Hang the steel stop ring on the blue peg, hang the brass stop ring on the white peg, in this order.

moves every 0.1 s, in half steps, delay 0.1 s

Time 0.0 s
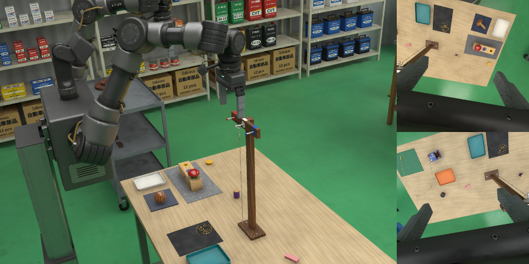C527 R517642570500600500462500593110e451580578 L462624676500600500462500593110e395575674

hold
B497500495
B489500481
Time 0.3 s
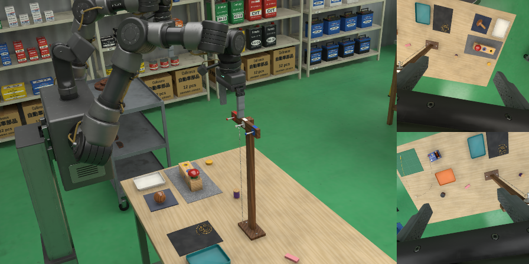C527 R517642570500600500462500593110e451580578 L462624676500600500462500593110e395575674

B478501463
R490496489 L491496490 B469501446
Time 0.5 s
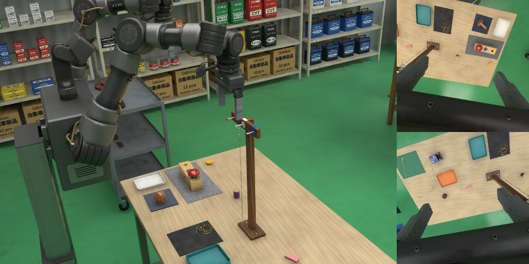C527 R515643565499600499465500594110e449580575 L462624673500600499465500594110e395575672

B464502437
B461502433
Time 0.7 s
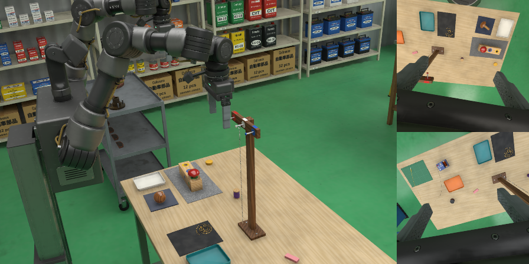C527 R504643551499600499473500596110e441580567 L460624663499600499473500596110e393576668

R493498496 B463502437
B469502448
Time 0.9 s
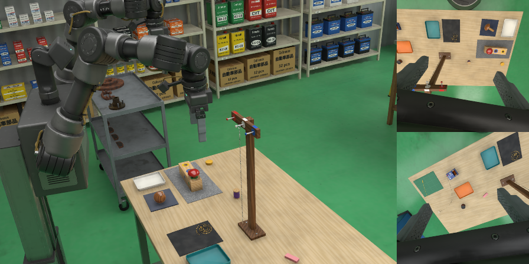C527 R487642532500600500482500598110e428580557 L455623648500600500482500598110e391576662

B478501462
R514502515 B488500482
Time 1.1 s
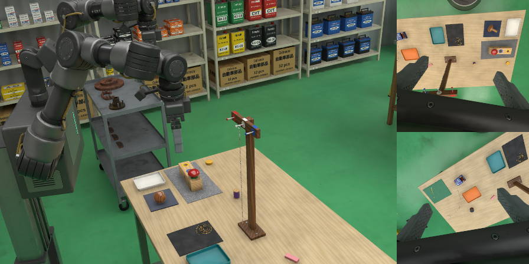C527 R474642521500600500490500599110e417580550 L451623639500600500490500599110e388576657

L513504510
R513504508
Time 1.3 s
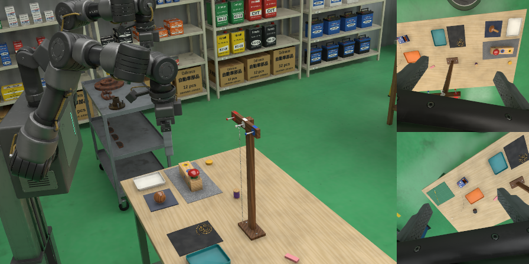C527 R471642520500600500491500600110e412580547 L450623638500600500491500600110e387576656

hold
hold
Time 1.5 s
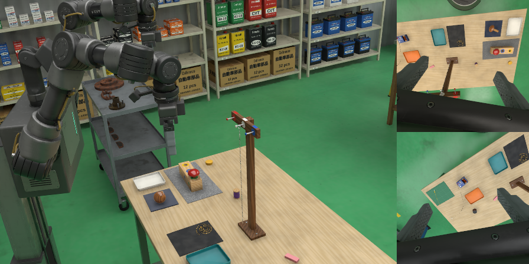C527 R473642521500600500491500600110e412580548 L452624639500600500491500600110e387576656

hold
hold
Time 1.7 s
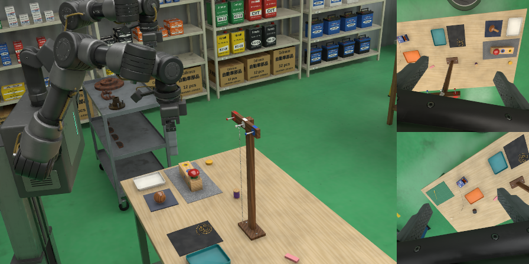C527 R474643521499600500491500600110e412580548 L452624639500600500491500600110e387576656

hold
hold
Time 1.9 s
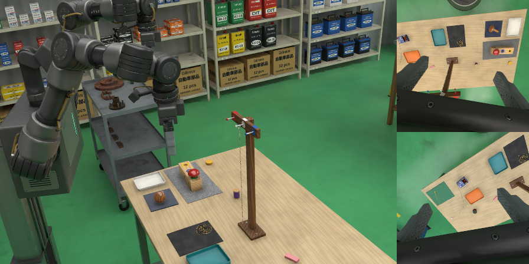C527 R472642521500600500491500600110e412580548 L450623638500600500491500600110e387576656

hold
hold
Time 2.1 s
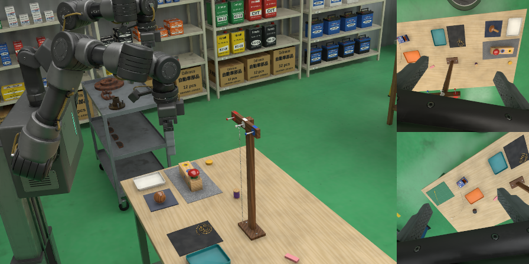C527 R473642521500600500491500600110e412580548 L451624639500600500491500600110e387576656

L510504497499504496500
L525510495493508491500
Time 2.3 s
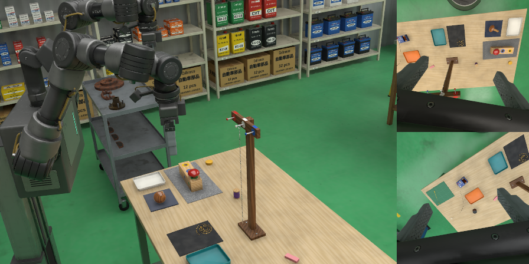C527 R473642521500600500491500600110e412580548 L452624639500600500491500600110e387576656

L549530493489514480500e546506603
L572552494486518472500e561520640
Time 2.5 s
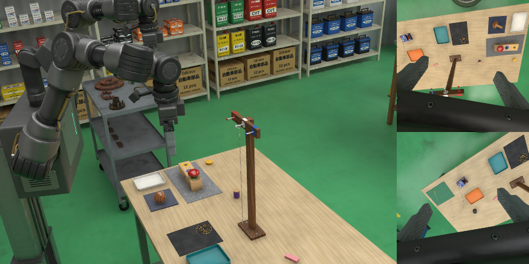C527 R472642520500600500491500600110e412580548 L454625638504600497495503600110e389576660

L588574492481520463500e575542656
L592588489480520457500
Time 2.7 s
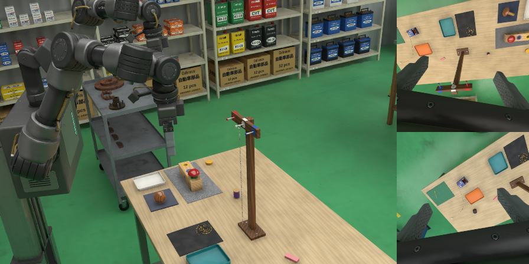C527 R472642520500600500491500600110e412580548 L462631637514599492503508600110e395577673

L591596482478516453500
L584600475481514451500
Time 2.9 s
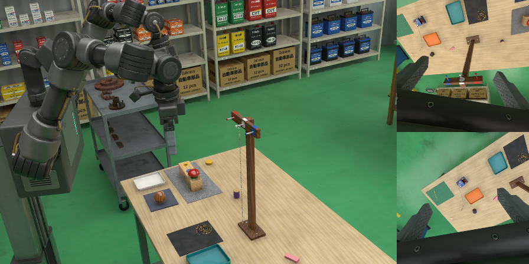C527 R473642521500600500491500600110e412580548 L472641636528595484511513598110e403583687

L577602472481510449500
L570600473483508449500e554572560
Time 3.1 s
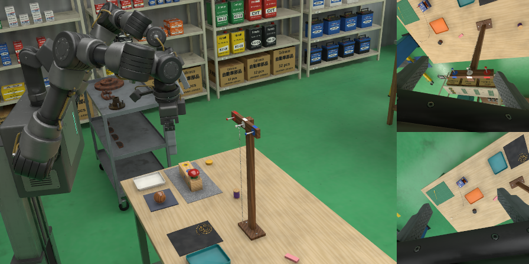C527 R473642521500600500491500600110e412580548 L480651634542587477518517597110e410590697

L570600479483504449500e555572542
L567598481485500449460e559578524
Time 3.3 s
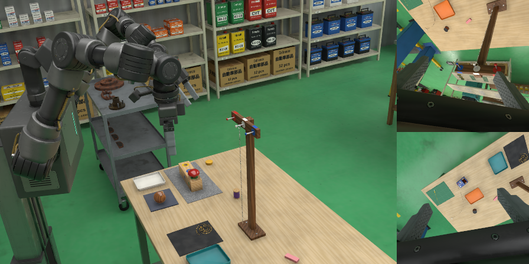C527 R473642521500600500491500600110e412580548 L488661631556577471523519595110e416598703

L563594482485496449460e563586511
L559590482487492450460e565592497
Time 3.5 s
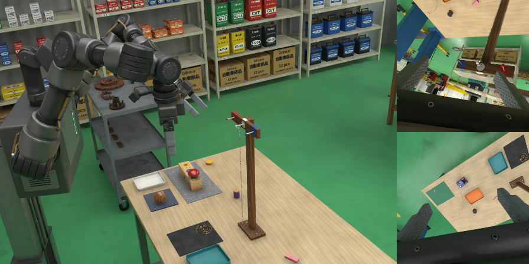C527 R473642521500600500491500600110e412580548 L494671629569565467526520594105e422605706

L553578479489488450460e566600487
L549570481491484450460e569624483
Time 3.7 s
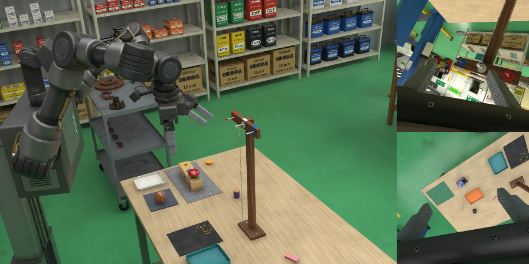C527 R473642521500600500491500600110e412580548 L501679628580551467526520594076e428614706

L545562482495478451468e566638475
L540554487498472455500e558638464
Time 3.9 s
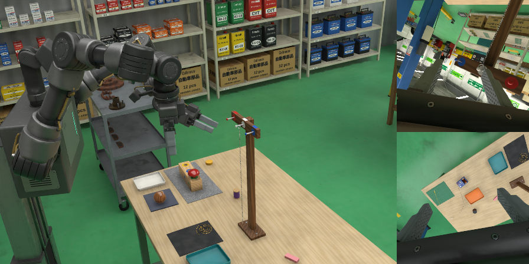C527 R473642521500600500491500600110e412580548 L506686625589535471524519595059e435625704

L536540491501464462500e547640452
L529528494504460468500e535640448
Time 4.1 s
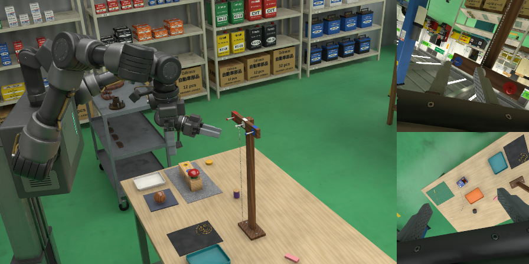C527 R473642521500600500491500600110e412580548 L510690624596522480516516597038e441639701

L523516495507456477500e524648445
L518506500512452488500e511646439
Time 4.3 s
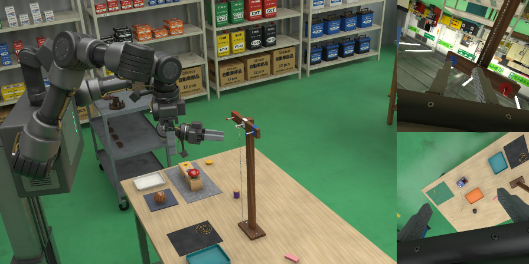C527 R473642521500600500491500600110e412580548 L513693624599512495503513599038e445653696

L515498506514450498500e502630428
L515496510515452506500
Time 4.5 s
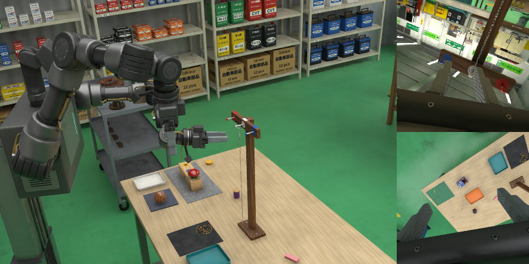C527 R473642521500600500491500600110e412580548 L515693624599510512487510599038e446668691

L511496510513462510500
L505498507509474509500
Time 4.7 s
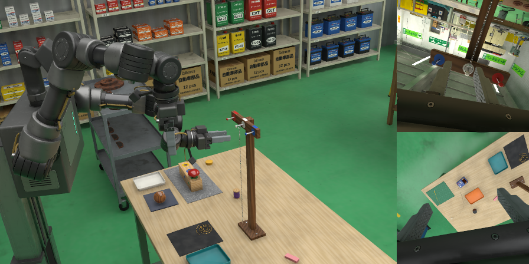C527 R473642521500600500491500600110e412580548 L517692626595512528471504596038e446679683

L499498504505486505500
hold
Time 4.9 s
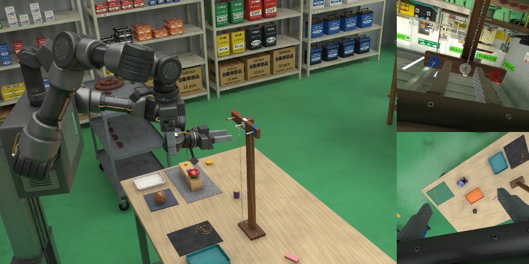C527 R473642521500600500491500600110e412580548 L517692626592514536464501593038e445683678

hold
L500500500
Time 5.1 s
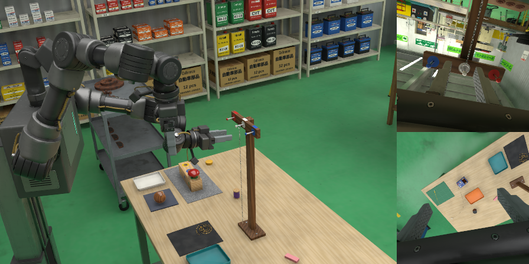C527 R473642521500600500491500600110e412580548 L517692626592514537463500593038e445684676

hold
L504496503
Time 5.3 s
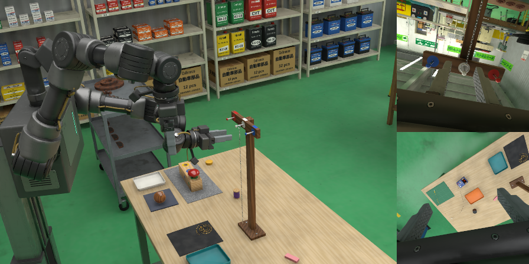C527 R473642521500600500491500600110e412580548 L517692626592514537463500593038e445684676

L511490510
L524484519500498500500
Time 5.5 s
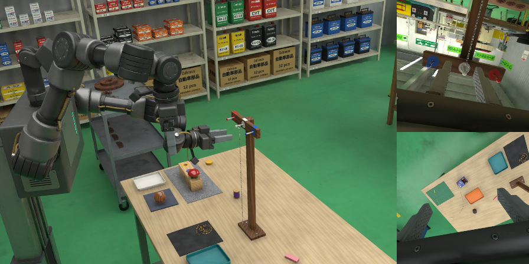C527 R473642521500600500491500600110e412580548 L517692627592513537463500593038e445683677

L538482530500494500500
L542484530
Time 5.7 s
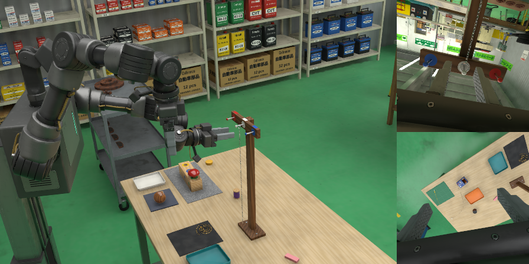C527 R473642521500600500491500600110e412580548 L520690629592513538462500592038e445682677

L537490523
L530496514
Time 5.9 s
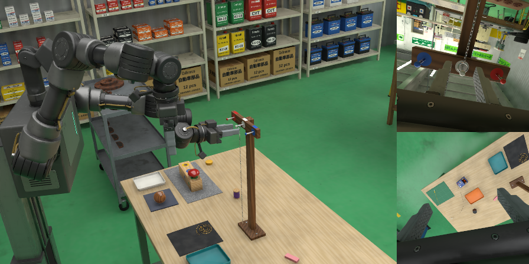C527 R473642521500600500491500600110e412580548 L525689632591513540460500592038e446678678

L525498510
L517498506
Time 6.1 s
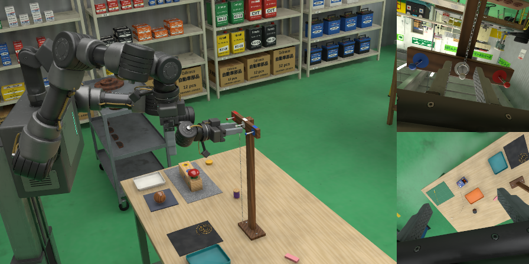C527 R473642521500600500491500600110e412580548 L528689633591513540460500592038e446676678

L507500505
hold
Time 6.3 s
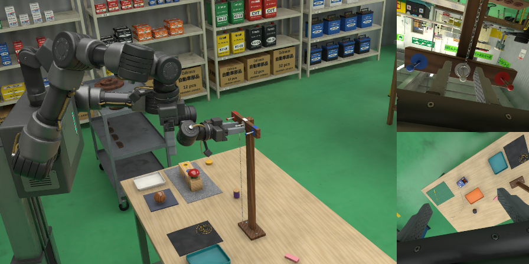C527 R473642521500600500491500600110e412580548 L529688634591513540460500592038e447674678

hold
L498500500500500500476
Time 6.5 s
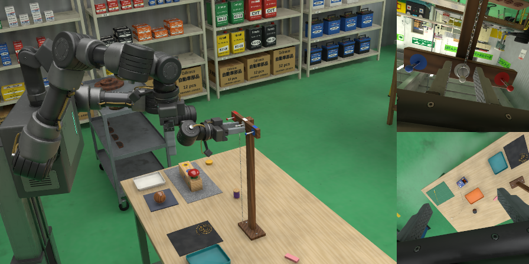C527 R473642521500600500491500600110e412580548 L529688634591513539460500592038e447674679

hold
hold
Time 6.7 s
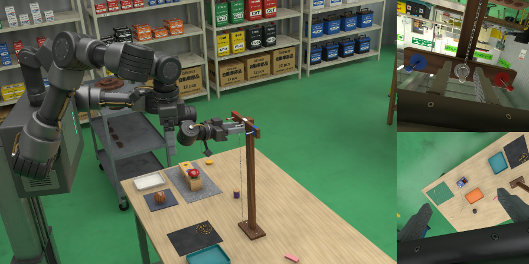C527 R473642521500600500491500600110e412580548 L529688634591513540460500592034e447674679

hold
hold
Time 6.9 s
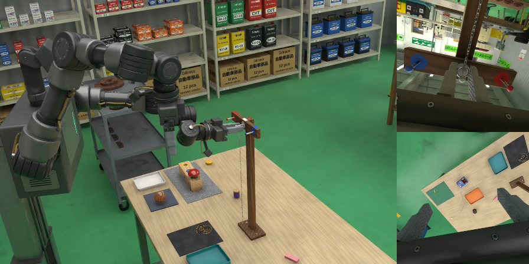C527 R473642521500600500491500600110e412580548 L529688634591513540460500592019e447674679

hold
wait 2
L494494497
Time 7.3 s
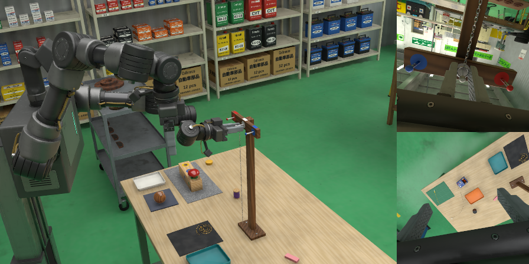C527 R473642521500600500491500600110e412580548 L529688634591513540460500592019e447674679

L488490496
L483492494
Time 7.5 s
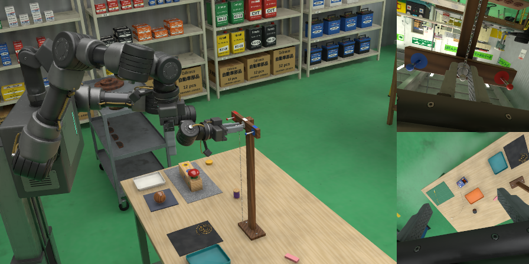C527 R473642521500600500491500600110e412580548 L529688634591513539460500592019e447674679

L477498491
L472500486
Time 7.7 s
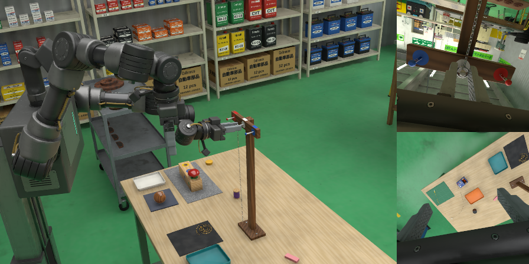C527 R473642521500600500491500600110e412580548 L527687633591514539460500592019e447675679

L470498482
L476500466
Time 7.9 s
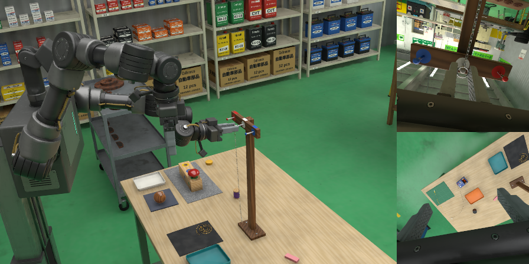C527 R473642521500600500491500600110e412580548 L524687632591514539460500592019e446677679

L485500449
L504500440500498500500
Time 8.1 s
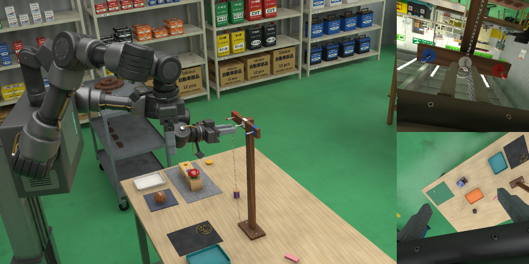C527 R473642521500600500491500600110e412580548 L521687628591514539460500592019e446679677

L519498436
L532498442
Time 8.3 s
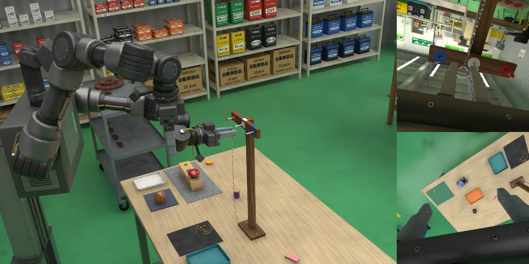C527 R473642521500600500491500600110e412580548 L522687622591513540459500591019e446678671

L535500452
L532500476
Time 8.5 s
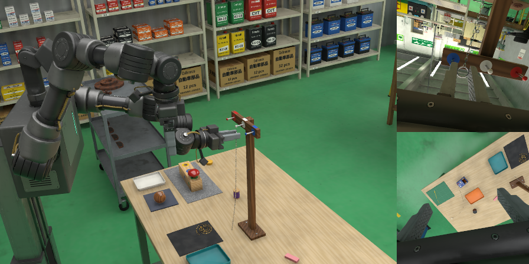C527 R473642521500600500491500600110e412580548 L526687616590513541459500591019e446675663

L523500493
L513500506
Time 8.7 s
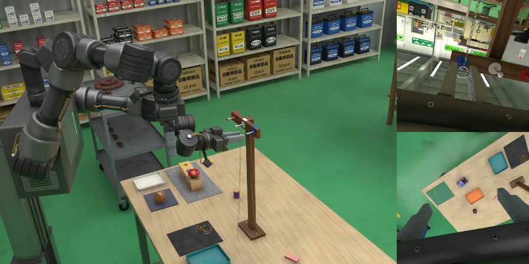C527 R473642520500600500491500600110e412580548 L529687613590513541459500591019e446672658

hold
L502500502
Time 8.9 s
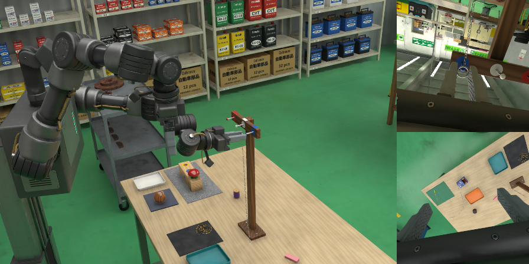C527 R473642521500600500491500600110e412580548 L530687614591514540459500591019e446671658

hold
hold
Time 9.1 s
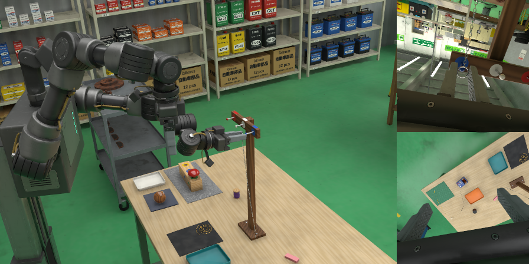C527 R473642521500600500491500600110e412580548 L530687614591514540460500591019e446671658

hold
hold
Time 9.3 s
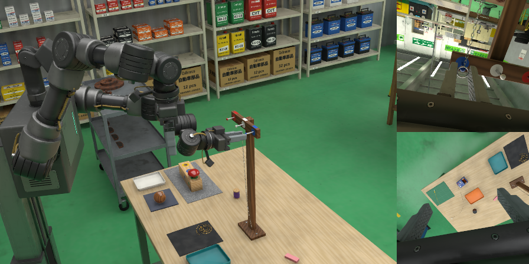C527 R473642521500600500491500600110e412580548 L530687614591514540460500591019e446671658

hold
hold
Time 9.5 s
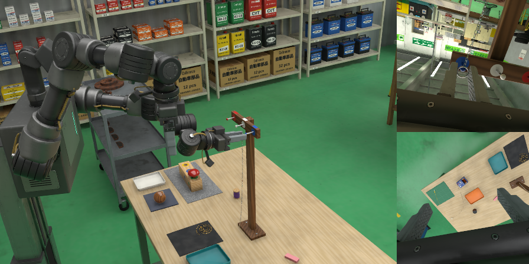C527 R473642521500600500491500600110e412580548 L530687614591514540460500591019e446671658

hold
hold
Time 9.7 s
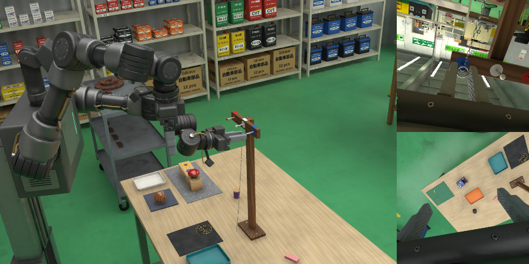C527 R473642521500600500491500600110e412580548 L530687614591514540460500591019e446671658

hold
L504498503
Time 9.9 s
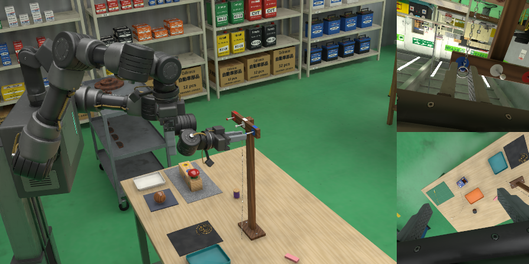C527 R473642521500600500491500600110e412580548 L530687614591514540460500591019e446671658

L511498506
L517498508
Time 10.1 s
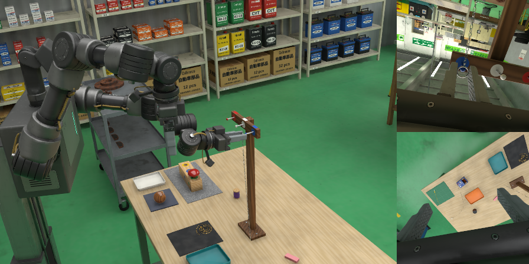C527 R473642521500600500491500600110e412580548 L531687614591514540460500591019e446671658

L519500509
L521500509e501486492
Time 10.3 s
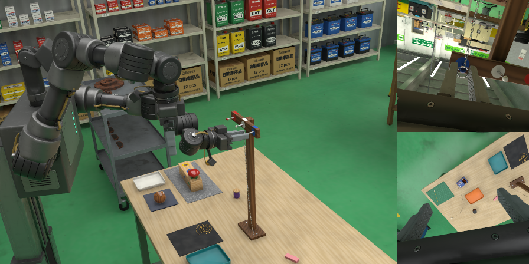C527 R473642521500600500491500600110e412580548 L533687615591514540459500591019e446670658

L521502509
L517504508
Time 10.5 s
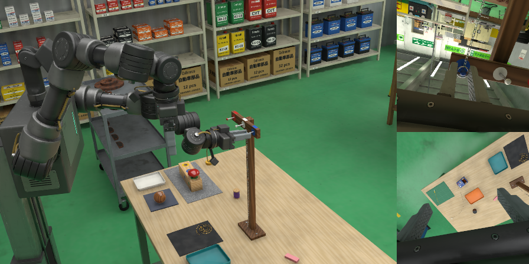C527 R473642521500600500491500600110e412580548 L535687616591513540459500591019e446669657

L513506508
hold
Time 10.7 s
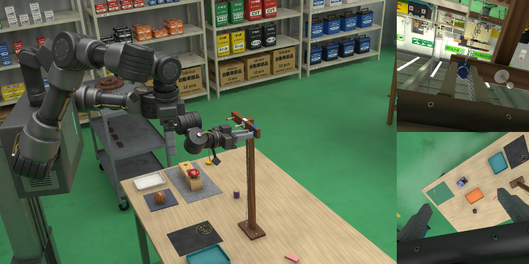C527 R473642521500600500491500600110e412580548 L536688617591514540459500591019e446668656

hold
hold
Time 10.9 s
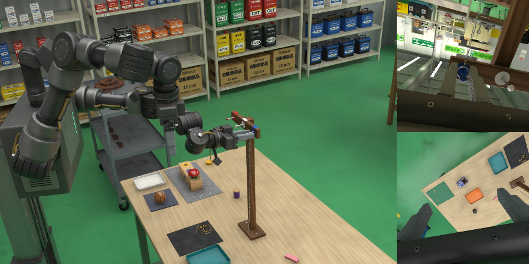C527 R473642521500600500491500600110e412580548 L537688617591514540460500591019e446668656

hold
L500500500
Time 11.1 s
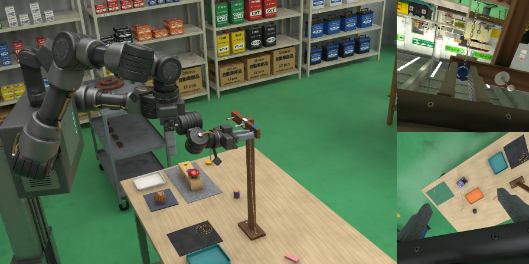C527 R473642521500600500491500600110e412580548 L537688617591514540460500591019e446668656

L500500500500500500519
hold
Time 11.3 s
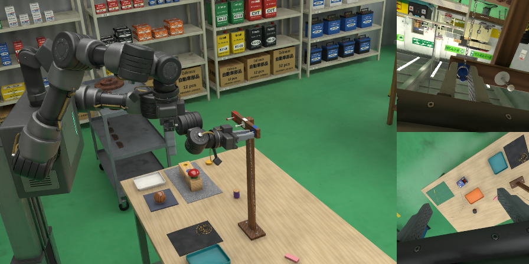C527 R473642521500600500491500600110e412580548 L537688617591514540460500591019e446668656

hold
hold
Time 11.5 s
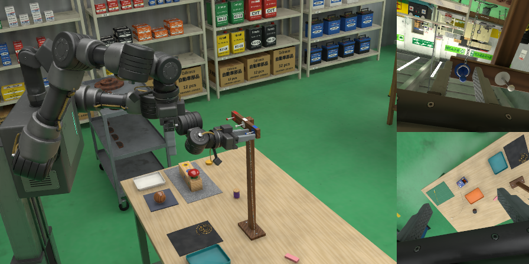C527 R473642521500600500491500600110e412580548 L537688617591514540460500591038e446668656

hold
hold
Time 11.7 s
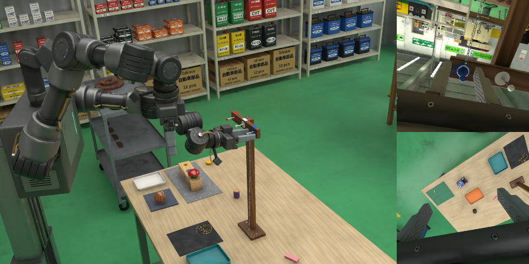C527 R473642521500600500491500600110e412580548 L537688617591514540460500591038e446668656

hold
hold
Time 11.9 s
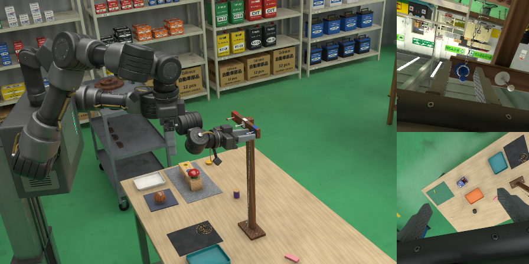C527 R473642521500600500491500600110e412580548 L537688617591514540460500591038e446668656

hold
hold
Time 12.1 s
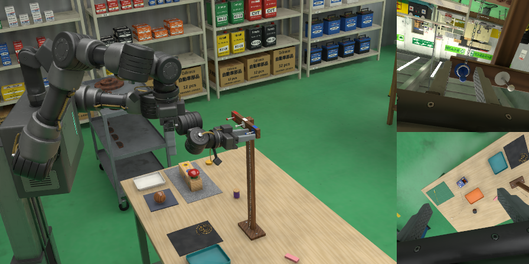C527 R473642521500600500491500600110e412580548 L537688617591514540460500591038e446668656

hold
hold
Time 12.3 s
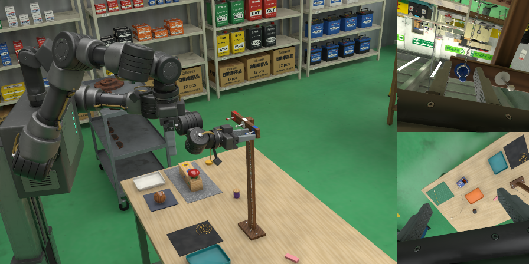C527 R473642521500600500491500600110e412580548 L537688617591514540460500591038e446668656

hold
hold
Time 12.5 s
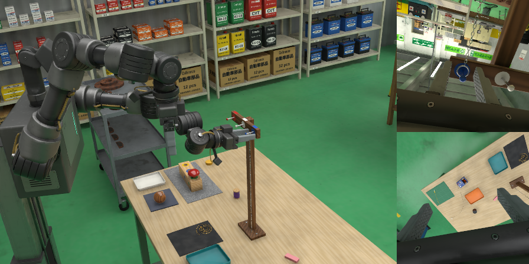C527 R473642521500600500491500600110e412580548 L537688617591514540460500591038e446668656

hold
hold
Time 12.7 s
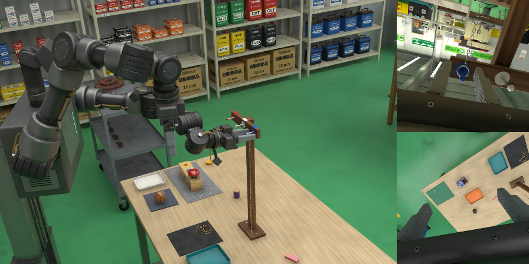C527 R473642521500600500491500600110e412580548 L537688617591514540460500591038e446668656

hold
hold
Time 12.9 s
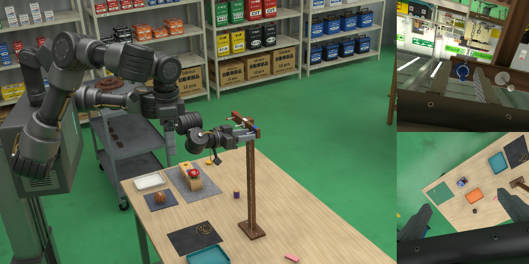C527 R473642521500600500491500600110e412580548 L537688617591514540460500591038e446668656

hold
hold
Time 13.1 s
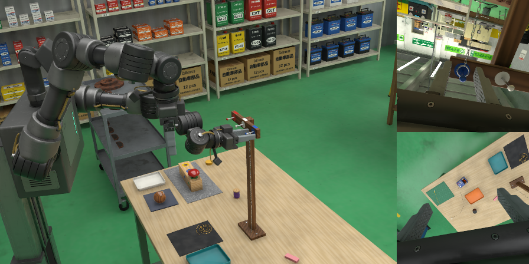C527 R473642521500600500491500600110e412580548 L537688617591514540460500591038e446668656

hold
hold
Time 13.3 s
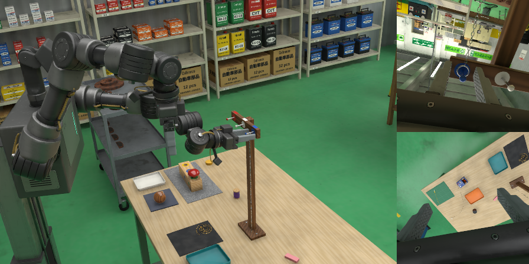C527 R473642521500600500491500600110e412580548 L537688617591514540460500591038e446668656

hold
hold
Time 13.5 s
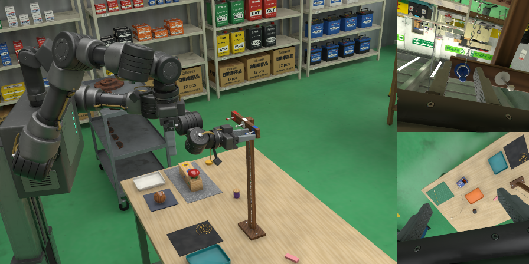C527 R473642521500600500491500600110e412580548 L537688617591514540460500591038e446668656

L488500496
L473500488
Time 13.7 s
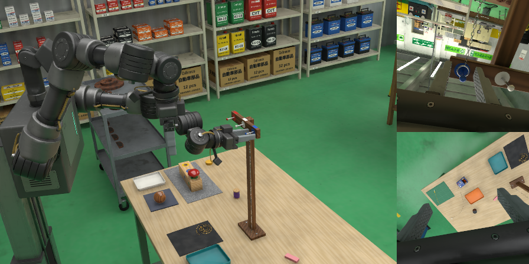C527 R473642521500600500491500600110e412580548 L537688617591514540460500591038e446668656

L449504477
L433512471
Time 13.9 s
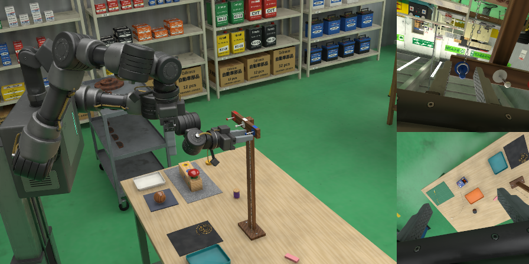C527 R473642521500600500491500600110e412580548 L534688616591514540460500592038e446669657

L438550479497500504500
L456588494497500508500
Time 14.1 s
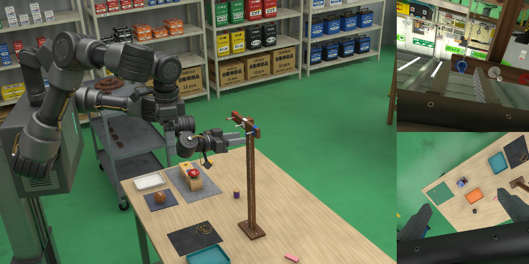C527 R473642521500600500491500600110e412580548 L527690612591514540460500592038e446673658

L473614506494500517500
L478620513490500525500
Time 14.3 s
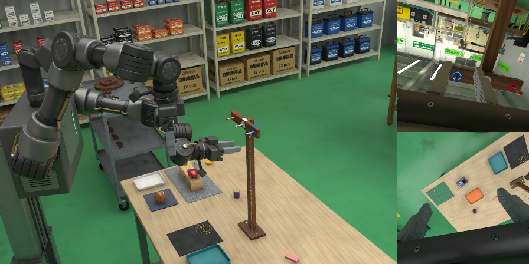C527 R473642521500600500491500600110e412580548 L523700612590518539460500592038e445679659

L479614517485500532500
L477608519485500534500e481568518
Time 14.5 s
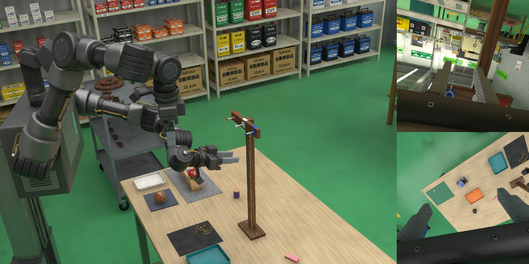C527 R473642521500600500491500600110e412580548 L521712614588528538460500592038e444686660

L475600521485500536500e480564515
L473600520485502536500e476564515
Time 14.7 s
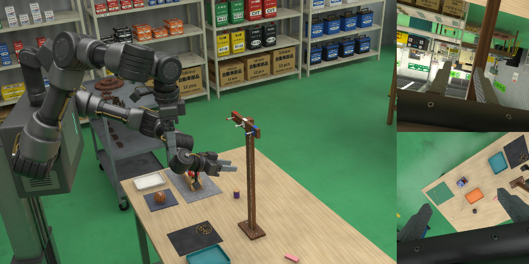C527 R473642521500600500491500600110e412580548 L518723616584541537460500592038e442693662

L473600522485502536500
L472598524485500536500
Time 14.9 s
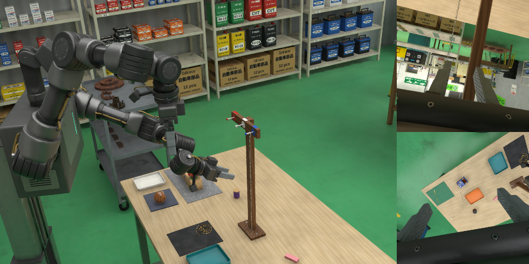C527 R473642521500600500491500600110e412580548 L516733618578553533461500592038e439699664

L470596526485500538500
L468596526483500538500
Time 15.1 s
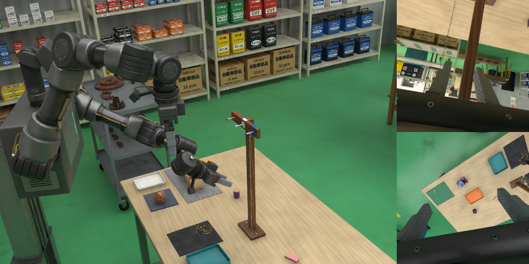C527 R473642521500600500491500600110e412580548 L513743620570564530461499592038e437706666

L466592526483500536500
L462592527485500536500e473542504
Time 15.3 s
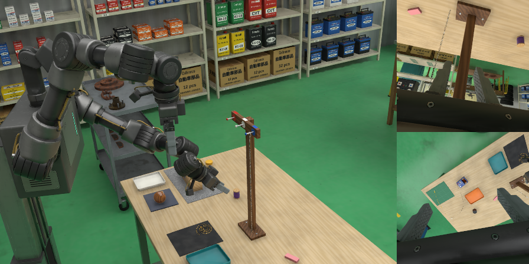C527 R473642521500600500491500600110e412580548 L510753623561575526461500592038e433712666

L460590529485502536500
L460590529485502536500
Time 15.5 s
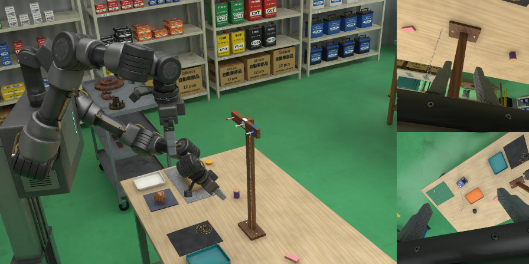C527 R473642521500600500491500600110e412580548 L506762626551583522461500592038e430716667

L460588529485500536500
L457584530485500536494
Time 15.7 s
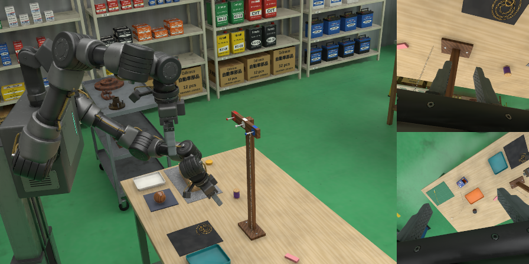C527 R473642521500600500491500600110e412580548 L502771629540590517462500592038e428720667

L455584530485500536500e494508503
L453584532485500536500e501500508
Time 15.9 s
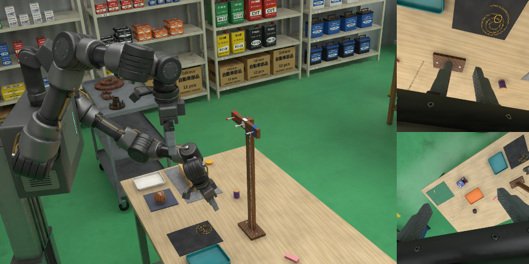C527 R473642521500600500491500600110e412580548 L497780632528595512462500592032e426722667

L451584536485500534500
L448588539485500532500
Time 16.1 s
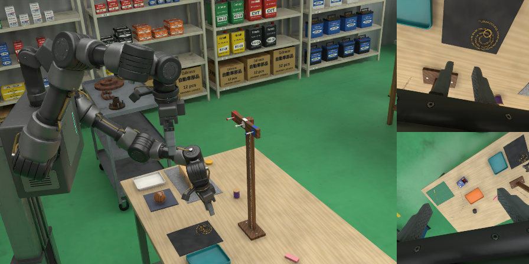C527 R473642521500600500491500600110e412580548 L493788635516598507462500592032e426722668

L450586538488502525500
L459576535494502515500
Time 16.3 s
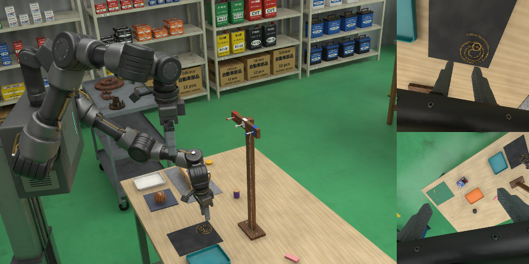C527 R473642521500600500491500600110e412580548 L487797639505600502462500593032e426723670

L470558526497500508500
L482536514
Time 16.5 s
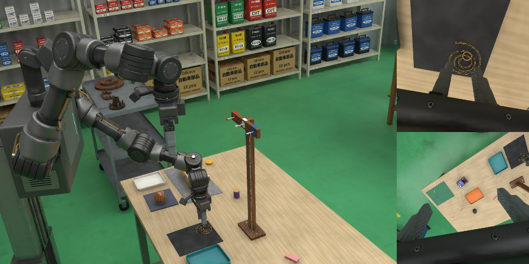C527 R473642521500600500491500600110e412580548 L483805642500600500463500593032e425724671

L493516505
hold
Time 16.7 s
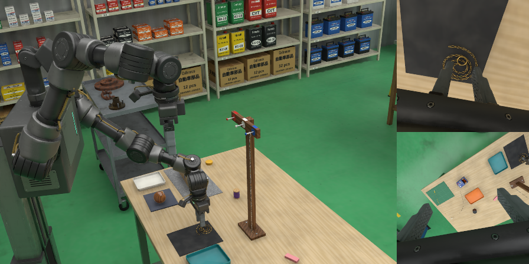C527 R473642521500600500491500600110e412580548 L482808643500600500462500593032e423725672

hold
L500500500
hold
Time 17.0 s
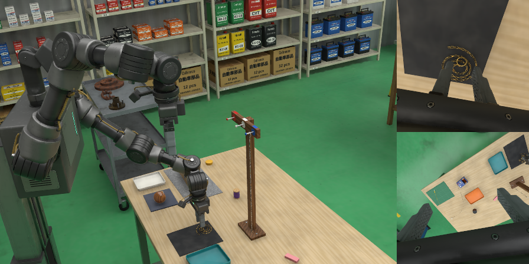C527 R473642521500600500491500600110e412580548 L482808643500600500462500593032e423726673

L500508500
L500518498
L501528496
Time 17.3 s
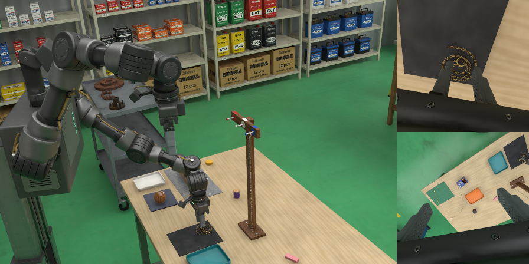C527 R473642521500600500491500600110e412580548 L482809643500600500462500593032e423726673

L501528496
L501524496
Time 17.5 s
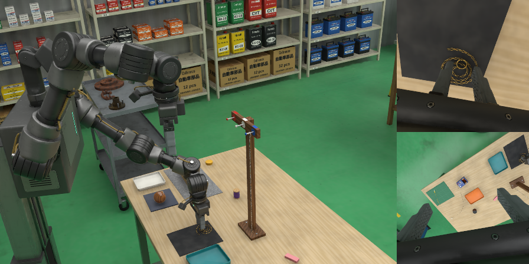C527 R473642521500600500491500600110e412580548 L482811643500600500462500593032e424725671

L500516498
L500510500
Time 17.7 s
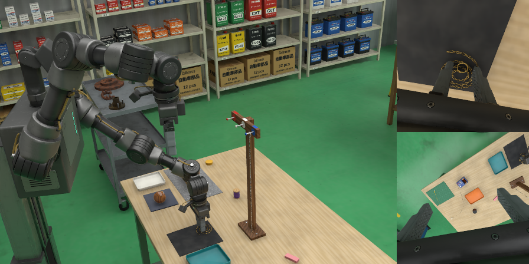C527 R473642521500600500491500600110e412580548 L482814643500600500462500593032e424725670

hold
hold
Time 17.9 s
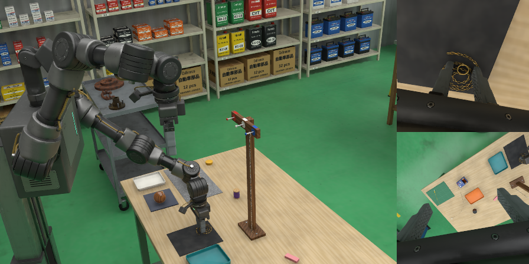C527 R473642521500600500491500600110e412580548 L482815643500600500462500593032e424725669

hold
L500502502500500500490
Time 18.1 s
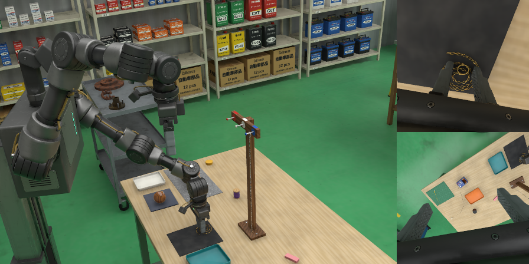C527 R473642521500600500491500600110e412580548 L482815643500600500462500593032e424725669

L500502502500500500490
L500502500500500500490
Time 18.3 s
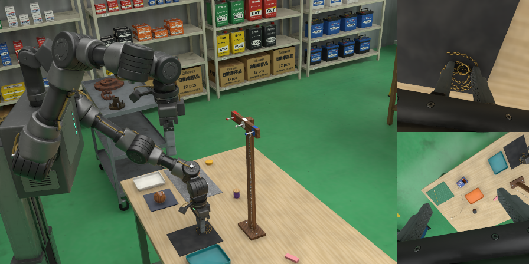C527 R473642521500600500491500600110e412580548 L482815643500600500462500593023e424725669

L500502500500500500492
hold
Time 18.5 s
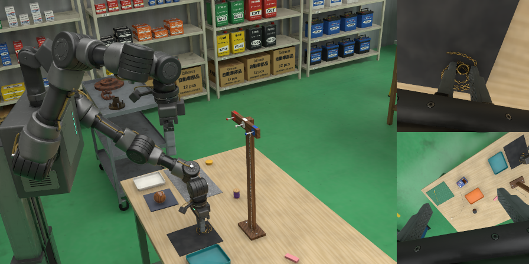C527 R473642521500600500491500600110e412580548 L482815643500600500462500593022e424725669

hold
hold
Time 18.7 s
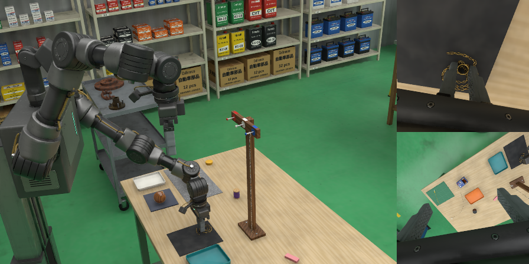C527 R473642521500600500491500600110e412580548 L482815643500600500463500593019e424725669

hold
L504496499503504496500
L510486497505508491500
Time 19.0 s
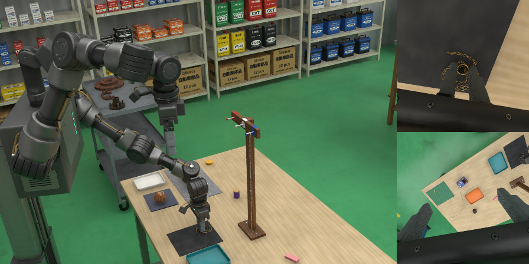C527 R473642521500600500491500600110e412580548 L482815643500600500463500593019e424725669

L521470495509518481500
L527458492510528473500
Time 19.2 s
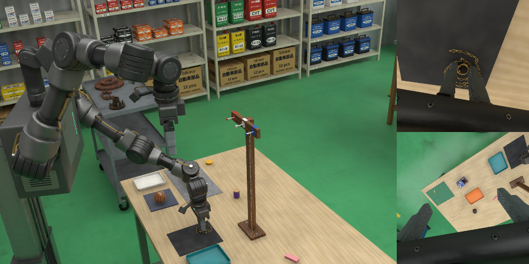C527 R473642521500600500491500600110e412580548 L484813642505600502466500594019e423726670

L528454490512538471500
L526454489514542474500
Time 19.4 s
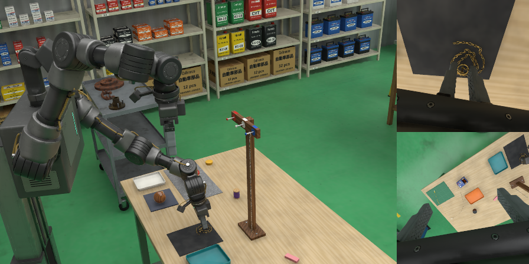C527 R473642521500600500491500600110e412580548 L487809641515599505477499597019e421728673

L525456491515546476500
L525456493517548476500
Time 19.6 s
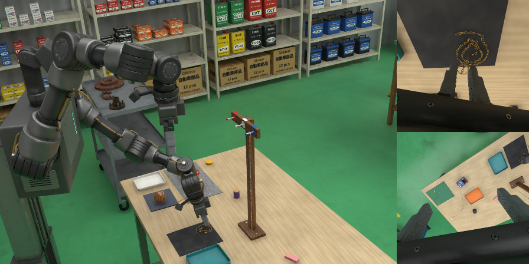C527 R473642521500600500491500600110e412580548 L489804640525597507492495600019e420729677

L525456491519548478500e513482538
L523456491519548478500e517476537
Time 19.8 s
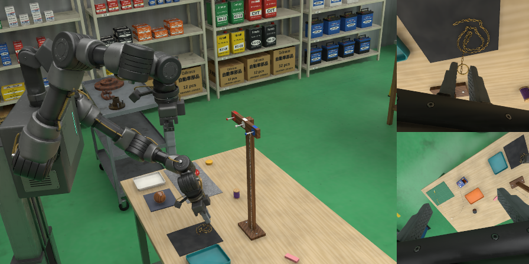C527 R473642521500600500491500600110e412580548 L492800640534594508508489599019e420729681

L523456493521548479500
L521454493521546477500
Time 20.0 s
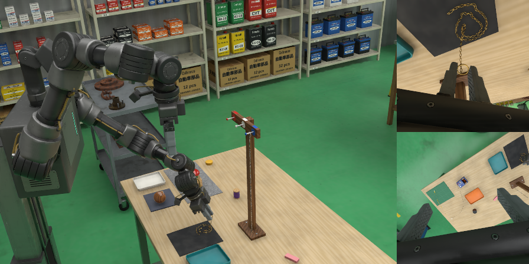C527 R473642521500600500491500600110e412580548 L494795638542590508524481595019e422726684

L521452491521546477500
L521452493523544477500
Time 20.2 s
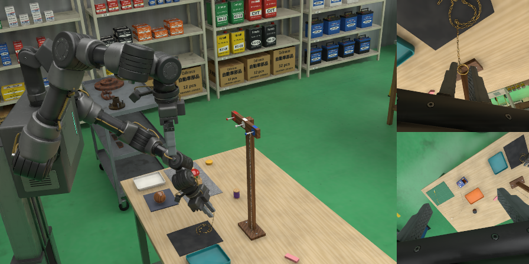C527 R473642521500600500491500600110e412580548 L496790638551586507537471588019e424723688

L521450493525544477500
L521448491525542477500
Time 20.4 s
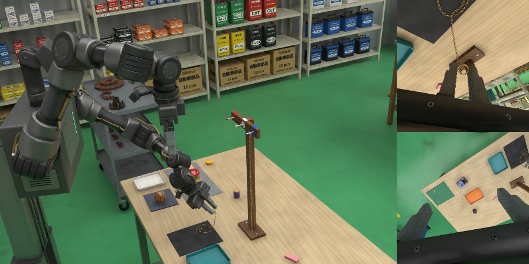C527 R473642521500600500491500600110e412580548 L499786637559581506547460579019e426720692

L521446493528542476500
L519446493530540476500
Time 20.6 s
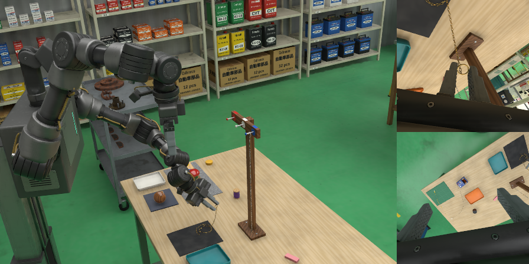C527 R473642521500600500491500600110e412580548 L501780636566575504554449567019e428715695

L519446495532538476500e536432515
L519444491534536476500
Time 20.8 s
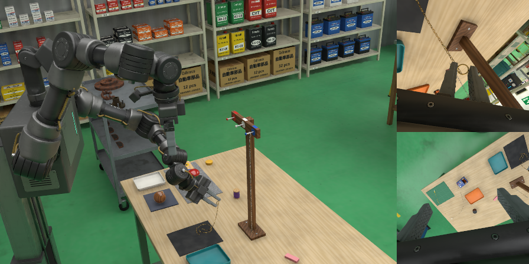C527 R473642521500600500491500600110e412580548 L503775635572569502558438553019e431710698

L519440493536536475500
L517438490538534475500
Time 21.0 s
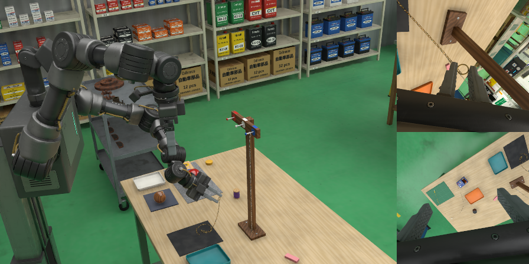C527 R473642521500600500491500600110e412580548 L505769635578562500558428537019e435703698

L517438492538530475500
L517436492540528473500
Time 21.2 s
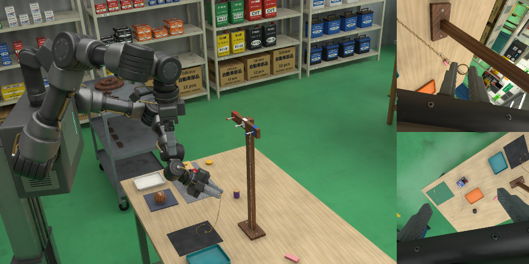C527 R473642521500600500491500600110e412580548 L506763634583555498554419520019e438695698

L517434494542524474500
L517432492544522476500e525424463
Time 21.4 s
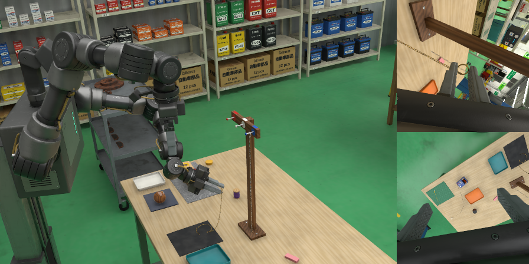C527 R473642521500600500491500600110e412580548 L508756633588547497547412503019e441688696

L515432492546518476500
L515430494548516476500
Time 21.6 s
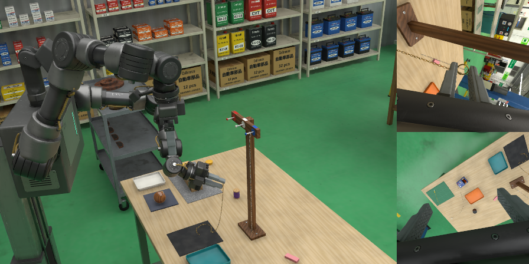C527 R473642521500600500491500600110e412580548 L510749632592540497539409486019e444680693

L513430494549512479500
L515426494551508479500
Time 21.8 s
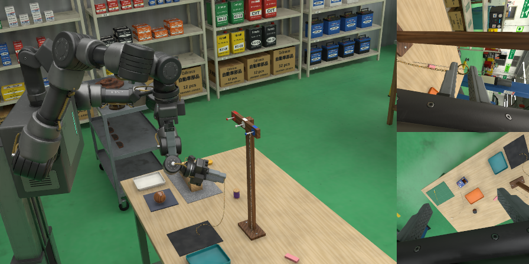C527 R473642521500600500491500600110e412580548 L511742632595533498530410469019e446673689

L513426494553504481500
L513426496553502483500
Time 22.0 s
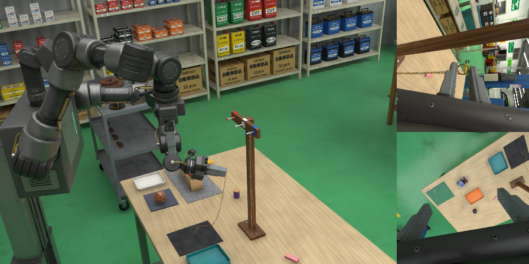C527 R473642521500600500491500600110e412580548 L513735631597526501523415452019e447669686

L511428495553498485500
L511426495554494487500
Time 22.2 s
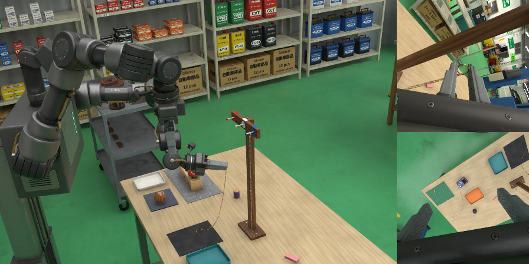C527 R473642521500600500491500600110e412580548 L514727631598520505518425437019e447668685

L509428495554492489500
L508426497553490493500
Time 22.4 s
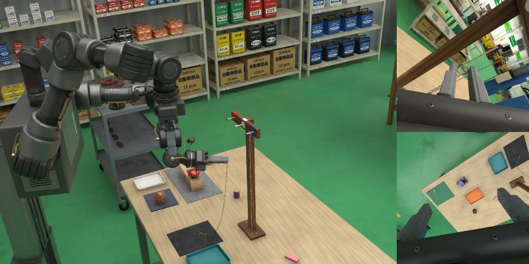C527 R473642521500600500491500600110e412580548 L515720630598515510517438424019e447669684

L508426497555488498500
L508426499554486501500
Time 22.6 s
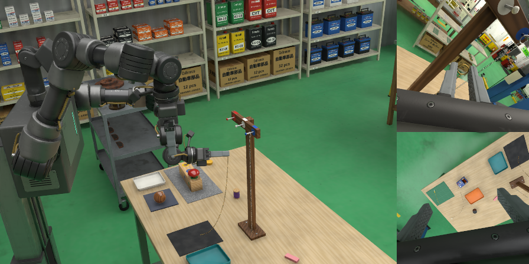C527 R473642521500600500491500600110e412580548 L516712630598511516519453414019e447672684

L508426497554484505500
L510424499551482509500
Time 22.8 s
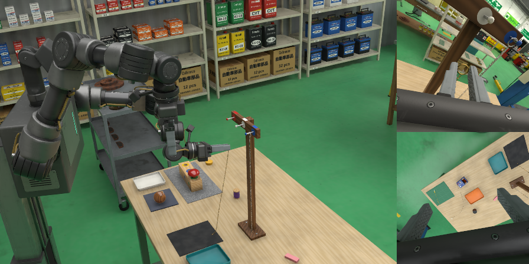C527 R473642521500600500491500600110e412580548 L517705630597508522524471407019e446675683

L510424501541480512500
L512428504531480510500
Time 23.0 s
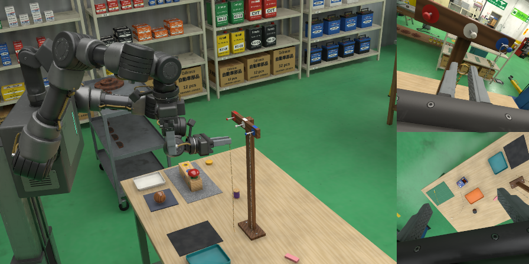C527 R473642521500600500491500600110e412580548 L518697630595507530531488406019e446679679

L512442504517484506500
L510462503508490501500
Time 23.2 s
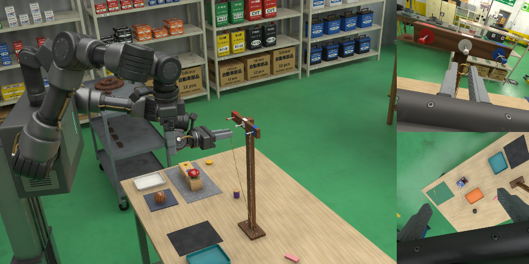C527 R473642521500600500491500600110e412580548 L519690630593508537537498407019e446682675

L506480503
L502494502500498500500
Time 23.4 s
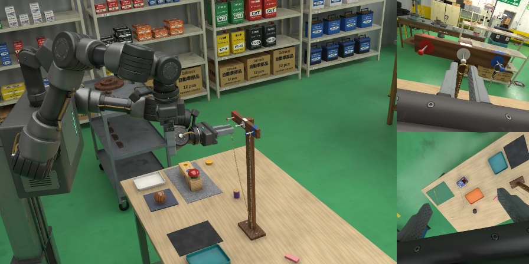C527 R473642521500600500491500600110e412580548 L520687630591507540540500408019e446681673

hold
L498500500500500500500
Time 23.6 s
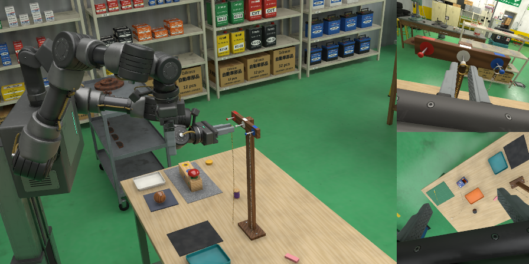C527 R473642521500600500491500600110e412580548 L520687630591507540540500409019e446680673

hold
hold
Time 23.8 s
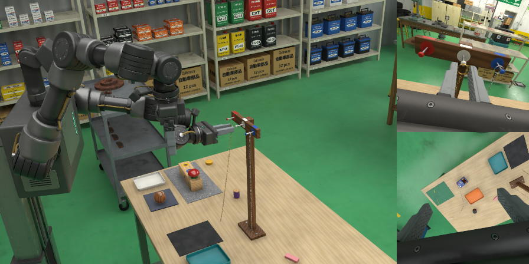C527 R473642521500600500491500600110e412580548 L520687630591507540540500408019e446681673

L500500500
hold
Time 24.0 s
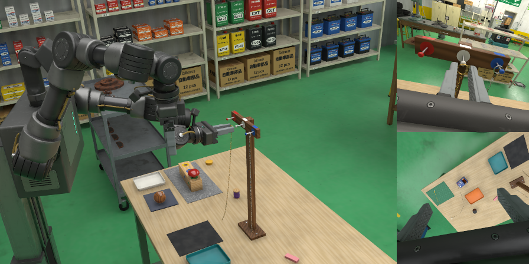C527 R473642521500600500491500600110e412580548 L520687630591507540540500408019e446681673

hold
hold
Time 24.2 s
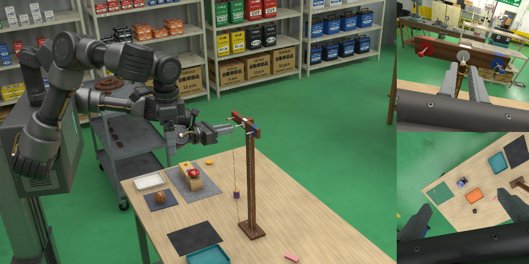C527 R473642521500600500491500600110e412580548 L520687630591507540540500408019e446680673

hold
hold
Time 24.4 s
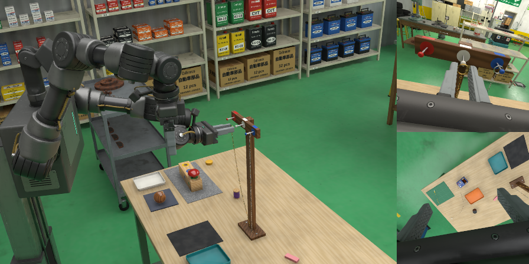C527 R473642521500600500491500600110e412580548 L520687630591507540540500408019e446680673

hold
hold
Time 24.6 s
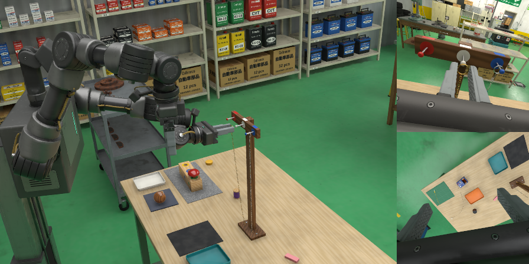C527 R473642521500600500491500600110e412580548 L520687630591507540540500408019e446680673

hold
hold
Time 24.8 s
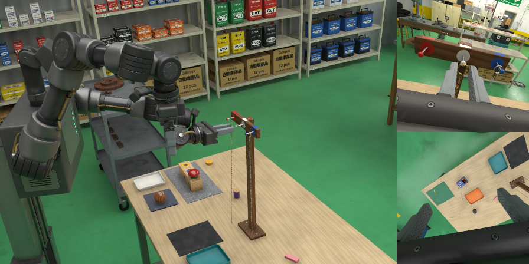C527 R473642521500600500491500600110e412580548 L520687630591507540540500408019e446680673

L506500503
L513500506
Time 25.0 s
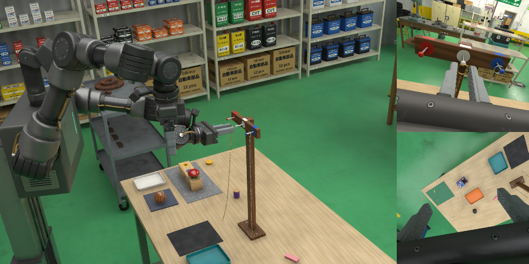C527 R473642521500600500491500600110e412580548 L520687630591507540540500408019e446680673

L519498509
L521500509
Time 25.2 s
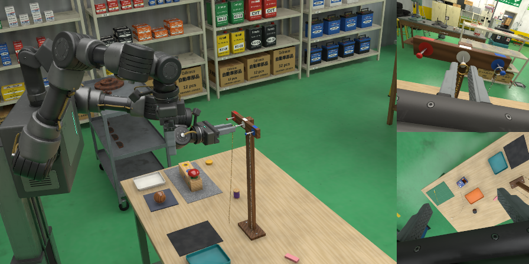C527 R473642521500600500491500600110e412580548 L522687631591507540540500409019e446679673

L523500511
L523502511
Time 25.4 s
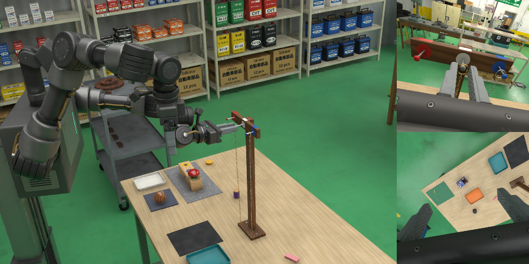C527 R473642521500600500491500600110e412580548 L524687632591507540540500409019e447676673

L519504509
L513506506
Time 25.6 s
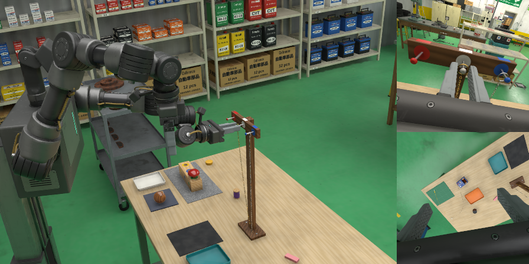C527 R473642521500600500491500600110e412580548 L527687633591507540540500409019e447673673

L508504503
hold
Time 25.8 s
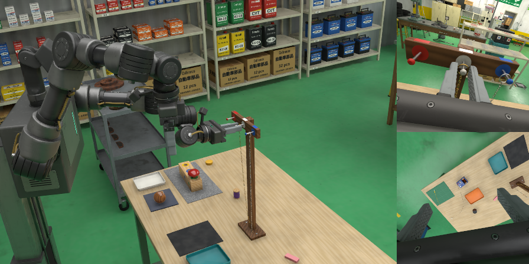C527 R473642521500600500491500600110e412580548 L528688634591507540540500409019e447671673

hold
hold
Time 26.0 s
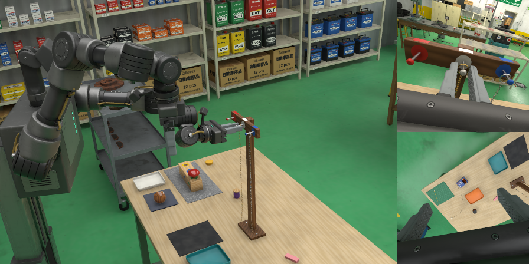C527 R473642521500600500491500600110e412580548 L528688634591507540540500408019e447671673

hold
hold
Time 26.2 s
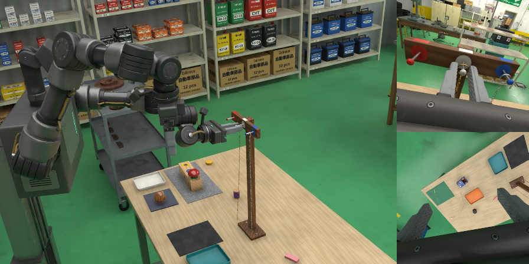C527 R473642521500600500491500600110e412580548 L528688634591507540540500408019e447671673

hold
hold
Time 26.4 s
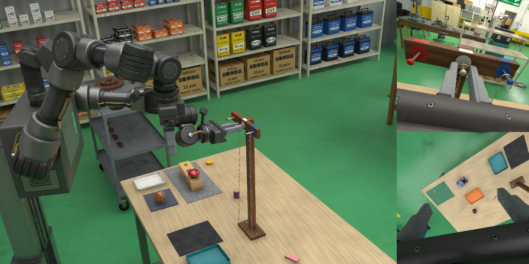C527 R473642521500600500491500600110e412580548 L528688634591507540540500408019e447671673

hold
L498500500500500500519
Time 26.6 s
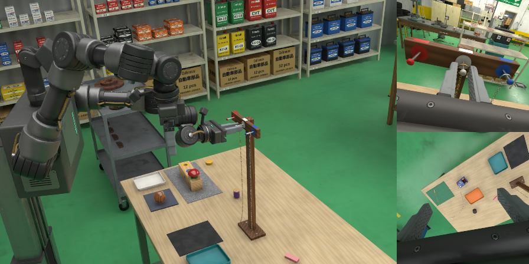C527 R473642521500600500491500600110e412580548 L528688634591507540540500408019e447671673

hold
hold
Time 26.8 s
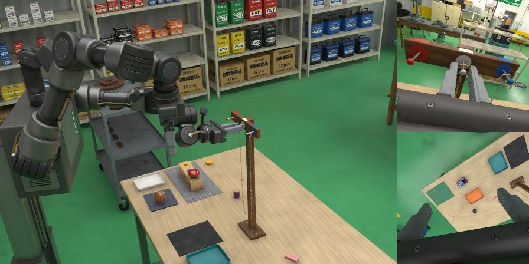C527 R473642521500600500491500600110e412580548 L528688634591507540540500408019e447671673

hold
hold
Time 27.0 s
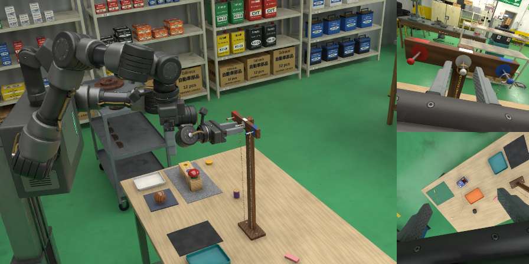C527 R473642521500600500491500600110e412580548 L528688634591507540540500408038e447671673

L494500497
L485500494
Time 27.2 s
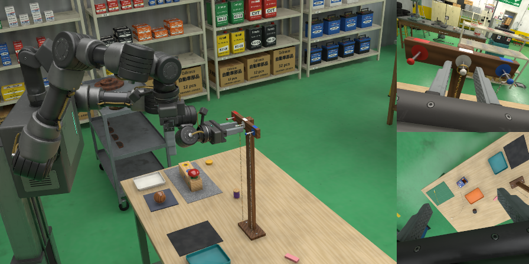C527 R473642521500600500491500600110e412580548 L528688634591507540540500408038e447671673

L466500485
L450500479500502500532
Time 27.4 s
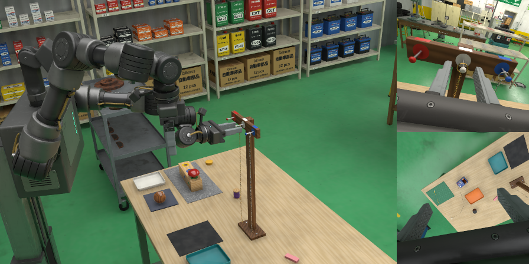C527 R473642521500600500491500600110e412580548 L526688633591507540540500408038e447673673

L440500469500512500500
L434500467500522498500
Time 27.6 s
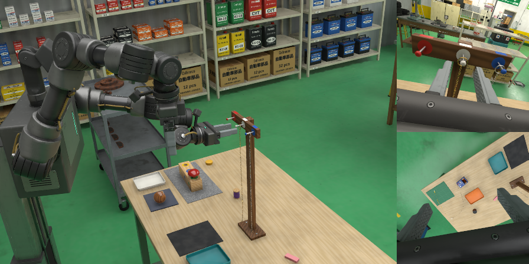C527 R473642521500600500491500600110e412580548 L520688630592508539539500408038e446679673

L438498467500526498500
L443498472500522498500
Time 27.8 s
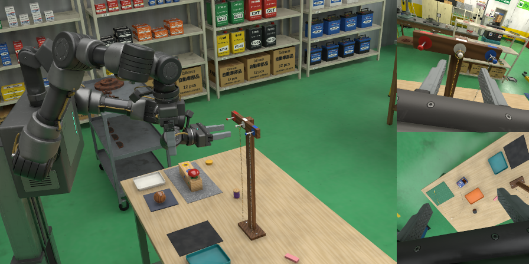C527 R473642521500600500491500600110e412580548 L514688626595507530531500405062e445685675

L457498478500514500500
L470502486500508500500
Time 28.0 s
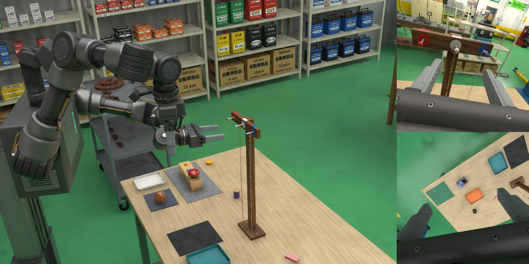C527 R473642521500600500491500600110e412580548 L508688624597507523524500403070e444689677

L485500492
hold
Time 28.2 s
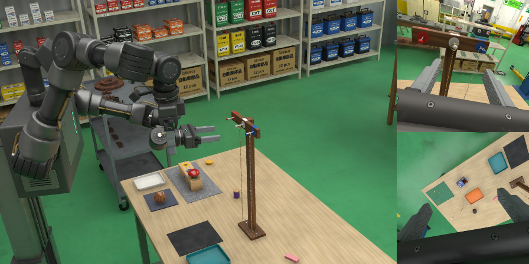C527 R473642521500600500491500600110e412580548 L506688623597507521521500402070e443692677

hold
hold
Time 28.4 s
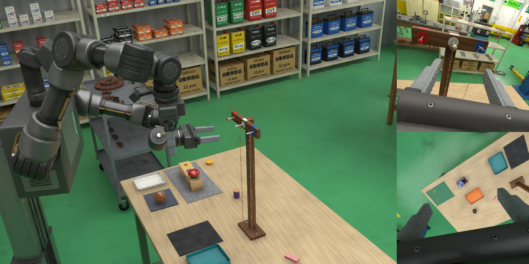C527 R473642521500600500491500600110e412580548 L505688622597507521521500402070e442693677

hold
hold
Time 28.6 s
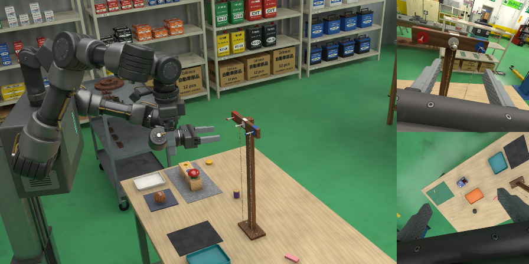C527 R473642521500600500491500600110e412580548 L505688622597507521521500402070e442693677

hold
hold
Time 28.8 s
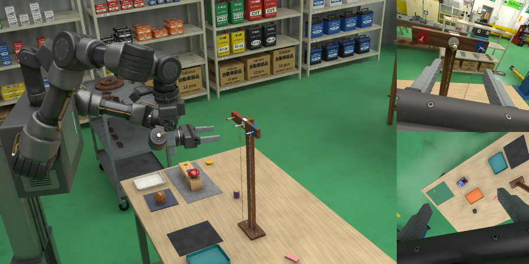C527 R473642521500600500491500600110e412580548 L505688622597507521521500402070e442693677

hold
L500500500
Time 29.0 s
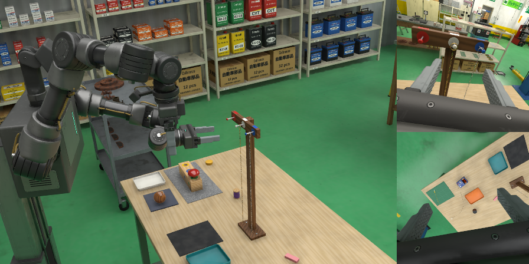C527 R473642521500600500491500600110e412580548 L505688622597507521521500402070e442693677

hold
hold
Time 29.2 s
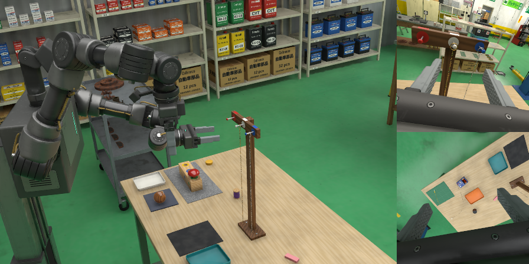C527 R473642521500600500491500600110e412580548 L506688622597507521521500402070e442693677

hold
hold
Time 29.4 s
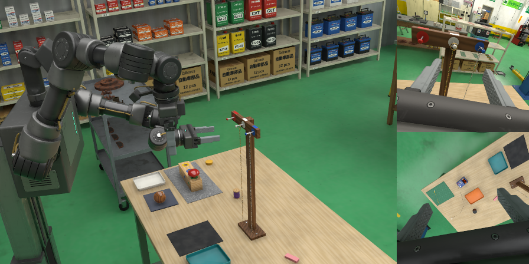C527 R473642521500600500491500600110e412580548 L506688622597507521521500402070e443693677

done
